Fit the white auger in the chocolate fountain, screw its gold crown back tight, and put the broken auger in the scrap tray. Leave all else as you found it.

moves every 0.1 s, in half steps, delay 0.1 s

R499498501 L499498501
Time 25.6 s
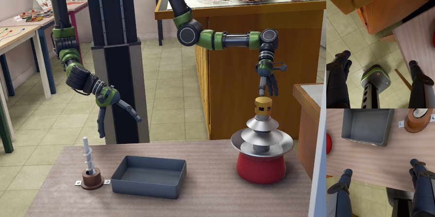C524 R447645541533588467406533493126t500425646i512574647m488574647e383592639 L595645591506598479444486418126t500575645i512426647m488426647e521586648

B502500504
B508501515
B517502530
L499500499 B526504545
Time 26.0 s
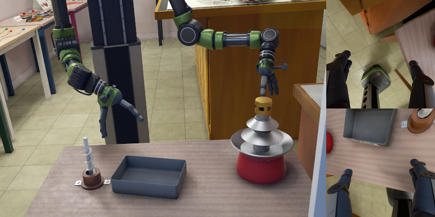C524 R451644540534588468406533490126t500425646i512574647m488574647e384592637 L598644594507598479446486417126t500575645i512426647m488426647e522586648

B534505558
B539507568
B542507574
B543508577
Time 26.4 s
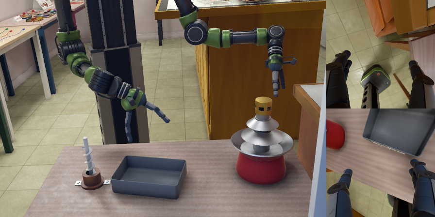C524 R478645531539588474409533475126t500425646i512574647m488574647e394592618 L613645609510598481461486409126t500575645i512426647m488426647e528586650

R497498506 B543508576
B541508572
B537506565
B531505555
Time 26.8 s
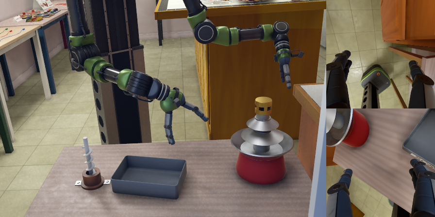C524 R513645528543589483416533456126t500425646i512574647m488574647e412592594 L629645632514598483481486403126t500575645i512426647m488426647e537586655

B523504543
B515502528
hold
hold
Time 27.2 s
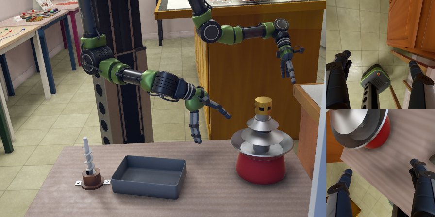C524 R531645529545589488422532447126t500425646i512574647m488574647e425592583 L635645646516598485492486401126t500575645i512426647m488426647e541586658

hold
hold
hold
hold
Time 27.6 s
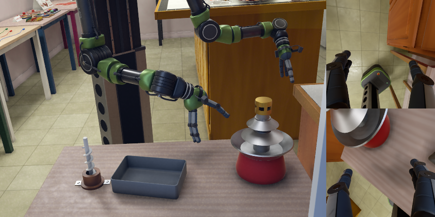C524 R529644529545588488422533447126t500425646i512574647m488574647e425592582 L634644646516598485492486401126t500575645i512426647m488426647e541586658

hold
hold
hold
hold
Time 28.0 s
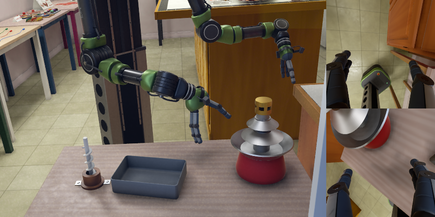C524 R531645529545588488422533447126t500425646i512574647m488574647e426592582 L635645646516598485492486401126t500575645i512426647m488426647e542586658

R483498492496508501500t500508500i500492500m500492500 L489488486500504497500t500491500i500509500m500509500
R470498482490516501500t500512500i500488500m500488500 L481480465499510493500t500488500i500512500m500512500
R453498471484528504500t500511500i500489500m500489500 L466466435498520487500t500489500i500511500m500511500
R440498464477536506500t500510499i500490499m500490499 L453454411497528480500t500489500i500511500m500511500
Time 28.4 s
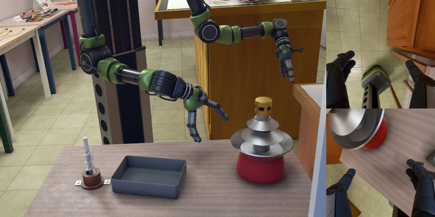C524 R528645527544588484419531450112t500435646i512564647m488564647e425592583 L633643643517597484489486402112t500565646i512436647m488436647e540586658

R435498461476540507500t500511500i500489500m500489500 L441446392498534476500t500489500i500511500m500511500
R436498460473542507500t500511500i500489500m500489500 L434440379497538475500t500489500i500511500m500511500
R444498459473544507500t500512500i500488500m500488500 L431440373496540473500t500489500i500511500m500511500
R452498461473544507500t500511500i500489500m500489500 L431440370496542473500t500489500i500511500m500511500
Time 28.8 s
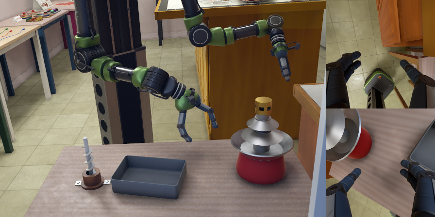C524 R519645521535587465409522464086t500448646i512551647m488551647e418591589 L625636627526595480471488405086t500552646i512449647m488449647e531589654

R459498462473544507500t500511500i500489500m500489500 L431442370496542473500t500489500i500510500m500510500
R467496465473544507500t500511500i500488500m500488500 L430444369496542473500t500492499
R474496466473544507500t500512500i500488500m500488500 L430446369496542473500t500498500i500502500m500502500
R481496468473544507500t500512500i500488500m500488500 L430448369496542473500t500492499i500506499m500506499
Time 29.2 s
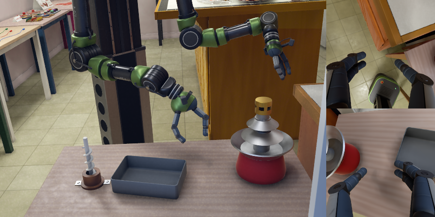C524 R512645515521582447402514484058t500461646i512537647m488537647e414591591 L615627607534590472449492414064t500540645i512460647m488460647e522591651

R487496468473542507500t500512500i500488500m500488500 L430448369496540473500t500499500i500501500m500501500
R493496470476540504500t500513500i500487500m500487500 L428452368496540473500t500501500
R500494472489526497500t500509497i500493498m500493498 L430452366498540476500i500499500m500499500
R501494473503508489500t500503500i500497500m500497500 L430454366503542480500
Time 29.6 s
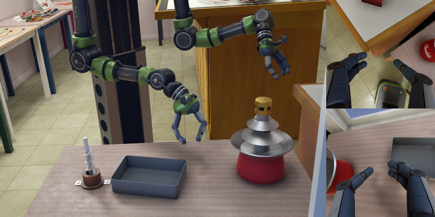C524 R510644509504575434401510504029t500477646i512522647m488522647e415591589 L605619586539584463432500427061t500539645i512461647m488461647e517591651

R504492473518492481500t500507498i500494499m500494499 L430454366511542486500
R505494474527482479500t500517494i500487496m500487496 L430456366517540491500
R510492476531476474500t500502500i500498500m500498500 L430458363520540494500
R515492476532474473500t500494502i500503501m500503501 L428460362521540496500
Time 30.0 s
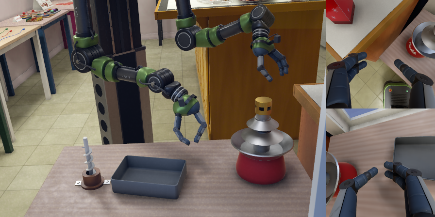C524 R511644506512580441402517503007t500489642i512513644m488513644e417591589 L594613565537583460418509443061t500540646i512461647m488461647e520591647

R522492477532474470500 L430462361523540497500
R528490477534472469500i500503501m500503501 L428464362524540496500
R534490480534472469500 L428466362524538496500
R537490480535472470500 L428466362524538496500
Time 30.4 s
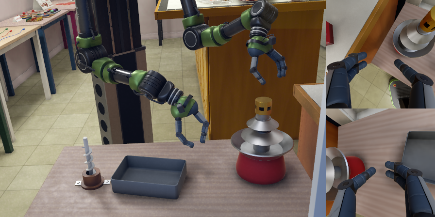C524 R515644502531585458405532494021t500480645i512518646m488518646e420591587 L584607544531588463409517463062t500540646i512461647m488461647e528588633

R541490481534472471500 L427468361524538496500
R545492483534472471500 L428470362523538497500
R548492485534472471500 L431472370523538497500
R552494487534474471500 L437476382520534497500
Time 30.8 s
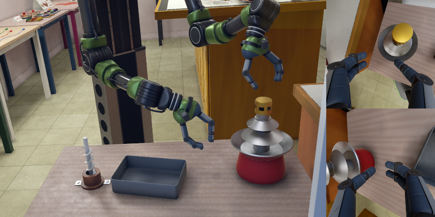C524 R522643500549585480413547488022t500480645i512519646m488519646e427591579 L573603523527591469404523485062t500540646i512461647m488461647e533580615

R556494488534474471500 L450480409516526498500
R559494488532474473500 L463486435510518499500
R554494491528478477500 L477490463506512500500
R544492493522482480500
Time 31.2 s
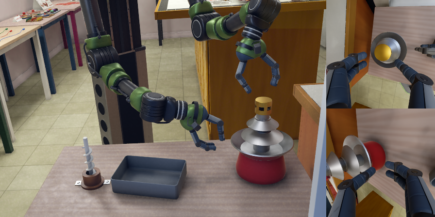C524 R531642498562578502422562486022t500480645i512519646m488519646e435589567 L566601508524593474403525500062t500540646i512461647m488461647e535571599

R530494498515488487500
hold
hold
hold
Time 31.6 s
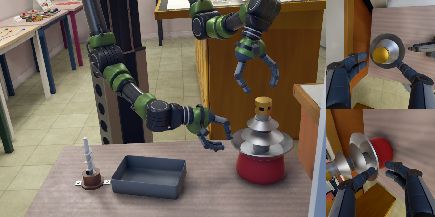C524 R535642498567573513428568487022t500480645i512519646m488519646e440586558 L565600507523594474403524502062t500540646i512461647m488461647e535569597

hold
L500500503
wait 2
L500498506
R499496504
hold
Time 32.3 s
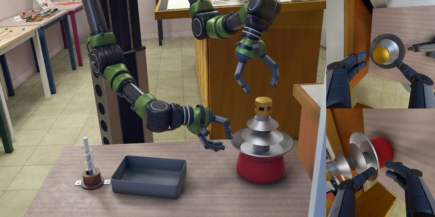C524 R536642497567573513428568487022t500480645i512519646m488519646e441586558 L565600507523594474403524502062t500540646i512461647m488461647e535569597

hold
hold
hold
R510504507499500501500 L506510497510496504500
R521512510t500503500i500497500m500497500 L508520491520494508500t500497500i500503500m500503500
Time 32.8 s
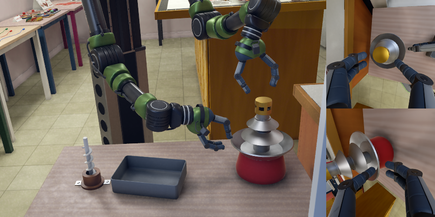C524 R535641498567573513428568487022t500480645i512519646m488519646e440586558 L565600507523594474403524502062t500540646i512461647m488461647e535569597

R531520514t500505499i500496499m500496499 L513530487527498510500t500494500i500504500m500504500
R535524512t500502500i500498500m500498500 L513536487530506510500t500497500i500503500m500503500
R534528511t500506498i500495498m500495498 L510540490528516508500t500493499i500506500m500506500
R530526510t500513495i500489496m500489496 L506540494526526508500t500501500i500501500m500501500
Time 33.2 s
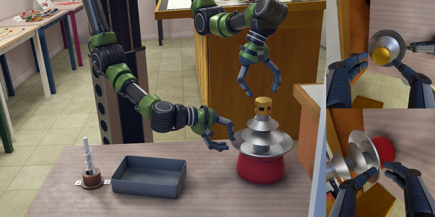C524 R539644499566574512428568486016t500483644i512516646m488516646e442586557 L566604506519597485402520504055t500536646i512464647m488464647e538563591

R526522508t500501500i500499500m500499500 L500534497520528505500i500499500m500499500
R517520508t500504499i500497499m500497499 L500526500516526504500t500496500i500504500m500504500
R513514507t500492504i500506503m500501503 L499516501t500495500
Lt500495500i500505500m500505500
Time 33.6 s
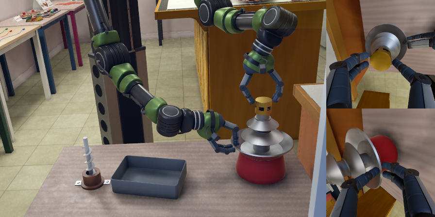C524 R544648500566574513427567486005t500489643i512511644m488511644e446584555 L567610504514599495403515519052t500535645i512466647m488466647e541553584

Ri500504502m500499502 L499504504501502501500t500501500i500505500m500501500
Rm500496500 Lt500501500i500501500
Rm500495500 L499500504500498500500t500487497i500509498m500510498
Rm500495500 L499500504500496500500t500473491i500519494m500520494
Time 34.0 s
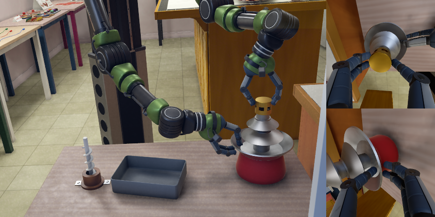C524 R545649500566574512428568486012t500483646i512515647m488509647e447584554 L567612504514599497404514522046t500533645i512470647m488469647e541550582

Rt500510496i500493497m500493497 Lt500465485i500527491m500528491
Rt500522489i500483493m500485491 Li500527491
R500498503t500531481i500476488m500477485 L500496503i500528490m500528490
Rt500525484m500477486 Lt500468487
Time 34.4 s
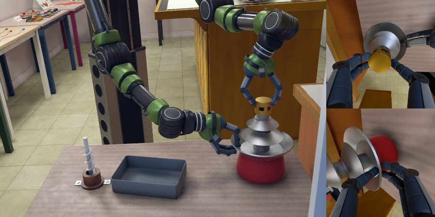C524 R544649500566574512428568486000t500490643i512508644m488506646e447584554 L567612504513599497403514521041t500529644i512471646m488470646e541551582

Ri500482491m500476486 Lm500528491
Rt500524486
hold
hold
R497496503
hold
R497494503
hold
hold
R497496503500500500500
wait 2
L500496503500488500500
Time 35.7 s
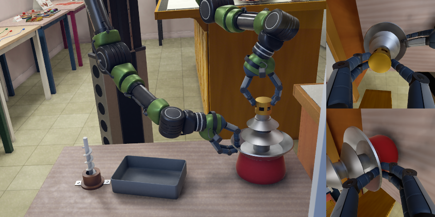C524 R545649500566574512427567486000t500492642i512507644m488506645e447584554 L567612504513599497403513521041t500529644i512472646m488471646e541551582

L500496503500474500500
R497498503 L500496503500458500500
L500496503500444497500
L500496503499424499500
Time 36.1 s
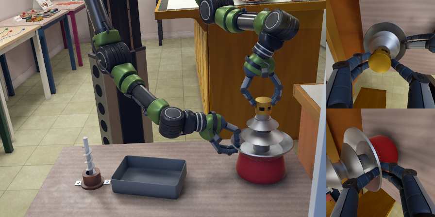C524 R545649500566574512427567486000t500492642i512507644m488506645e447584554 L567612504513599499401513510041t500529644i512472646m488471646e541551583

L501496501499408499500
L501496501499388499500
L501496501499374499500
L501496501500366500500
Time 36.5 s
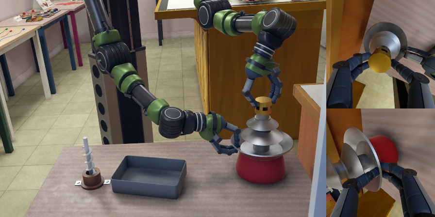C524 R545649500566574512427567486000t500492642i512507644m488506645e447583554 L567612504513599505408514464041t500529644i512472646m488471646e540556586

L501496501500362500500
L501496501499362499500
L501496501499362499500
L501496501499362499500
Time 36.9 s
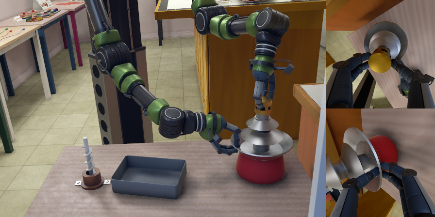C524 R545649500566574512427567486000t500492642i512507644m488506645e447584554 L567612504506599513453514413041t500529644i512472646m488471646e537563591

L501494501499368499500
L499496501499402499500
L499496501499442499500
hold
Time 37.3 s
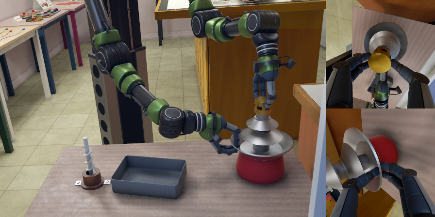C524 R545649500566574512427567486000t500492642i512507644m488506645e447584554 L568612504497599514514514402040t500529644i512471646m488471646e534566594

hold
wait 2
Rt500523486i500481490 Lt500475492i500522494m500522494
L499496501501498499500t500491498i500508498m500508498
L500496503501500499500t500501500i500499500m500499500
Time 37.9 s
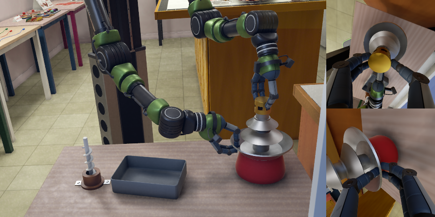C524 R545649500566574512427567486000t500492642i512507644m488506645e447584554 L568612504497599513521513403041t500529644i512471646m488470646e533567594

L501496504500508500500t500502500i500498500m500498500
L500496506501546501500t500503500i500498500m500497500
L499498504501590501500t500503500i500497500m500497500
L497498506500624500500t500506501i500495500m500496500
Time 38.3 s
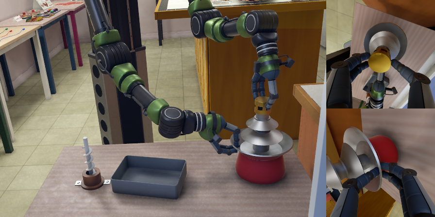C524 R544649500566574512427567486000t500492642i512507644m488506645e447584554 L568612504498599514516514402047t500532644i512469646m488468647e534567594

L496498504500642500500t500506501
L496498504499648501500t500505501
L497498503499652501500t500501500
L499498501497652503500
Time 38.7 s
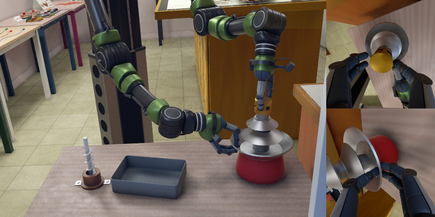C524 R544649500566574512427567486000t500492642i512507644m488506645e447584554 L568612505508599513451515414057t500538645i512464646m488464647e537564592

L497498503497652503500t500496500i500504500m500504500
L497496503499652504500t500495500i500505500m500505500
L496496504500644503500t500495500m500505500
L496496504500606503500t500501500i500505500m500505500
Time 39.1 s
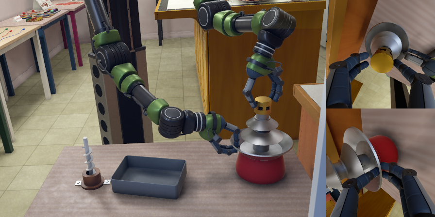C524 R544649500566574512427567486000t500492642i512507644m488506645e447584554 L568612505514599504404515475053t500536645i512467646m488466647e540556586

L496496504500556503500t500496500i500502500m500503500
L499498504500482500500t500485497i500510498m500510498
L500498503500422500500t500472492i500519495m500519495
L501498501499378499500t500472490i500519494m500520494
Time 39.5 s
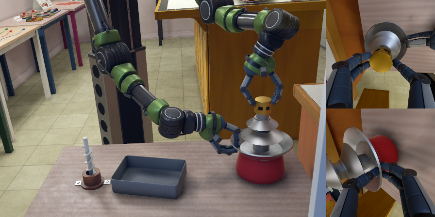C524 R545649500566574512427567486000t500492642i512507643m488506645e447584554 L567612505514599498402514516044t500533645i512471646m488471646e541551583

L503496500500356500500t500480494i500513497m500514496
L503496500500348500500t500486497i500509498m500509498
L503496500500346500500t500487497i500508498
L503496500499346499500t500487498m500508498
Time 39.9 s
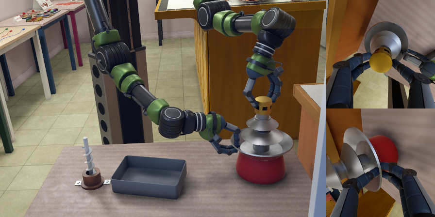C524 R545649500566574512427567486000t500492642i512506643m488506645e447583554 L567612505512599508413515453042t500532645i512473646m488473646e540558588

R497498503 L503496500496346499500t500488498i500507499
L503496500497346497500
L503496500497352497500t500491498i500505499m500506498
L503496500497390497500t500497500i500502500m500502500
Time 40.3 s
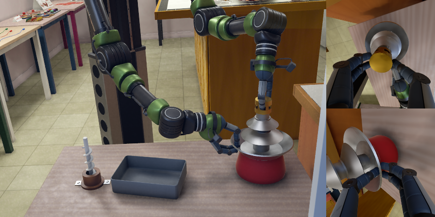C524 R545649500566574512427567486000t500491642i512506643m488506645e447583554 L568611505503599515473515405043t500532645i512472646m488472646e536565593

L500496500496442499500t500501500i500499500m500499500
L500496500497516500500t500502500i500498500m500498500
L499498501499578499500t500504500i500497500m500498500
L499498501500620500500t500504500i500496500m500497500
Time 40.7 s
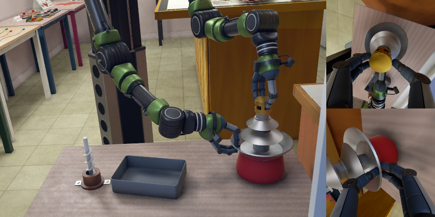C524 R545649500566574512427567486000t500492642i512507643m488506645e447583554 L568611505498599514515514402046t500534645i512470647m488470647e534567594

L497498503500642500500i500494500m500493500
L496498501499648501500m500494500
L496498501499652501500m500496500
L496498501497652503500m500499500
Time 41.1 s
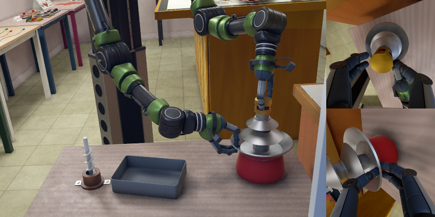C524 R545649500566574512427567486000t500492642i512507643m488506645e447584554 L568611505508599514452515414055t500537645i512465647m488464647e537563592

L497496503497652503500t500496501i500504500m500505500
L496496504499652504500t500495501i500505500
L496496504500644503500t500495500i500505500m500505500
Rt500523487i500481489m500476486 L496496504500608503500t500499500i500501500m500501500
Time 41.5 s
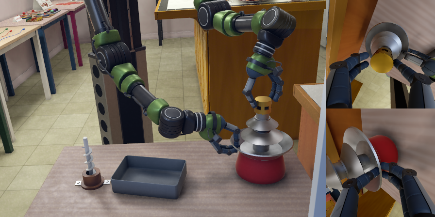C524 R545649500566574512427567486000t500492642i512506643m488506645e447584554 L568611505514599504404515475052t500536646i512467647m488467647e540556586

L497496506500556503500t500491498i500505499m500506499
L499496504500482500500t500480495i500513497m500514497
L500498503500420500500t500471490i500521494m500521494
L501496501499378499500t500476492i500516496m500516495
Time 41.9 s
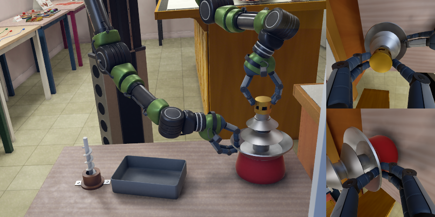C524 R544649500566574512427567486000t500491642i512506643m488505645e447584554 L567611505513599498402514516043t500532645i512472646m488471646e541551583

L503496500499356499500t500484496i500510498m500511497
L503496500499348499500t500489497i500506498m500507498
L503496500499346501500
L503496500497344500500
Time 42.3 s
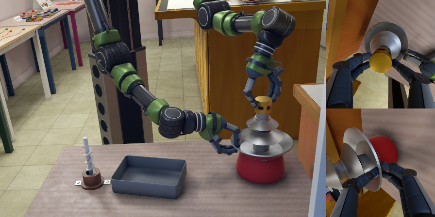C524 R545649500566574512427567486000t500491642i512506643m488505645e447584554 L567611505513599508413515453042t500532645i512472646m488472646e539559588

L503496500497344500500t500486497i500507499m500508498
L501496501499344499500t500485496i500508498m500509497
L501496501496352499500t500484496i500509498m500510497
L503496500496390499500
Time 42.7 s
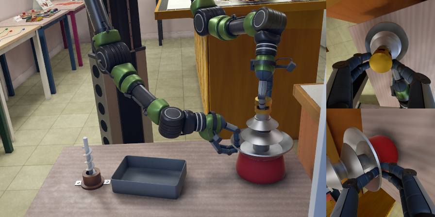C524 R545649500566574512427567486000t500491642i512506643m488505645e447584554 L568611505503599515473515405043t500532644i512472646m488472646e536565593

L500496500496434499500t500485497
hold
L500496500499488499500
hold
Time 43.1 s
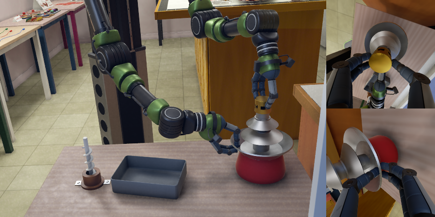C524 R545649500566574512427567486000t500491642i512506643m488505645e447584554 L568611505497599514519514403042t500531644i512472646m488471646e534567594

hold
hold
L501496501500500500500t500490498i500508498m500509498
L500496503500508500500t500497500i500503500m500503500
L500496503500546500500t500501500i500499500m500499500
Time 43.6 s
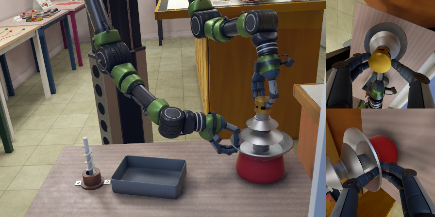C524 R545649500566574512427567486000t500491642i512506643m488505645e447584554 L568611505497599513521514403042t500530644i512471646m488470646e533567594

L499496504500588500500t500502500i500498500m500498500
L499498504500624500500t500503500i500497500m500497500
L497498503500642500500t500504500i500496500m500496500
L494498503499650501500t500504500i500495500m500496500
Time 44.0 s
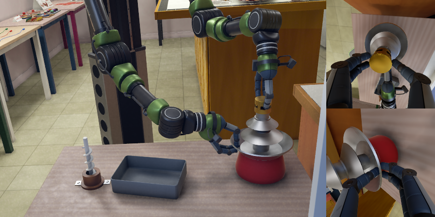C524 R544649500566574512427567486000t500491642i512506643m488505645e447584554 L568611505502599514488515402048t500534645i512469646m488468646e535566593

L496498501499652501500t500504500
L497498503497652503500m500498500
L497498503499652501500t500496501i500504501m500504501
L496498504500652503500
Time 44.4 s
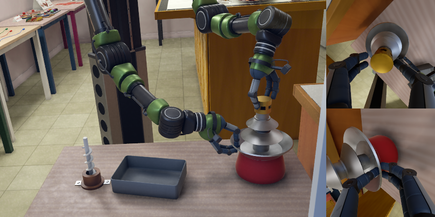C524 R544649500566574512427567486000t500491642i512506643m488505645e447584554 L568611505512599509422515439057t500538645i512465646m488465646e539560589

L496496504500644503500i500505500m500505500
L496496504500606503500t500499500i500501500m500501500
L496496504500556503500t500491498i500506499m500506499
L499496504499482501500t500480495i500514497m500514497
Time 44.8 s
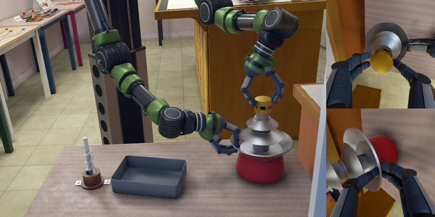C524 R544649500566574512427567486000t500491642i512506643m488505645e447584554 L568611505515599499401515509050t500536646i512469647m488469647e541552583

L500498503500422500500t500470490i500521494m500521494
L501496501500378500500t500476492i500516495m500517495
L503496500500358500500t500483495i500510497m500511497
L503496500500350500500t500490498i500506498m500507498
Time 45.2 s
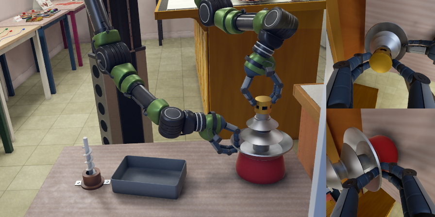C524 R545649500566574512427567486000t500491642i512506643m488505645e447584554 L567611505514599502402514489042t500531645i512473646m488472646e541555585

L503496500499348499500m500506498
L503496500497346500500
L503496500497346500500t500486497i500507498m500508498
L503496500496346499500t500485497i500508498m500509498
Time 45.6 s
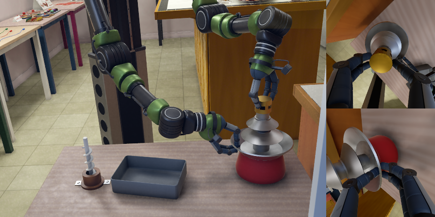C524 R545649500566574512427567486000t500491642i512506643m488505645e447584554 L568611505509599512438515423043t500533645i512472646m488472646e538562590

L503496500497354497500t500488497i500507498m500507498
L503496500497392497500t500496499i500502499m500502499
L500496500497442497500t500501500i500499500m500499500
L500496500497510500500t500503500i500498500m500498500
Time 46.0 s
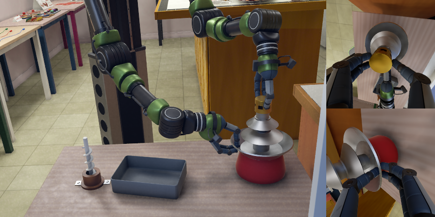C524 R545649500566574512427567486000t500491642i512506643m488505645e447584554 L568611505499599515507515401044t500532644i512472646m488471646e534566594

L499496501499566499500t500504500i500497500m500498500
L499496501500604500500t500505500i500496500m500497500
L496498501500622500500t500502500i500497500m500497500
L496498501499628501500i500496500m500496500
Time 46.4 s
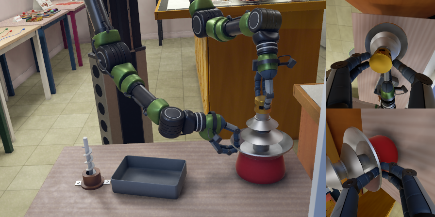C524 R545649500566574512427567486000t500491642i512506643m488505645e447584554 L568611505502599515490515402051t500536644i512468646m488468646e535566593

L496498501499630501500t500500501
L497496503497630503500i500497501m500497501
L497498503499630501500t500496501i500504501m500504501
Rt500523487i500480488 L497496503499630501500t500495500m500505500
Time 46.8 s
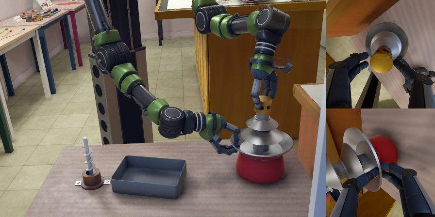C524 R544649500566574512427567486000t500491642i512506643m488505645e447584554 L568611505510599511431515429056t500537645i512465646m488465646e538562590

L496498504499624501500t500499500i500505500m500505500
L496498504500592503500t500497499m500502499
L497498503500546503500t500486497i500509498m500509498
L500496503500476500500t500475493i500517496m500517496
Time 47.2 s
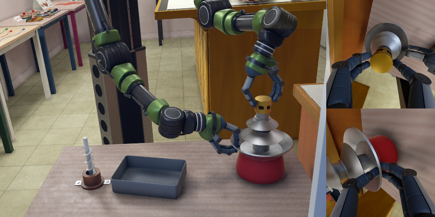C524 R544649500566574512427567486000t500491642i512506643m488505645e447584554 L568611505514599502402514485049t500535645i512469647m488469647e541555586

L501496501500416500500t500472490i500520494m500520494
L503496503500372500500t500479494i500514496m500515496
L504496501500352500500t500486497i500509498m500510498
L504494501499344499500t500487497i500508498m500509498
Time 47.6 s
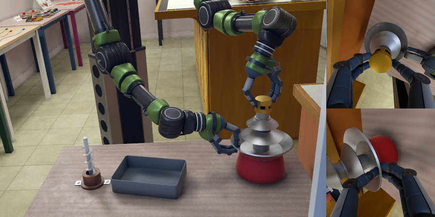C524 R545649500566574512427567486000t500491642i512506643m488505645e447584554 L567611505513599506408514463042t500531644i512473646m488472646e540557587

L503496500499340499500i500507498
L503496500499340499500t500487497m500508498
L503496500496346499500
L503496500496386499500
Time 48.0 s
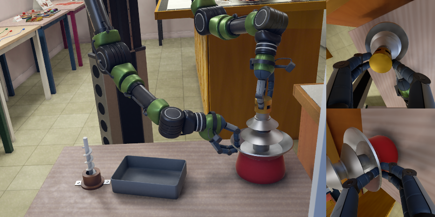C524 R545649500566574512427567486000t500491642i512506643m488505645e447584554 L568611505505599515464516408043t500532644i512472646m488472646e536564592

L501496499496430499500m500509498
Li500508498
hold
Lt500487497i500510497m500512497
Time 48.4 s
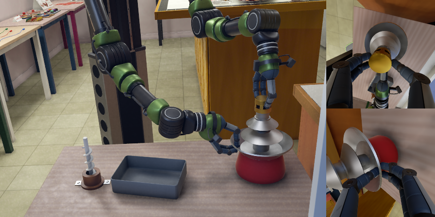C524 R545649500566574512427567486000t500491642i512506643m488505645e447584554 L568611505498599514512514402043t500531644i512472646m488471646e534566594

hold
Lt500490498i500508498m500509498
L500496503t500497500i500503500m500503500
L499496501499510499500t500501500i500499500m500499500
L497496503500548500500t500502500i500498500m500498500
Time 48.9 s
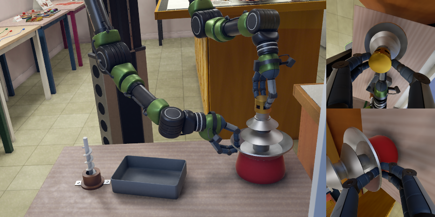C524 R545649500566574512427567486000t500491642i512506643m488505645e447583554 L568611505498599514513514402044t500532645i512471646m488470646e534566594

L496496504500592500500t500503500i500497500m500497500
L496496504500628500500t500504500i500496500m500496500
L496498504500646500500
L496498501499654501500t500503500
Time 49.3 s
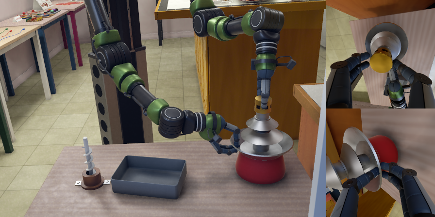C524 R544649500566574512427567486000t500491642i512506643m488505645e447584554 L568611505505599514469515406052t500536645i512467646m488467646e535565593

L496498501499656501500t500497501i500504500m500504500
L497498503497658503500t500496501
L497496503497650503500i500505500m500505500
L496496504499612504500t500497500i500502500m500502500
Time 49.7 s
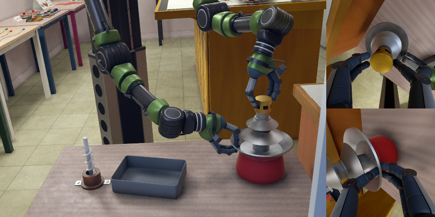C524 R544649500566574512427567486000t500491642i512506643m488505645e447584554 L568611505514599506410515458049t500535646i512470646m488469646e539559589

L496496504500558503500t500487497i500508498m500508498
L497498503501482501500t500477493i500515496m500515496
L501498501500418500500i500515496
L501496501500374500500t500479494i500516496m500516496
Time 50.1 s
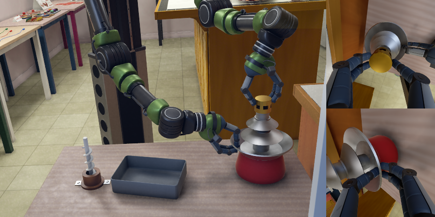C524 R545649500566574512427567486000t500491642i512506643m488505645e447584554 L567611505514599503402514485042t500531645i512472646m488472646e541555585

L503494500499352499500t500482495i500515496m500515496
L503494500499342499500t500483496i500514497m500513497
L503496500499340499500t500484496i500513497m500512497
L501496501497340500500i500512497
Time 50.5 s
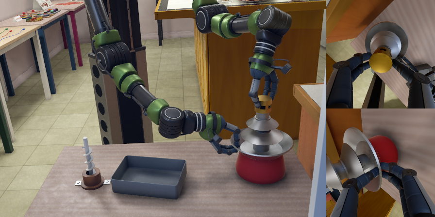C524 R545649500566574512427567486000t500491642i512506643m488505645e447584554 L567611505509599512438515423042t500532645i512473646m488472646e538561590

L503496500496348499500t500488497i500509498m500508498
L503496500496386499500t500496499i500503499m500503499
L500496500497440497500t500501500i500499500m500499500
L500496500499516499500t500502500i500498500m500498500
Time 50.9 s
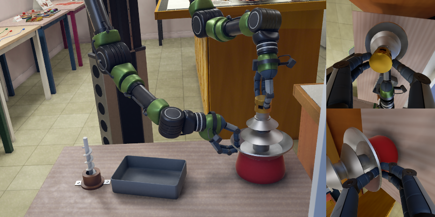C524 R545649500566574512427567486000t500491642i512506643m488505645e447584554 L568611505499599514505514401044t500532645i512472646m488471646e535566594

L499496501499582499500t500503500i500497500m500497500
L499496501500626500500t500504500i500496500m500496500
L496498501499646501500t500505500i500494500m500494500
L496498501499654501500t500503500
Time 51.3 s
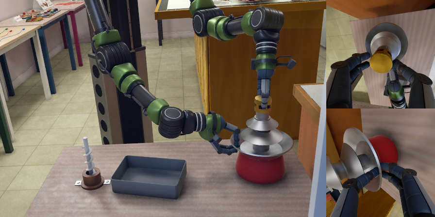C524 R544649500566574512427567486000t500491642i512506643m488505645e447584554 L568610505505599514469515406051t500536645i512468646m488468646e535565593

L496498501499656501500t500496501i500504501m500504501
L496498504499658501500t500491501i500505501m500504501
L496496504497650503500t500495501i500505500m500505500
L496496504499612504500t500499500i500501500m500501500
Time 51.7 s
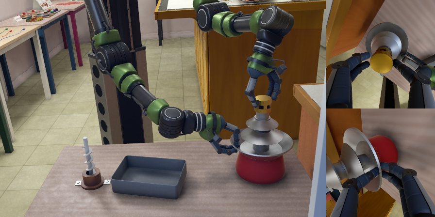C524 R544649500566574512427567486000t500491642i512506643m488505645e447584554 L568611505514599506410515458048t500534646i512469647m488468647e539559589

L499496504500558503500t500492498i500506498m500506498
L499498504501482501500t500481495i500514497m500514497
L501496501500418500500t500471490i500521494m500521494
L501494501500374500500t500472490i500520494m500520494
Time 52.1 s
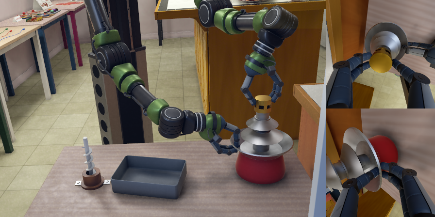C524 R545649500566574512427567486000t500491642i512506643m488505645e447584554 L567611505514599502402514485042t500532645i512473646m488472646e541555585

L501494501500352500500t500472490i500521493m500520494
L501492501499344499500t500474492i500519495m500519495
L501492501499340499500t500476492m500518495
L501492501499340499500t500476493i500518495
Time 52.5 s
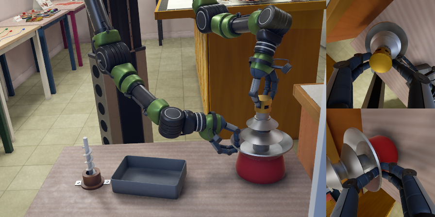C524 R545649500566574512427567486000t500491642i512506643m488505645e447584554 L568611505509599512438515423041t500531645i512473646m488472646e538561590

L503490500496348499500t500477493i500517495m500517495
L501490499496386499500t500478494m500516496
Lt500479494i500516495
L499496499499470499500m500515496
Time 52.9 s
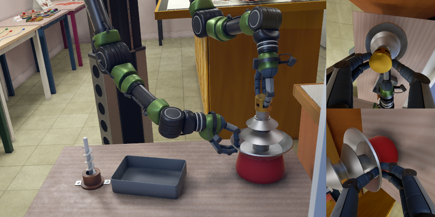C524 R545649500566574512427567486000t500491642i512506643m488505645e447584554 L568610505498599514506514401042t500531645i512473646m488472646e535566594

Lt500480494
Lt500480495i500515496
hold
Rt500517491i500484491m500482490 L499496504
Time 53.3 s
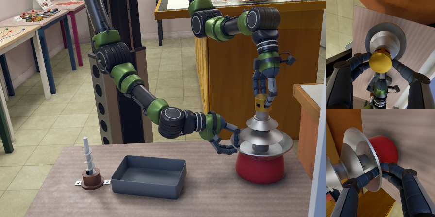C524 R544649500566574512427567486000t500491642i512506643m488505645e447584554 L568610505498599514514514402042t500531645i512473646m488472646e534566594

R500494506t500506497i500494497m500493497 L499480504
R500492508t500499500i500501500m500501500 L499464504
Rt500498500i500502500m500502500 L500444503
R500492506t500497500i500503500m500503500 L501434507499500499500
R499494504t500496500i500503499m500503499 L509440528489502494500
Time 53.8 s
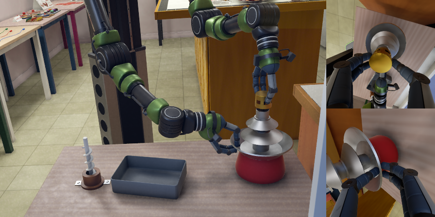C524 R544649501566574512427567486002t500489643i512509644m488508646e446584554 L568606505498599514514514402042t500531645i512473646m488472646e534566593

R494492503t500492502i500509501m500512500 L516454555477502486500
R484482502t500492502i500511502m500513500 L525474580466504480500
R475466500499500501500t500494502i500508503m500509501 L529484596460504475500
R472444500494498503500t500496501 L532494604457504475500
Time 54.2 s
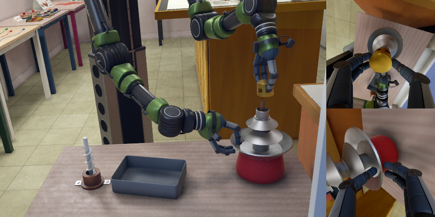C524 R544648501566574512427567486018t500482644i512517645m488518646e446584555 L570598510503600505513504401042t500531645i512473646m488472646e533571600

R476426504486494506500 L533500606456506474500
R496412513475488509500 L535504599460514475500
R516404521466484512500m500499500 L533508592464522473500
R533398527458480515500 L533510583470528473500
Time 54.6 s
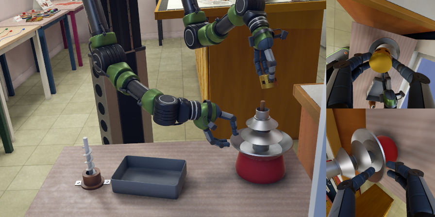C524 R540639501564576510426565481026t500479645i512521647m488522647e441587560 L575598525516597482509480402042t500531645i512473646m488472646e527584621

R541398529455480515500 L533514578473532473500
R545400528453478516500 L527512566477528478500
R548404528453478516500 L522510552481524482500
R553410524458480520500 L513506532
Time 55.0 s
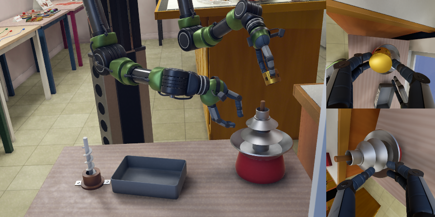C524 R546624505557582498425552460025t500478645i512521647m488521647e442587563 L581600536525590464490466407042t500531645i512473646m488472646e522589637

R558416521461482526500 L506502517
R565422516466484531500 L501500507499502496500
R568428514472486537500
R561444509479490536500
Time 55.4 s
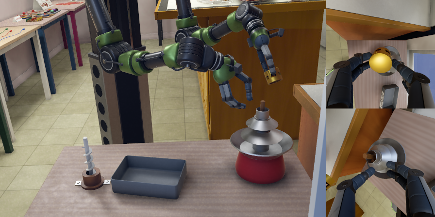C524 R554611508548587485425532442025t500478645i512521647m488521646e450585561 L583600540527587458482462409042t500531645i512473646m488472646e519590641

R548460508486492528500 L499498501500500500500
R528476505490496518500
L496498501
hold
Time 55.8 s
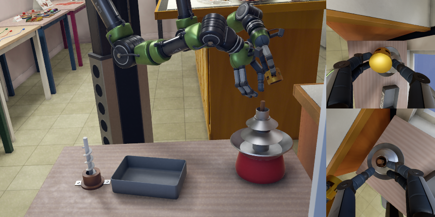C524 R563604508534592479424514437025t500478645i512521647m488521646e462579557 L583600540527587458482462409042t500531645i512473646m488472646e519590641

R499496501
hold
hold
Lt500481495
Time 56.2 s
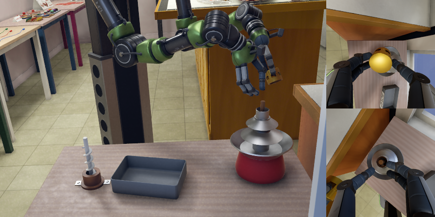C524 R563603509532592478424511436025t500478645i512521647m488521646e463578557 L583600540527587458482462409042t500531645i512473646m488472646e519590641

hold
R497500500 L497496500
L494496500
hold
hold
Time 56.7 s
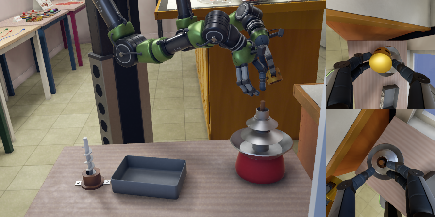C524 R563604509532592478424511436025t500478645i512521647m488521646e463578557 L583600540527587458482462409042t500531645i512473646m488472646e519590641

hold
hold
R506506497506500511500 L499498501
R513514493513500524500t500503500i500495500m500496500
R520522489519500535500t500502500i500498500m500498500
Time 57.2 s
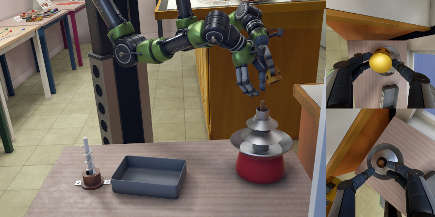C524 R563604508532592478424511436025t500478645i512521647m488521646e463578557 L582600540527587458482462409042t500531645i512473646m488472646e519590641

R523528488523500539500t500506499i500495499m500495499
R521534490523500539500t500501500i500498500m500499500
R517538491520500537500t500504499i500495499m500496499
R511536494517500531500t500498501i500501500m500501500
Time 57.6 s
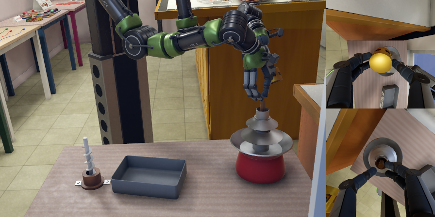C524 R567609507514598489422503437017t500483645i512517646m488517646e474569550 L583600540527587458482462409042t500531645i512473646m488472646e519590641

R506530497514500525500t500503499i500497499m500497499
R501520499509500517500t500499501i500501501m500501501
hold
Rm500501501
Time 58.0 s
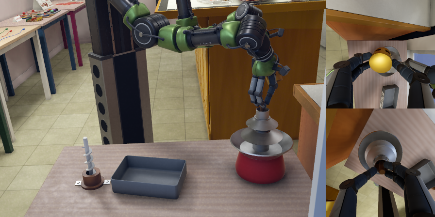C524 R568614506498600497422497437015t500484645i512515646m488516646e483559545 L583600540527587458482462409042t500531645i512473646m488472646e519590641

Rt500503500i500496500m500496500
Rt500505500i500494500m500495500
Rt500505500i500494500m500495500
Rt500505500i500494500m500495500
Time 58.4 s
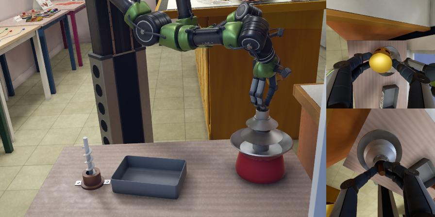C524 R568615506497600497423496437012t500485645i512513647m488514647e484558544 L583600540527587458482462409042t500531645i512473646m488472646e519590641

Rt500505500i500494500m500495500
Rt500501499i500498499m500499499
Rt500505498i500496498m500496498
Rt500509495i500493496m500493496
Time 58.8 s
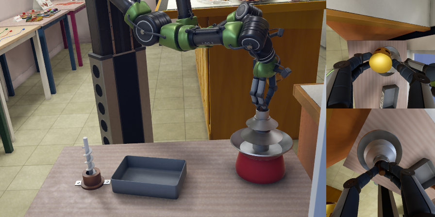C524 R568615506497600497423496437005t500488646i512509648m488511647e484558544 L583600540527587458482462409042t500531645i512473646m488472646e519590641

Rt500510496m500492497
R497498503t500507497i500495498m500494498
Rm500494498
hold
hold
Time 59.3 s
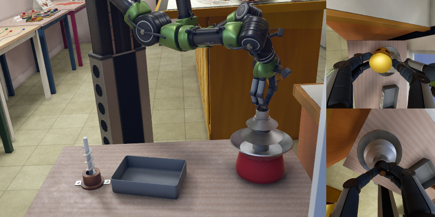C524 R568615506497600497422496437003t500489645i512508646m488511646e484558544 L583600540527587458482462409042t500531645i512473646m488472646e519590641

R497488500
R497476500
R497454500t500505498i500496498m500494498
R496436501
R497412503
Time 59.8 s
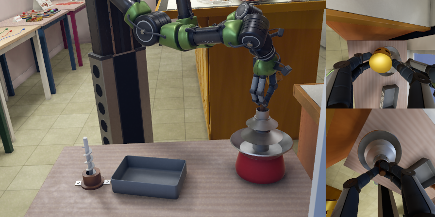C524 R568612506497600497422496437003t500489645i512508646m488511646e484558544 L583600540527587458482462409042t500531645i512473646m488472646e519590641

R497392503i500497499m500495498
R499378501t500505498
R496372501
R496370501
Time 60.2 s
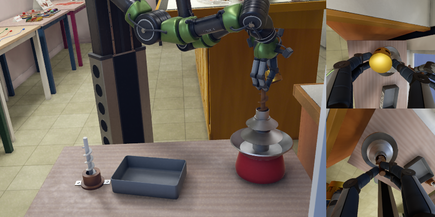C524 R568598506497600497422496437003t500489645i512508646m488511646e485556544 L583600540527587458482462409042t500531645i512473646m488472646e519590641

R493370501500500500500
R477386500496500496500
R455410495490500493500
R418456489480498486500
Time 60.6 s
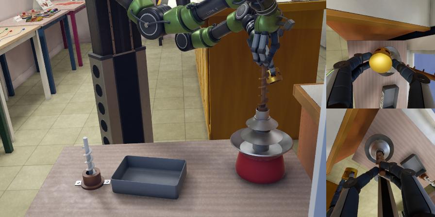C524 R568578506498600497422496437003t500489645i512508646m488511646e487552542 L583600540527587458482462409042t500531645i512473646m488472646e519590641

R385498485472498480500
R360528483464498473500t500506497i500495498m500493497
R349544483463498472500t500507497
R344552484462498471500
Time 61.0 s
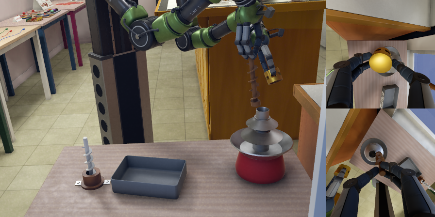C524 R554575503507599484423495437003t500489645i512508646m488511646e477564545 L583600540527587458482462409042t500531645i512473646m488472646e519590641

R347558487463498472500
R353566490464498476500i500495498
R356572493466498478500
R361580496469496480500
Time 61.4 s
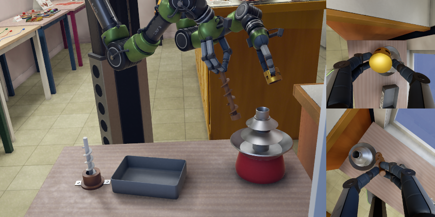C524 R532583500522591466423495437003t500489644i512508646m488510646e454582556 L582600540527587458482462409042t500531645i512473646m488472646e519590641

R363586500473492485500
R367590501477484489500
R368594503480476495500
R371598503480472497500
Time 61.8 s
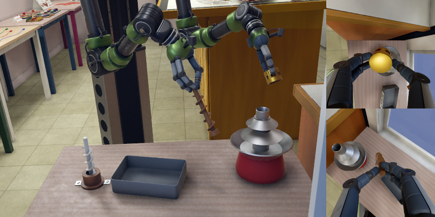C524 R511596499532583454425493435003t500489644i512508646m488510646e433590573 L582600540527587458482462409042t500531645i512473646m488472646e519590641

R376600504483470500500
R378602507483472500500
R380602508484472502500
R387600509486476500500
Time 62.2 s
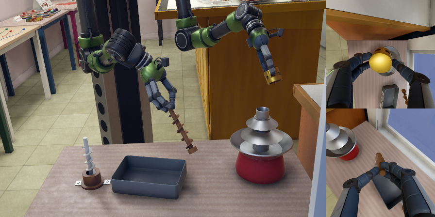C524 R492611499540578452435487425003t500489644i512508646m488510646e422592587 L582600540527587458482462409042t500531645i512473646m488472646e519590641

R398592509487478502500
R421572509490482501500
R445550508493488501500
R468528505
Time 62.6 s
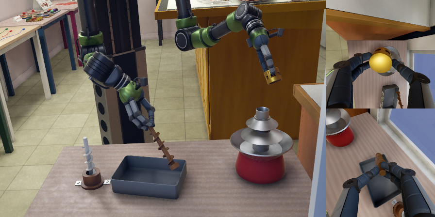C524 R476625500546574452445481419003t500489644i512508646m488510646e421591596 L582600540527587458482462409042t500531645i512473646m488472646e519590641

hold
hold
hold
Lt500482496i500516495
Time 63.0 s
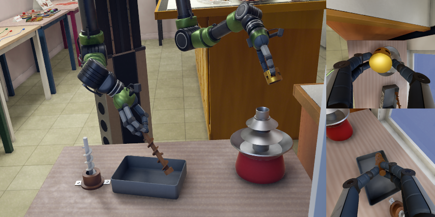C524 R472629501547574452447480418003t500489644i512508646m488510646e421591598 L582600540527587458482462409042t500531645i512473646m488472646e519590641

hold
R499502501
R501516501t500505498
R506532500i500496498
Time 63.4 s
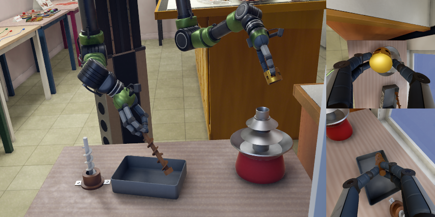C524 R472629501547574452447480418003t500489644i512508646m488510646e421591598 L582600540527587458482462409042t500532645i512473646m488473646e519590641

R508552500m500494498
R506566500
R499568501
R487564504t500505499i500497499
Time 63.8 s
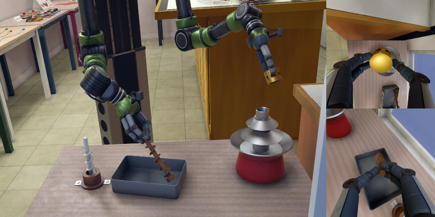C524 R473637500547574452447480418003t500489644i512508646m488510646e421591598 L582600540527587458482462409042t500532645i512473646m488473646e519590641

R476554507501498507500
R469550509502496516500
R466546509503494523500
R466544506506494525500
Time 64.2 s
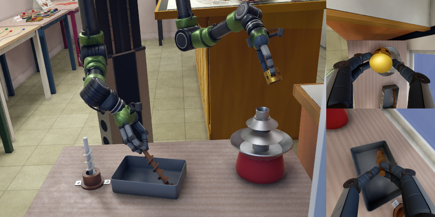C524 R470646501545576453449478417003t500489645i512508646m488511646e421591598 L582600540527587458482462409042t500532645i512473646m488473646e519590641

R467546502507494527500
R467548499507494527500t500503499i500499500m500495498
R472550495506496525500i500497499m500496498
R473550493506496525500
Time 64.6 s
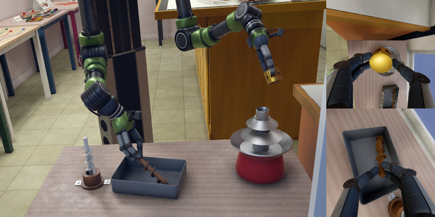C524 R465653501536583456455474415005t500489645i512510647m488511647e421591595 L582600540527587458482462409042t500532645i512473646m488473646e519590641

R477550489504498524500
R480550486506498523500
R483552483506498523500
R487552482507498521500
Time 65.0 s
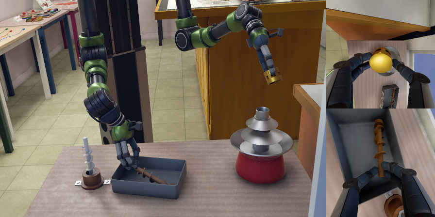C524 R461661499526588459459471413007t500487646i512509646m488512647e422591591 L582600540527587458482462409042t500532645i512473646m488473646e519590641

R489546483506498520500
R491536486504498513500t500504498i500498500m500495498
R493522493500496500500t500502499i500499500m500498499
R494512497494494486500t500499500i500501500m500501500
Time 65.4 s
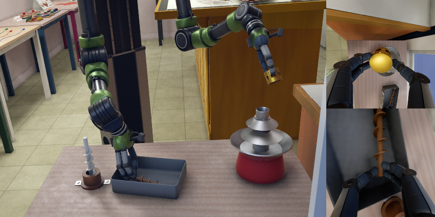C524 R459668497518591462463470412007t500486646i512509646m488512647e423592585 L582600540527587458482462409042t500532645i512473646m488473646e519590641

R496504501t500498500i500503500m500503500
R496500504494496489500t500497500i500504500m500504500
R499498501497498494500t500496500i500505500m500505500
Rt500495500i500507500m500505500
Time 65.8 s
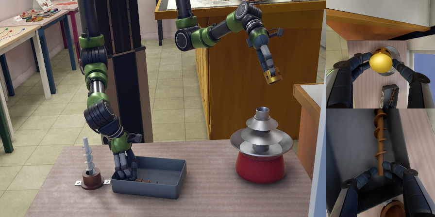C524 R459669497525588460463471412013t500484646i512512646m488515647e423592585 L582600540527587458482462409042t500532645i512473646m488473646e519590641

hold
Rt500498499i500504500
hold
R499496501i500502500m500501499
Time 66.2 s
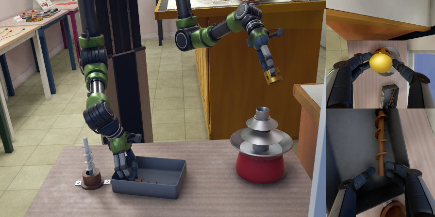C524 R459669496526588460463471412022t500480646i512518646m488519647e423592585 L582600540527587458482462409042t500532645i512473646m488473646e519590641

R500482503t500499500
R500462503
R497434503
R492412500500502500500
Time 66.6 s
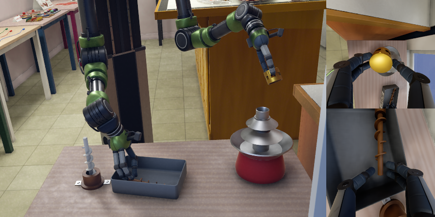C524 R459666496526588460463470412024t500479645i512520646m488520646e423592586 L582600540527587458482462409042t500532645i512473646m488473646e519590641

R479402499499512499500
R465404496497526497500
R449410492496540496500
R436416491494548494500
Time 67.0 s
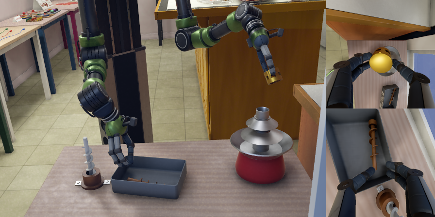C524 R456652496523587457457470415024t500479645i512520646m488520646e423591589 L582600540527587458482462409042t500532645i512473646m488473646e519590641

R431420488494552494500
R428422488494552494500
R428426488494552494500
R431428491494552494500
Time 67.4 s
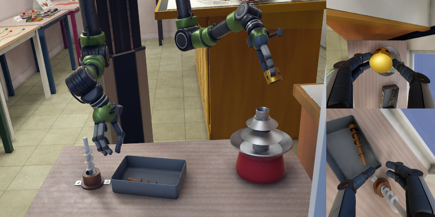C524 R445640494514586450435470430024t500479645i512520646m488520646e423591595 L582600540527587458482462409042t500532645i512473646m488473646e519590641

R435434495494554494500
R441440498494554494500
R448448505494552494500
R456456507497552494500
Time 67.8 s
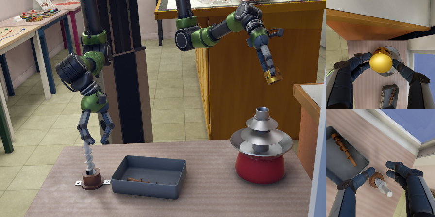C524 R435630492501584446418470452024t500479645i512520646m488520646e424590599 L582600540527587458482462409042t500532645i512473646m488473646e519590641

R465466507506550491500
R473476507515546490500
R479482507524544487500
R485486507527542487500
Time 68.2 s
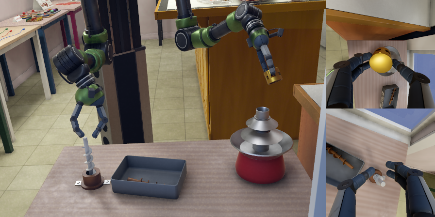C524 R430625493491586450407475474024t500479645i512520646m488520646e425590602 L582600540527587458482462409042t500532645i512473646m488473646e519590641

R486488509528544486500
R487490510530542487500
R487492513531542486500
R489494511531542486500
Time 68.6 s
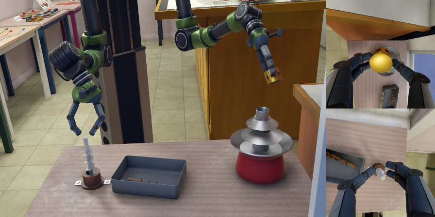C524 R428624495488593466401485493024t500479645i512520646m488520646e425591597 L582600540527587458482462409042t500532645i512473646m488473646e519590641

R490496513530544484500
R490498513528544486500
R492498514528542486500
R493500516528542486500
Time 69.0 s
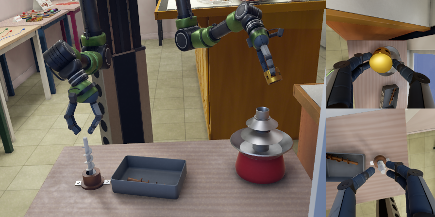C524 R426624497490598483401492514024t500479645i512520646m488520646e424591591 L582600540527587458482462409042t500532645i512473646m488473646e519590641

R494500514527538487500
R496502516524534490500
R497500511515522493500
hold
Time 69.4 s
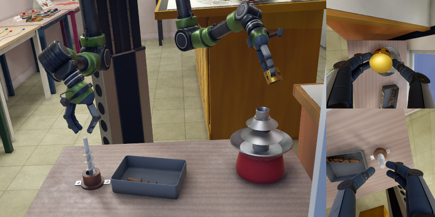C524 R426624499495600499405496532024t500479645i512520646m488520646e424592588 L582600540527587458482462409042t500532645i512473646m488473646e519590641

hold
R500500503501502499500
hold
hold
R497516503
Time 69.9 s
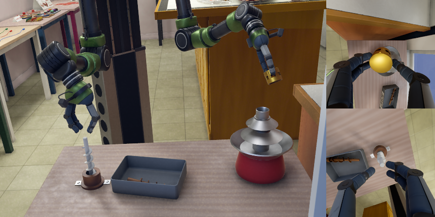C524 R426624500496600501407496535024t500479645i512520646m488520646e424592587 L582600540527587458482462409042t500532645i512473646m488473646e519590641

R497530506t500504500i500497500m500497500
R496544507t500503499i500498500m500498500
R497548506t500503500i500497500m500498500
R499546504t500503499i500498499m500498499
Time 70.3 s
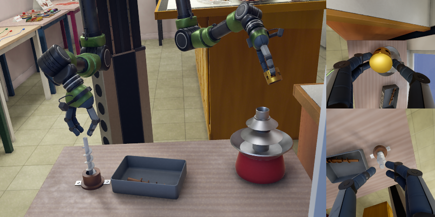C524 R425627500497600502407496536020t500481645i512518646m488519646e424591588 L582600540527587458482462409042t500532645i512473646m488473646e519590641

R499540504t500507498i500495499m500495499
R500526503t500501500i500499500m500499500
Rt500503499i500496499m500497499
Rt500496502i500502501m500501501
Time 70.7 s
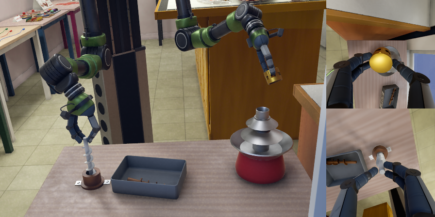C524 R425634500497600502407496536012t500486644i512515646m488515646e424591590 L582600540527587458482462409042t500532645i512473646m488473646e519590641

Rt500501501i500498501m500498501
R499500501t500502501i500497501m500498501
Rt500504500i500495500m500496500
Rt500505500i500495500m500495500
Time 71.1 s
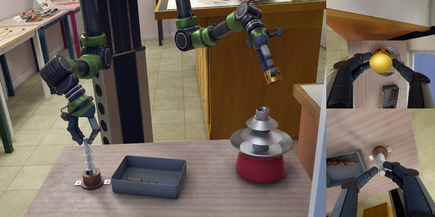C524 R425635500496600502407496536010t500486645i512513647m488514647e424591590 L582600540527587458482462409042t500532645i512473646m488473646e519590641

Rt500505500i500495500m500495500
Rt500499500i500495500m500501500
Ri500495500
Rt500506498i500497499m500495498
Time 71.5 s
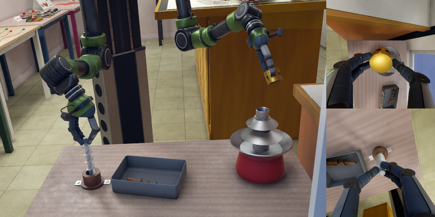C524 R425635500496600502407496536006t500488646i512508647m488513647e424591590 L582600540527587458482462409042t500532645i512473646m488473646e519590641

Rt500511496i500495497m500491497
hold
Rt500508497m500491497
Rm500490497
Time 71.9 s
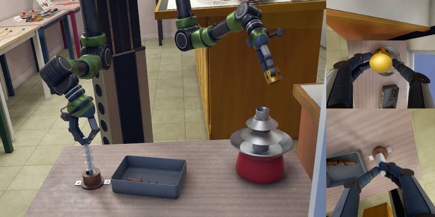C524 R425635500496600502407496536001t500491645i512504645m488513647e424591590 L582600540527587458482462409042t500532645i512473646m488473646e519590641

R500500503i500498499
Ri500499499
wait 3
R499482501
R499462501t500506497i500500501m500491496
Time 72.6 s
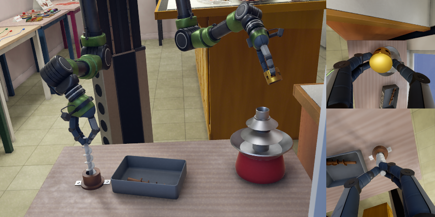C524 R425635500496600502407496536001t500491645i512504645m488513647e424591590 L582600540527587458482462409042t500532645i512473646m488473646e519590641

R499434501m500491497
R501416501t500506498m500492497
R514406503500498500500t500505498
R533406504500496500500m500491497
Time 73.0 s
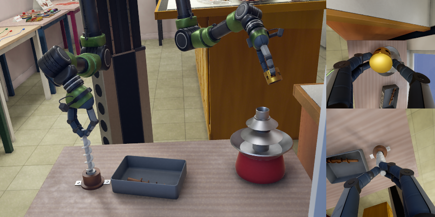C524 R426626500496600501407496536001t500490645i512505646m488513647e424591589 L582600540527587458482462409042t500532645i512473646m488473646e519590641

R568418505500492500500
R600430506500488500500
R626442509500484500500m500491496
R640446509500482500500
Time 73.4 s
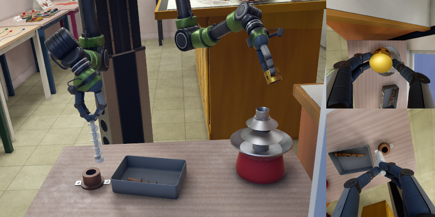C524 R436613500496600501405496532001t500490645i512505646m488513647e424592585 L582600540527587458482462409042t500532645i512473646m488473646e519590641

R646450509501482499500
R649450509501482499500
R647450507500482497500
R649450509500482497500
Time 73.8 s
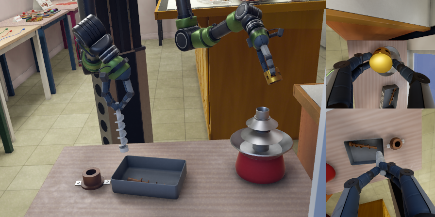C524 R458606501495600501403495522001t500490645i512505646m488512647e425591579 L582600540527587458482462409042t500532645i512473646m488473646e519590641

R647450510500482497500
R647450510500482497500
R647450510499482499500
R649450509500482500500
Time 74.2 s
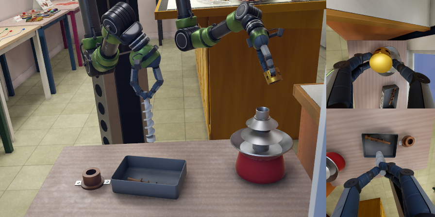C524 R480598502496600501401496513001t500490645i512505646m488512647e431590569 L582600540527587458482462409042t500532645i512473646m488473646e519590641

R649450509500480500500
R649450509501480499500
R646450509500482497500t500506497i500501500m500490496
R646450509500482497500
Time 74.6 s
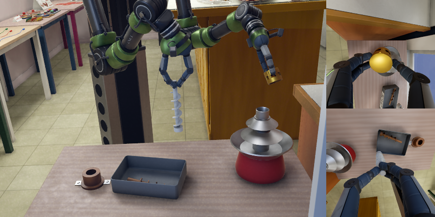C524 R503591503495600500400495503001t500490645i512505646m488512647e443586559 L582600540527587458482462409042t500532645i512473646m488473646e519590641

R646450509500482497500
R646450509499482499500
R647450510499482499500
R647450510499482499500
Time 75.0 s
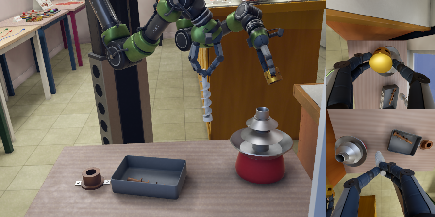C524 R526584504495600500400495493001t500491645i512505646m488512647e457579551 L582600540527587458482462409042t500532645i512473646m488473646e519590641

R649450509500482497500
R646450509500482497500
R641450507500482497500
R633454507499482499500
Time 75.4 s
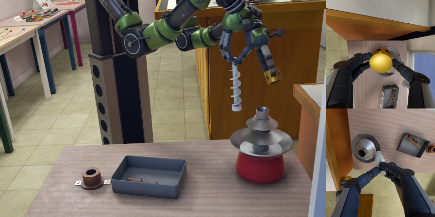C524 R549577505496600500401496484001t500491645i512505646m488512647e473568546 L583600540527587458482462409042t500532645i512473646m488473646e519590641

R612474506499484499500
R585496505
R552516504
R525524503 Lt500480495i500514496
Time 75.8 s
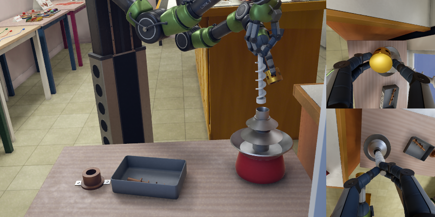C524 R566573505495600499403495476001t500491645i512505646m488512647e485556544 L583600540527587458482462409042t500532645i512473646m488473646e519590641

R507520501501498499500
hold
hold
R496500501499500499500
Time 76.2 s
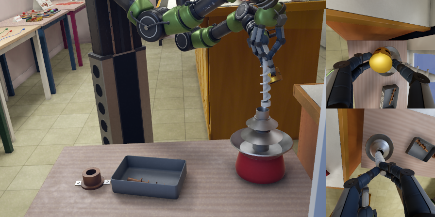C524 R568576505496600499403496475001t500491645i512505646m488512647e487555544 L583600540527587458482462409042t500532645i512473646m488472646e519590641

hold
hold
R496498501500500500500
hold
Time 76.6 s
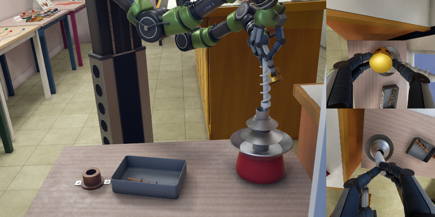C524 R568576506496600499403496475001t500491645i512505646m488512647e486555544 L583600540527587458482462409042t500532645i512473646m488472646e519590641

R497500500500500506500
R497502500499500510500
R499508501499500510500
R497512503
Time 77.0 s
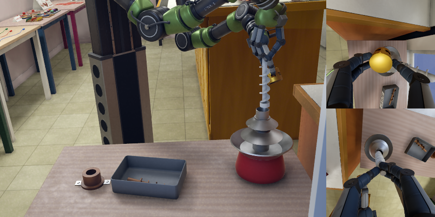C524 R568577505493600499403493475001t500491645i512505646m488512647e487554544 L583600540527587458482462409042t500532645i512473646m488472646e519590641

R497516503
R496520501
R496526501
R497534500
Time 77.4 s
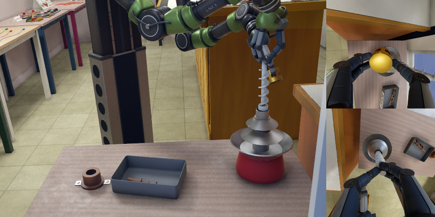C524 R568579505491600499404491475001t500491645i512505646m488512647e488554544 L583600540527587458482462409042t500532645i512473646m488472646e519590641

R497550500
R497568500
R496584501
R499594501
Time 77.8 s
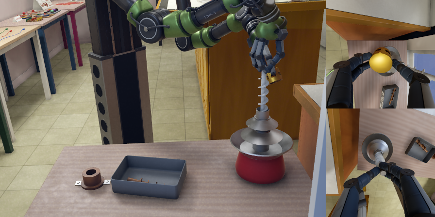C524 R568587505491600499404491475001t500491645i512505646m488512647e486556545 L583600540527587458482462409042t500532645i512473646m488472646e519590641

R497600503
R497600503
R496590501
R496578501
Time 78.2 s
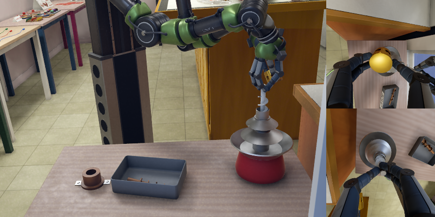C524 R568603505491600499404491475001t500491645i512505646m488512647e484560547 L583600540527587458482462409042t500532645i512473646m488472646e519590641

R497558500
R499542501
R499528501
R497522503
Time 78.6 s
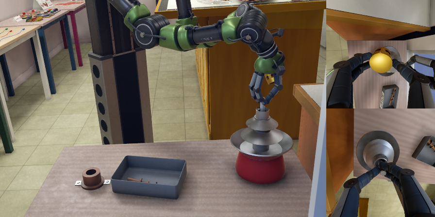C524 R568612505491600499404491475001t500491645i512505646m488512647e483561547 L583600540527587458482462409042t500532645i512473646m488472646e519590641

hold
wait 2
R497500500
hold
R497500500
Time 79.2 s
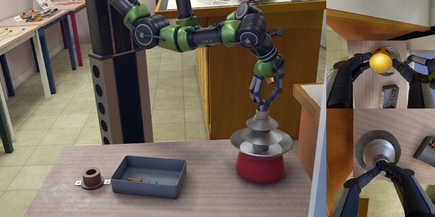C524 R568614505491600498404491475001t500491645i512505646m488512647e482561548 L583600540527587458482462409042t500532645i512473646m488472646e519590641

Rt500504499m500493497
Rt500501500m500497499
R496498501t500499500m500501500
Rt500498500i500503500m500502500
R496496501t500497500i500504500m500503500
Rt500496500i500506500m500504500
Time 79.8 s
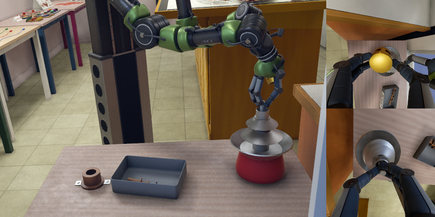C524 R568614505491600498404491475004t500489645i512505645m488514647e482561548 L583600540527587458482462409042t500532645i512473646m488472646e519590641

R499492501t500493500i500513501m500507500
R499478501t500493500i500515501m500507499
R496460501i500510501m500503500
R489454503497500492500i500503501m500499500
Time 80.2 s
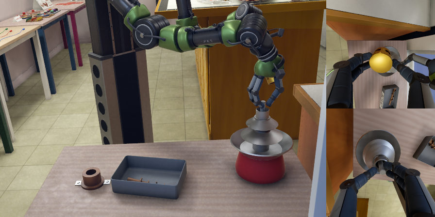C524 R568614505491600499404491475019t500483645i512517646m488520647e482561548 L583600540527587458482462409042t500532645i512473646m488472646e519590641

R477458506497500483500
R463476512494498469500m500498500
R452492515493498459500i500499500 L496498499
R444508515491498452500 L489496483507496504500
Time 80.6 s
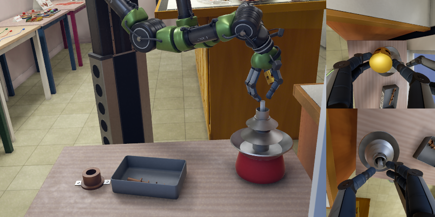C524 R567608506498600497403497475023t500480645i512520647m488520647e478566549 L583600540527587458482462409042t500532645i512473646m488472646e519590641

R438520512490500448500 L481496465516492510500
R435536506491498446500 L473494439526488517500
R429554498492500448500 L468494421533482521500
R429570489501500450500 L464492411538480524500
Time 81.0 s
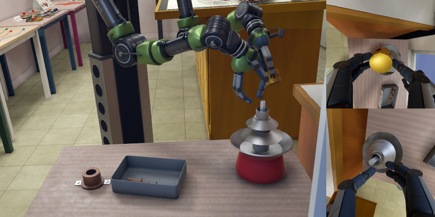C524 R559610508524597492406521474022t500480645i512519647m488519646e461580557 L581600536525590464486467407042t500532645i512473646m488472646e522589636

R429580481511502455500 L461492406540478525500
R429590475522500457500 L461490406540478525500
R429598469531500460500 L461492406540478525500
R430602468534500463500 L461492408540478525500
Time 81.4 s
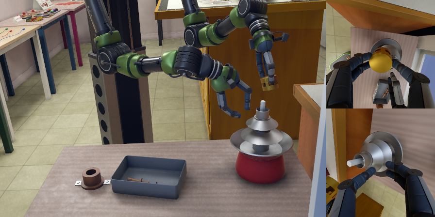C524 R549621506547588495414545475022t500480645i512519647m488519646e445587563 L575600522515598486500486401042t500532645i512473646m488472646e529582618

R436600468531500466500 L461492411538480524500
R447580474524500473500 L468492427531482520500
R463558481517500480500 L475492445524486515500
R479532490 L486494469
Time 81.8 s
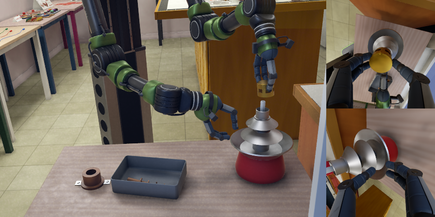C524 R540636501562578509424563483022t500480645i512519647m488519646e441587561 L569599509503600507511507401042t500532645i512473646m488472646e533570598

hold
L496496499
hold
hold
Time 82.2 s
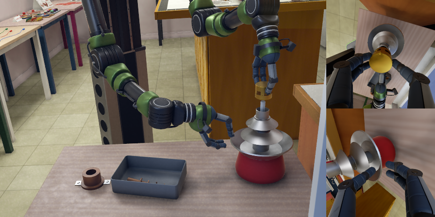C524 R537641499566574512427567486022t500480645i512519647m488519646e440587559 L567599505498599514515514402042t500532645i512473646m488472646e534565592

hold
R506508503 L500510503499498501500
R514518506t500503501i500497500m500497500 L499522504497498503500
R523526508t500505499i500495499m500496499 L499528507497496503500
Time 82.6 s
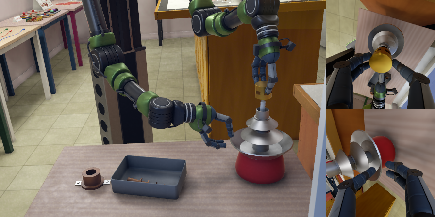C524 R537641499566574512427567486022t500480645i512519647m488519646e441587559 L567599505498599513515514402042t500532645i512473646m488472646e534565592

R527530510t500502500i500497500m500497500 L497528509
R527528510t500506498i500494499m500495499 L499526507499498501500
R526528508t500512495i500490496m500490497 L500522506
R521524507t500499501i500501500m500501500 L499520504
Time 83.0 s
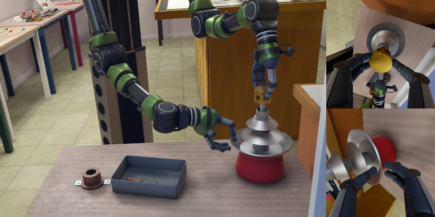C524 R541645500566574513427567486014t500484645i512515646m488515646e443585557 L567604505497599512516513402042t500532645i512473646m488472646e534566594

R517518506t500499502i500499501m500499501 L500518503
R511514506t500494503i500504502m500499502 L499518501
L499516501
Rm500496500
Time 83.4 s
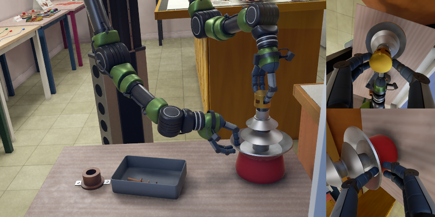C524 R544649501566574513427567486009t500486645i512513646m488512646e446584555 L567607505496599512516513402042t500532645i512473646m488472646e534567594

Rm500495500 L499506504
Rt500499500i500501500m500495500
Rt500501500i500499500m500500499
Rt500513495i500490497m500491496
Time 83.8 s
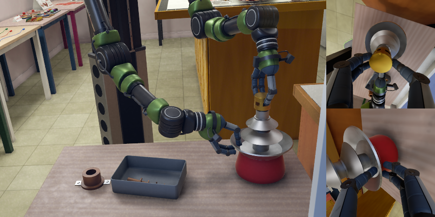C524 R544649501566574512427567486010t500484645i512514647m488508647e446584554 L567608505496599512516513402042t500532645i512473646m488472646e534567595

Rt500525487i500481491m500482490
Rt500529481i500476487m500476486
Rt500525484i500482490
Rt500525485i500481491m500476486
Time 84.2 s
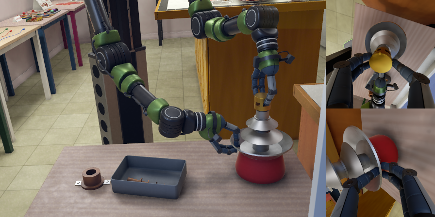C524 R545649501566574513427567486000t500492642i512507644m488506645e446584554 L567609505496599512516513402042t500532645i512473646m488472646e534567595

hold
L497496503
R497494503
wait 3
R497496503 L497502506
L497508506
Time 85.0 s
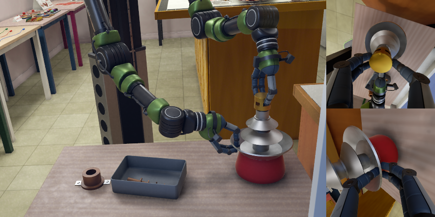C524 R545649501566574512427567486000t500492642i512507644m488506645e446584555 L567608505496599512516513402042t500532645i512473646m488472646e534567595

L497510506500498500500
R496498501 L499510504500496500500
L499508504500494500500
L497506503
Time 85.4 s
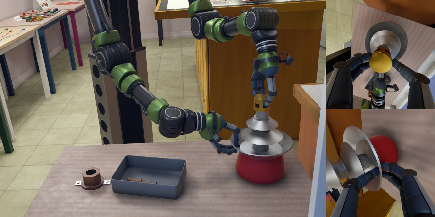C524 R545649501566574512427567486000t500492642i512507644m488506645e446584555 L567610506496599512517513402042t500532645i512473646m488472646e533568595

L497504503500512500500
R497498503 L496502501500532500500
L497502503500568500500
L497502503500600500500
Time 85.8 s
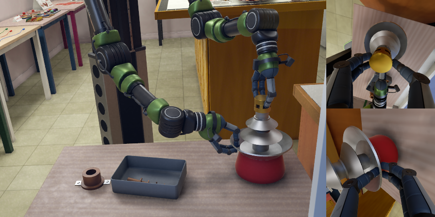C524 R544649501566574512427567486000t500492643i512507644m488506645e446584554 L567611505497599512510512401042t500532645i512473646m488473646e534568595

L497502503500622500500
Ri500481490m500475485 L497502503500634503500
L497502503500638503500
L499500504500640503500
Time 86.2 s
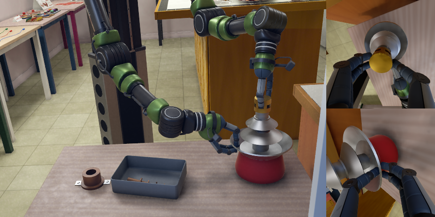C524 R544649501566574512427567486000t500492643i512507644m488505645e446584554 L567611505505599512452513413042t500532645i512473646m488473646e536565593

L499500504500642503500
L499500504499642501500
L499500504501642501500
L499500504501634501500
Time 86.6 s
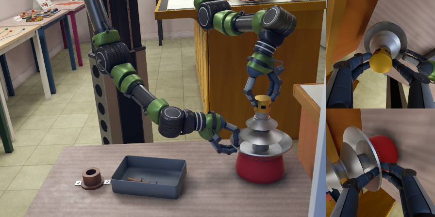C524 R544649501566574512427567486000t500491643i512507644m488505645e446584554 L567611505512599505406513468042t500532645i512473646m488473646e540558587

L499500504501600501500
hold
hold
hold
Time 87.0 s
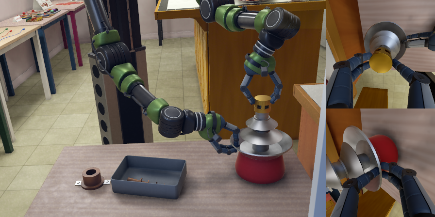C524 R544649501566574512427567486000t500491643i512507644m488505645e446584554 L567611505512599499402512518042t500532645i512473646m488473646e542550582

hold
hold
L501500504500502500500t500485496i500511497m500511497
Lt500495499i500504499m500504499
L499498504497500497500t500501500i500499500m500499500
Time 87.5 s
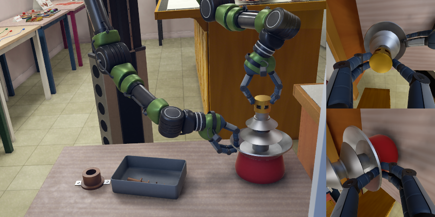C524 R544649501566574512427567486000t500491643i512507644m488505645e446584555 L567611505512599499403512520042t500532645i512473646m488473646e542549581

L494496506496490496500t500502500i500498500m500498500
L494496506496454496500t500503500i500497500m500497500
L496496504497412497500t500504500i500496500m500496500
Rt500524486 L499496501499378499500t500504500i500492500m500493500
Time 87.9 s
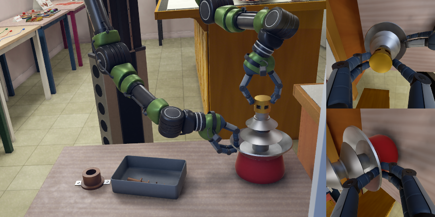C524 R544649501566574512427567486000t500491643i512507644m488505645e446584555 L567611505514599498402514515047t500535645i512470646m488470646e541552583

L499496501500360500500t500502500
L497498500499354501500i500496500
L497498500499352501500
L497498500499352501500m500500501
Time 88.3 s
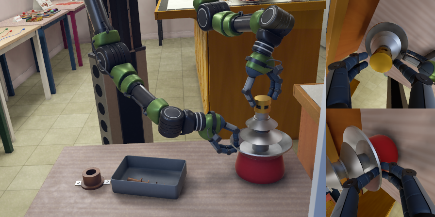C524 R544649501566574512427567486000t500491643i512507644m488505645e446584555 L567611505513599508414515451057t500538645i512464646m488464646e539560589

L499498501499352501500t500496501i500504501m500504501
L500498500499350499500t500495500
L500498500499358499500t500495500i500505500m500505500
L499498499497396500500t500499500i500505500m500505500
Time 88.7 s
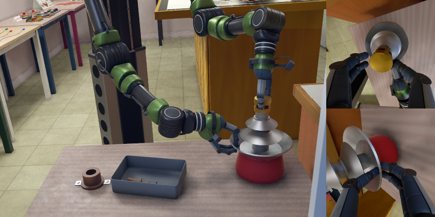C524 R544649501566574512427567486000t500491643i512507644m488505645e446584555 L567611505504599515474515405052t500535646i512466647m488466647e535565593

L499498501497446500500t500496499i500503499m500503499
L499498501497518500500t500486497i500509498m500509498
L497498503500578500500t500476493i500517496m500517496
L496498504500620500500t500477493i500517496m500517496
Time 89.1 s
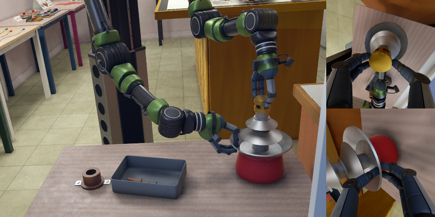C524 R544649501566574512427567486000t500491643i512507644m488505645e446584554 L567611505498599514513514402044t500532645i512470646m488470646e533567594

L496498504500640500500t500479494
L496498504499648501500t500482495i500514497m500513497
L496496504499650501500t500484496i500512497m500512497
L497496506499652501500t500485497m500510498
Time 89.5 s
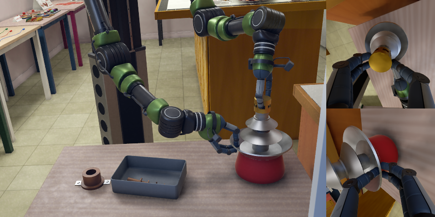C524 R544649501566574512427567486000t500491643i512507644m488505645e446584555 L567611505508599513452515414042t500530645i512471646m488472646e536564592

L497496506499652501500t500486497i500511498
L499498504500652503500t500487497i500510498m500509498
Rm500474484 L499498504500644503500t500490498i500507498m500507498
L497496503500606503500t500497500i500503500m500502500
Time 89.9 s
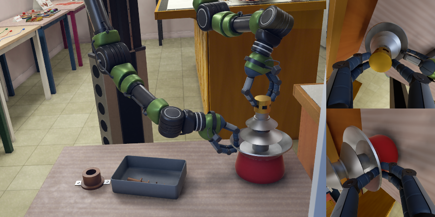C524 R544649501566574512427567486000t500491643i512507644m488505645e446584555 L567611505515599503405515473042t500531645i512471646m488472646e539558587

L497496503500556503500t500501500i500499500m500499500
L497498503501484501500t500502500i500498500m500498500
L497498500501424501500t500503500i500497500m500497500
L499498501500382500500t500504500i500496500m500496500
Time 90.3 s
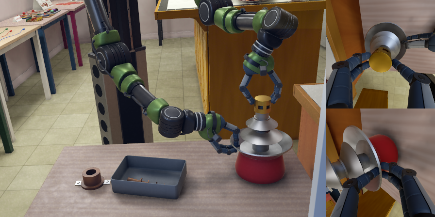C524 R544649501566574512427567486000t500491643i512507644m488505645e446584555 L567611505514599498402514513046t500533645i512469647m488470647e541553584

L499498501500362500500t500505500i500495500m500494500
L499498501500354500500t500503500
L499498501499352501500i500497500m500497500
L497498500499350501500
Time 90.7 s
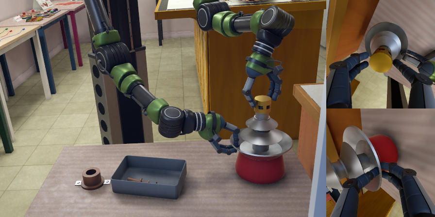C524 R544649501566574512427567486000t500491643i512507644m488505645e446584555 L567611505513599507414515451056t500537645i512465647m488464647e539560589

L497498500497350500500t500496500i500504500m500504500
L499498501499350499500t500495500i500505500m500505500
L499498501499358499500i500505500m500505500
L500498500497396500500t500499500i500505500m500505500
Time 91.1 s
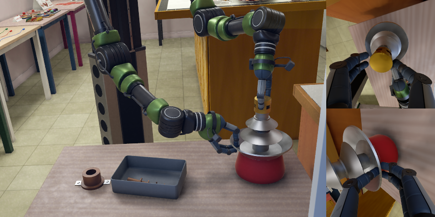C524 R544649501566574512427567486000t500491643i512507644m488505645e446584555 L567611505504599515474515405051t500535645i512467647m488466647e535565593

L500498500497446500500t500496500i500503500m500502500
L499498501497518500500t500486497i500509498m500509498
L496498504500578500500t500476493i500517495m500517495
L496498504500620500500i500518495
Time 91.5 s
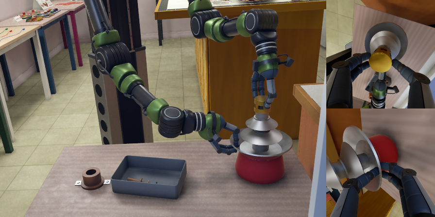C524 R544649501566574512427567486000t500491643i512507644m488505645e446584554 L567611505498599514514514402044t500532645i512470647m488470646e533567594

L496496504500640500500t500480494i500516496m500515496
L496496504499648501500t500482495i500515496m500514497
L496496504499650501500t500483496i500513497m500512497
L496496504500652503500t500484496
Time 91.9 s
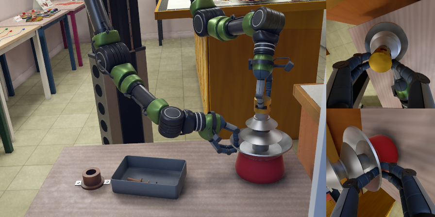C524 R544649501566574512427567486000t500491643i512507644m488505645e446584555 L567611505508599513452515414042t500531644i512472646m488472646e536564592

L497496506500652503500t500485497i500512498m500511498
L497496506500652503500t500486497
L497496506500644503500i500511497m500510498
L496496504500608503500t500487497i500510497m500509498
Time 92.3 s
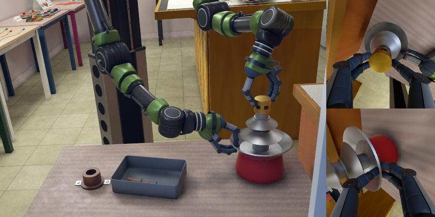C524 R544649501566574512427567486000t500491643i512507644m488505645e446584555 L567611505514599504405515473042t500531645i512472647m488472646e540558587

hold
L497496503501530501500t500488498i500509498m500508498
hold
hold
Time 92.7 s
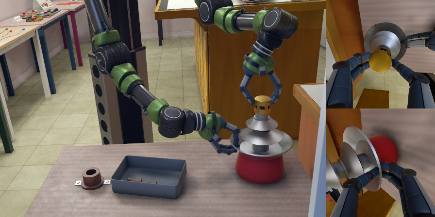C524 R544649501566574512427567486000t500491643i512507644m488505645e446584555 L567611505513599497403514518042t500531645i512471646m488471646e541552583

Rt500523487m500474483 Lt500489498
hold
Lt500492499i500507499m500506499
Lt500497500i500502500m500502500
L497498503499490499500t500501500i500499500m500499500
L499498501499454499500t500502500i500498500m500498500
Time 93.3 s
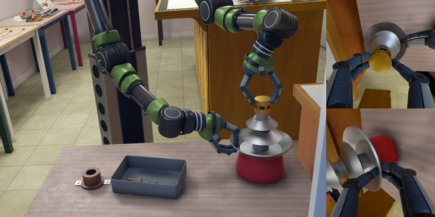C524 R544649501566574512427567486000t500491643i512507644m488505645e446584555 L567611505513599498403514520044t500531645i512470647m488471647e541552583

L499498501499412499500t500503500i500497500m500497500
L500498500500378500500t500504500i500496500m500496500
L500498500500360500500t500505500i500495500m500495500
L499498501499354501500
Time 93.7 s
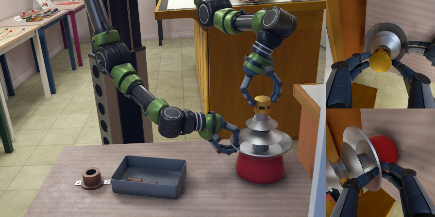C524 R544649501566574512427567486000t500491643i512507644m488505645e446584555 L567611505515599502402515486050t500535645i512467647m488467647e540556586

L499498501499352501500t500502500
L499498501499352501500
L499498501497352500500t500496500i500505500m500505500
L499498501497352500500t500495500
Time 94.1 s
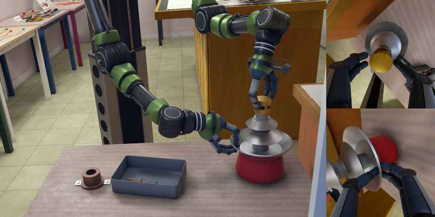C524 R544649501566574512427567486000t500491643i512507644m488505645e446584555 L567611505509599512439515422057t500538645i512464647m488464647e537563591

L499498501497358500500t500495500i500505500m500505500
L499498499497396500500t500499500i500501500m500501500
L499498499499446499500t500492499i500506499m500505499
L499498501499516499500t500483496i500513497m500512497
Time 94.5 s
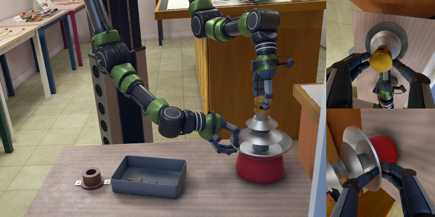C524 R544649501566574512427567486000t500491643i512507644m488505645e446584555 L567611505499599514507514401048t500534646i512469647m488469647e534567594

L497498503500576500500t500477493i500517495m500517496
L496498504500618500500t500482494i500515496m500514497
L496498504500638500500t500482495i500516496m500514497
L496496504499646501500t500484496i500514497m500512497
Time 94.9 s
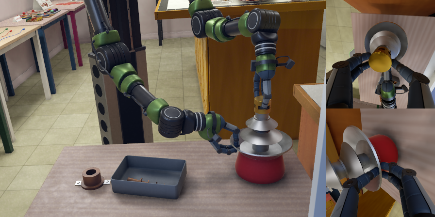C524 R544650501566574512427567486000t500491643i512507644m488505645e446584555 L567611505502599514487515402042t500530645i512471646m488471646e535566594

L496496504499650501500t500485496i500513497
L497496506500650503500t500486497i500512497m500511498
L497496506500650503500t500487497m500510498
L499496504500650503500i500511497
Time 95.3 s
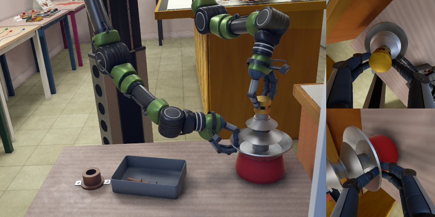C524 R544649501566574512427567486000t500491643i512507644m488505645e446584555 L567611505512599509423515438042t500531645i512471647m488471646e538561590

L499496504500644503500t500490498i500508498m500507498
L497496503500606503500t500497500i500503500m500502500
L497496503500556503500t500501500i500499500m500499500
L497498503501486501500t500502500i500498500m500498500
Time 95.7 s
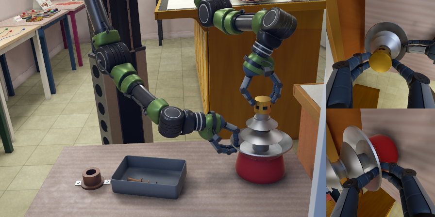C524 R544649501566574512427567486000t500491643i512507644m488505645e446584554 L567611505515599499401515506044t500532645i512471647m488471646e540554584

L497498500500426500500t500503500i500497500m500497500
L497498500500386500500t500504500i500496500m500496500
L499498501500366500500i500495500m500494500
L497498503499360501500
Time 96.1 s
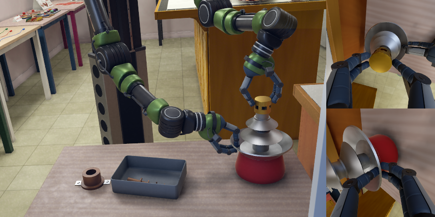C524 R544650501566574512427567486000t500491643i512507644m488505645e446584555 L567611505515599502402515486050t500535645i512468647m488468647e540556586

L499498501499358501500i500497500m500497500
L499498501499356501500t500501500
L499498501497356500500t500496500i500505500m500504500
L499498501499356499500t500495500i500505500m500505500
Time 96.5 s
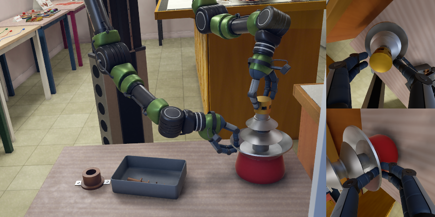C524 R544649501566574512427567486000t500491643i512507644m488505645e446584555 L567611505509599512437515424056t500537645i512464647m488464647e537563591

L499498501499364499500i500505500m500505500
L500496500497400500500t500501500i500505500m500505500
L500498500497450500500t500497500i500503500m500502500
L499498501497522500500t500487497i500509498m500508498
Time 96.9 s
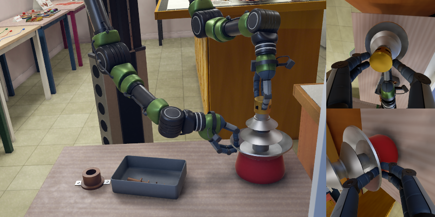C524 R544649501566574512427567486000t500491643i512507644m488505645e446584555 L567611505500599515502515401048t500534645i512469647m488469647e534567594

L497498503500584500500t500476493i500517495m500516495
L496498504500626500500t500476492i500519494m500518495
L496496504500646500500t500480494i500516495m500514496
L496496504499656501500t500482495i500514496m500512497
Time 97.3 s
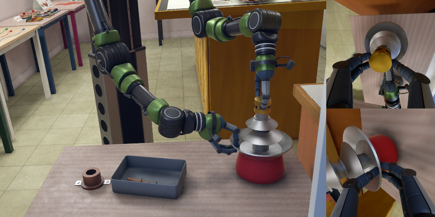C524 R544650501566574512427567486000t500491643i512506644m488505645e446584555 L567612505503599514479515403042t500530644i512472646m488472646e535566593

L496496504499660501500t500484496i500513497m500511498
L496496504500660503500
L496496504500652503500t500485497i500512497m500510498
L496496504500614503500t500486497
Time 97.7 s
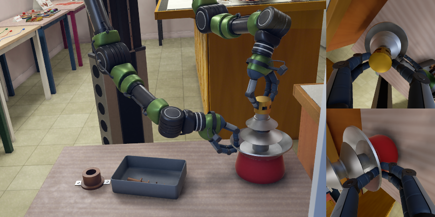C524 R544649501566574512427567486000t500491643i512506644m488505645e446584555 L567612505513599508416515448042t500530644i512471646m488471646e538560589

Lt500487497i500511497m500510498
L497496503500532503500m500509498
hold
Lt500488497
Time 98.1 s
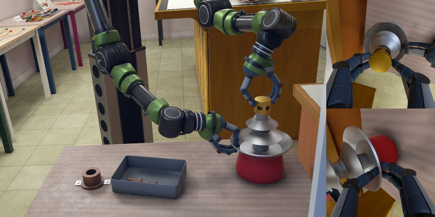C524 R544650501566574512427567486000t500491643i512507644m488505645e446584555 L567612505514599501401514493042t500530644i512471646m488471646e540555585

hold
Rt500523488m500473483
Lt500491498i500508498m500507498
Lt500497500i500503500m500502500
L497496503500490500500t500501500i500499500m500499500
L499496501500452500500t500502500i500498500m500498500
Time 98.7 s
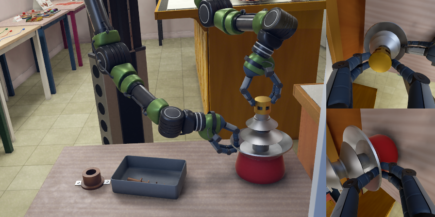C524 R544649501566574512427567486000t500491643i512506644m488505645e446584555 L567612505514599501401514495043t500531645i512470646m488471646e540555585

L499498501501408499500t500503500i500497500m500497500
L500498500500372497500t500504500i500496500m500497500
L500498500499354499500t500505500i500495500m500495500
L499498501497346500500t500503501m500496500
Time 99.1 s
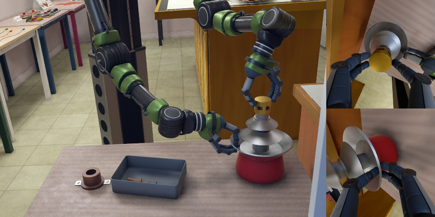C524 R544649501566574512427567486000t500491643i512506644m488505645e446584555 L567611505513599506409515461050t500534645i512467647m488467646e539558587

L499498501497344500500t500496501i500505500m500505500
L499498501497344500500i500505500m500505500
L500498500497352500500t500495500i500505500m500505500
L500498500497390500500m500501500
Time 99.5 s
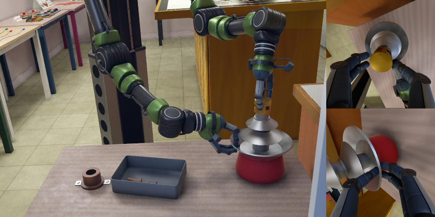C524 R544649501566574512427567486000t500491643i512506644m488505645e446584555 L567611505505599514466515407049t500534646i512468647m488468647e536565593

L500498500497442500500t500489497i500507498m500507498
L499498501499518501500t500481495i500513497m500513497
L497498503500582500500t500481494i500514496m500513497
L496498504500626500500t500482495i500516496m500514497
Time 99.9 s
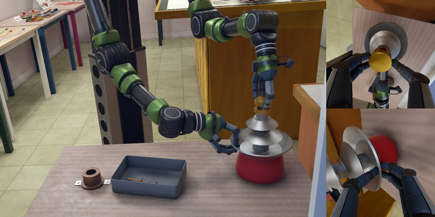C524 R544649501566574512427567486000t500491643i512506644m488505645e446584554 L567612505499599514507514401043t500530645i512470646m488471646e534567594

L496498504500646500500t500484496i500514497m500512498
L496496504499656501500t500485496i500513497
L497496506499658501500t500486497m500511498
L497498506500660503500t500487497i500512497m500510497
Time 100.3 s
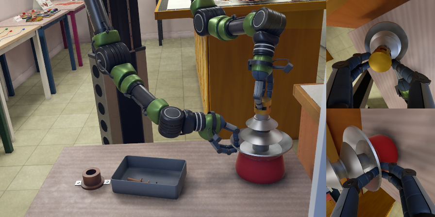C524 R544649501566574512427567486000t500491643i512506644m488505645e446584555 L567612505509599512443515419042t500530645i512470646m488471646e537563592

L499496504499652504500t500490498i500509498m500507498
L497496503499614504500t500496500i500503500m500502500
L497496503500562503500t500501500i500499500m500499500
L496498501501492501500t500502500i500498500m500498500
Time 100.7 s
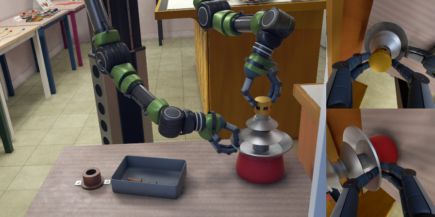C524 R544649501566574512427567486000t500491643i512506644m488505645e446584554 L567612505514599502403515482043t500531645i512470646m488471646e540556586

L497498500500436500500t500503500i500497500m500497500
L497498500500396500500t500503500i500496500m500496500
L499498501500378500500t500504500i500495500m500494500
L499498501499372501500
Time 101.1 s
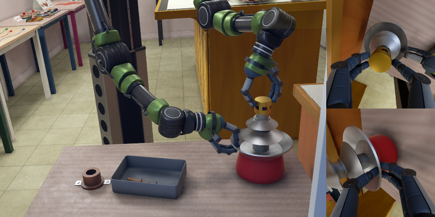C524 R544650501566574512427567486000t500491643i512506644m488505645e446584555 L567612505514599505407515467050t500534645i512467647m488468646e540558587

L499498501499370501500m500497500
L499498501497370500500
L499498501499370499500t500501500
L501498501499370499500
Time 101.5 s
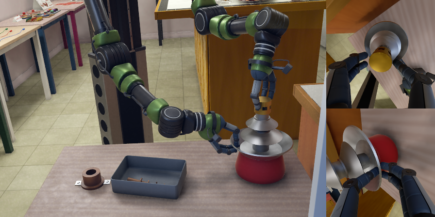C524 R544650501566574512427567486000t500491643i512506644m488505645e446584555 L567612505507599513448515416056t500537645i512464647m488463646e537564592

L500496500499376499500t500496500i500504500m500504500
L500498500497410500500t500489500i500512500m500512500
Lt500492499i500506499m500506499
L499498501t500481495i500514497m500514497
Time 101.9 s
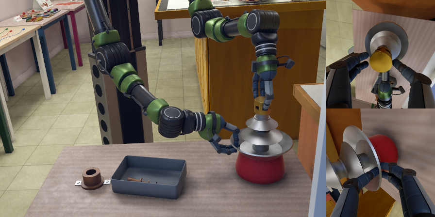C524 R544649501566574512427567486000t500491643i512506644m488505645e446584555 L567612505499599514509514401049t500533645i512467647m488467647e534567594

L499498504500494500500t500470489i500522493m500521494
Lt500468487i500525492m500524493
L499496504t500467486i500529491m500526492
hold
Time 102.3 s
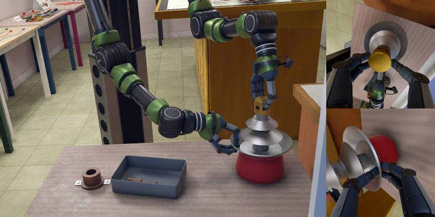C524 R544650501566574512427567486000t500491643i512506644m488505645e446584555 L567612505497599514518514403041t500529644i512470646m488471646e533567594

L499496504
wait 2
L499496504500522500500
L499496504500544500500
L499496504500562500500
L499496504500570500500
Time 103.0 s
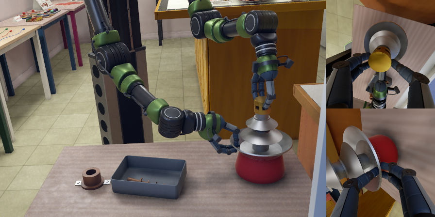C524 R544650501566574512427567486000t500491643i512506644m488505645e446584555 L567612505499599514510514401040t500529644i512471646m488472646e533567594

L499496504500572500500
L499496504500574500500
L500496503500574500500
L500496503500574500500
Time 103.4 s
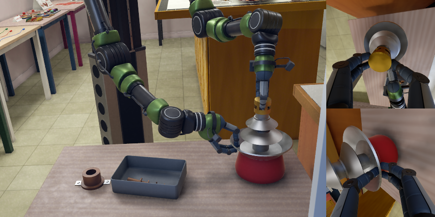C524 R544650501566574512427567486000t500491643i512506644m488505645e446584555 L567612505504599513474514404040t500529644i512471646m488472646e535566594

L500496503500574500500
L499496504500574500500
L500496503500574500500
L500496503501572501500
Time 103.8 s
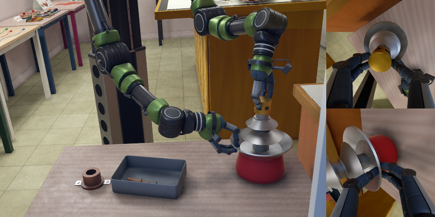C524 R544649501566574512427567486000t500491643i512506644m488505645e446584555 L567612505509599511440514421040t500529644i512471646m488472646e537564592

L500498503500490500500
R499498501 L500498503500468500500
hold
hold
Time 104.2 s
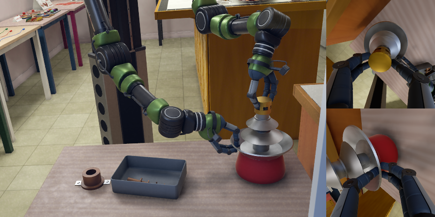C524 R544650501566574512427567486000t500491643i512506644m488505645e446584555 L567612505510599510431514429041t500529644i512471646m488472646e538563591

hold
L499498504500512500500
L499498504500528500500
L499498504500542500500
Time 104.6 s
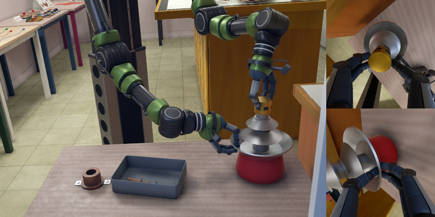C524 R544650501566574512427567486000t500491643i512506644m488505645e446584554 L567612505509599510435514425041t500529644i512471646m488472646e537563592

L499498504499546499500
L500498503499538499500
L500498503500524500500
hold
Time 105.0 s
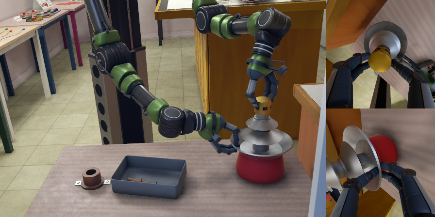C524 R544650501566574513427567486000t500491643i512506644m488504645e446584555 L567612505511599507421514440040t500529644i512471646m488472646e538562590

hold
hold
hold
L499498504500516500500
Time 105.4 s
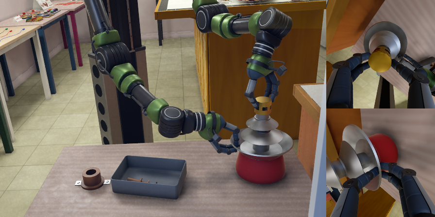C524 R544650502566574513427567486000t500491643i512506644m488504645e446584555 L567612505511599507418513444040t500529644i512471646m488472646e539561590

L499498504500528500500
Rt500524486i500482490m500474482 L499498504500528500500
hold
hold
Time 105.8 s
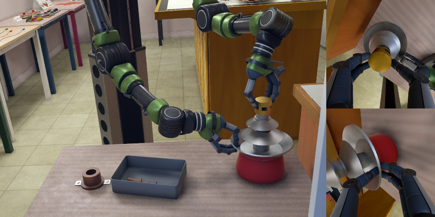C524 R544650502566574512427567486000t500491643i512506644m488504645e446584555 L567612505512599506413513452040t500529644i512471646m488472646e539560589

hold
hold
R500498503 L500498503500500500500
hold
L499498504
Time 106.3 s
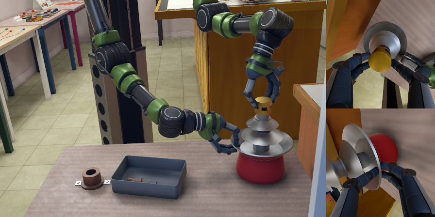C524 R544650502566574512427567486000t500491643i512506644m488504645e446584555 L567612505512599505412513453040t500529644i512471646m488472646e539560589

R499498501 Lt500468487i500528490m500526491
R500498503 L500498503500500500500
hold
hold
hold
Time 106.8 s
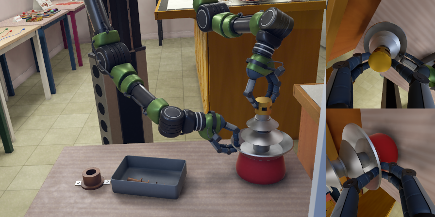C524 R544650502566574512427567486000t500491643i512506644m488504645e446584555 L567612505512599505413513452040t500529644i512471646m488472646e539560589

Rt500523487i500483491m500475483 Lt500470489i500527491m500524492
R499498501t500511495i500492496m500487493 L499498504500504500500t500485496i500513497m500512497
R497496500t500499500i500499500m500500501 L499498507501506499500t500501500i500500501m500500501
R497496497t500498500i500501500m500502500 L497498509t500501500i500498500m500498500
Rt500498500i500503500m500503500 Lt500502500i500497500m500497500
Rt500497500i500504500m500503499 L497498506t500502500i500497500m500496500
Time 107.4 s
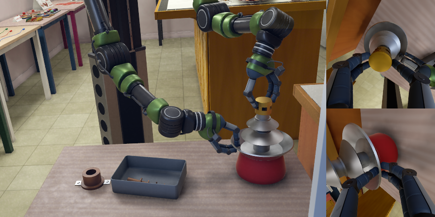C524 R544649502566574512427567486002t500488644i512508645m488506646e446584555 L567612505512599505412514454045t500532644i512469647m488471647e539560589

Rt500491500i500509500m500512500 L499498504500502500500t500508500i500492499m500491500
R499498504t500491501i500509502m500512501 Lt500512501i500491500m500490500
Rt500494501i500508502m500510501 Lt500508501i500493500
Li500497500
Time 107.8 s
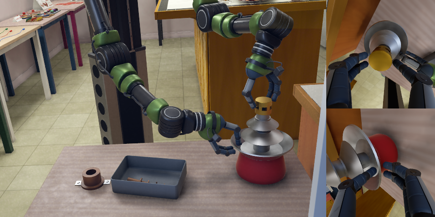C524 R544649501566574512427567486017t500481644i512515645m488515646e446584555 L567612505513599506412514455059t500539645i512462647m488463647e539560589

Rt500499501i500503501m500503501
hold
R499496501m500501500
Ri500501500
R496496501
R490490501 L499484504494500497500
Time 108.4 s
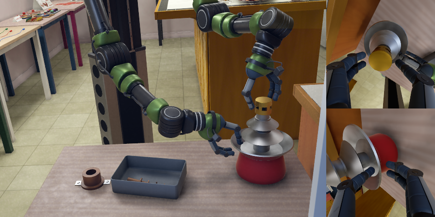C524 R544649501566574512427567486025t500478645i512520647m488521647e446584555 L567612505513599506412514455066t500543645i512459647m488459646e539560589

R483480500 L497468506486500494500i500499500m500499500
R472468497 L494446514476500490500t500507500i500493500m500493500
R465458496t500499500i500501500m500501500 L489430526466500486500
R456450496t500491500i500509500m500509500 L482420541457500483500t500505500
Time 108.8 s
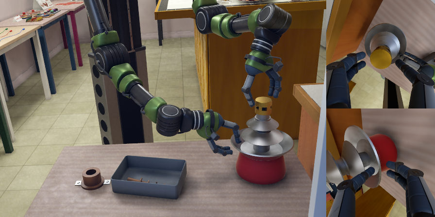C524 R542647501566574512427567486026t500478645i512521647m488521646e444585556 L567609505515599500412513454069t500544646i512457647m488457647e538563592

R450442493t500488500i500512500m500512500 L478418554453500482500
R445438493 L474420564452500481500
R443434492 L475422568452500481500
R449442492 L478434562457500483500
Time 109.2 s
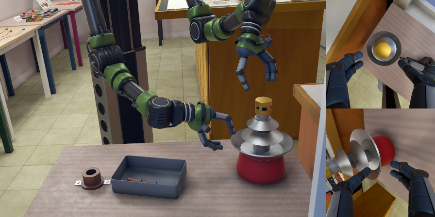C524 R535639500566574512427567486046t500468646i512531647m488531647e439587560 L564596511523595478413510451079t500549646i512452647m488453646e532575605

R460454495 L482446550466500486500
R475472497 L488464533477500492500
L493480518
R494494500
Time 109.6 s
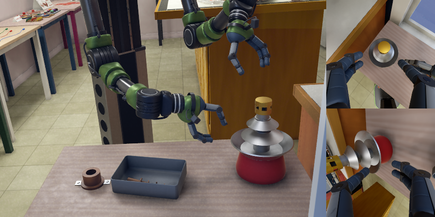C524 R528632498566574512427567486050t500466645i512533647m488533646e436588563 L561587519531586459414507450079t500549646i512452647m488453646e527583617

hold
R499498501
hold
hold
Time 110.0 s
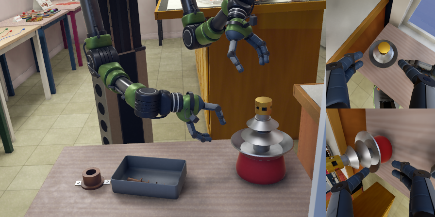C524 R528631498566574512427567486050t500466645i512533647m488533646e435588563 L561586520531585457414507450079t500549646i512452647m488453646e526583618

hold
hold
R501500501
hold
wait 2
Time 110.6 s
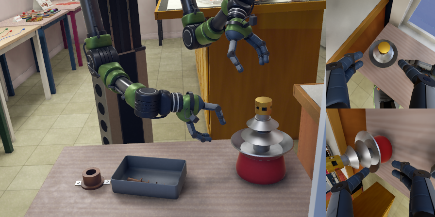C524 R528631498566574512427567486050t500466645i512533647m488533646e435588563 L561586520531585458414507450079t500549646i512452647m488453646e526583618

hold
hold
hold
hold
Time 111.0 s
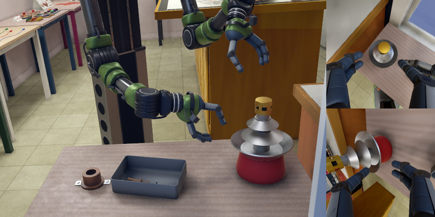C524 R528631498566574512427567486050t500466645i512533647m488533646e436588563 L561586520531585458414507450079t500549646i512452647m488453646e526583618

hold
hold
hold
hold
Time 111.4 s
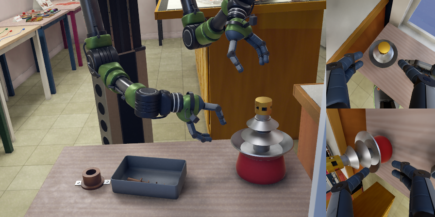C524 R528631498566574512427567486050t500466645i512533647m488533646e436588563 L561586520531585458414507450079t500549646i512452647m488453646e526583618

done
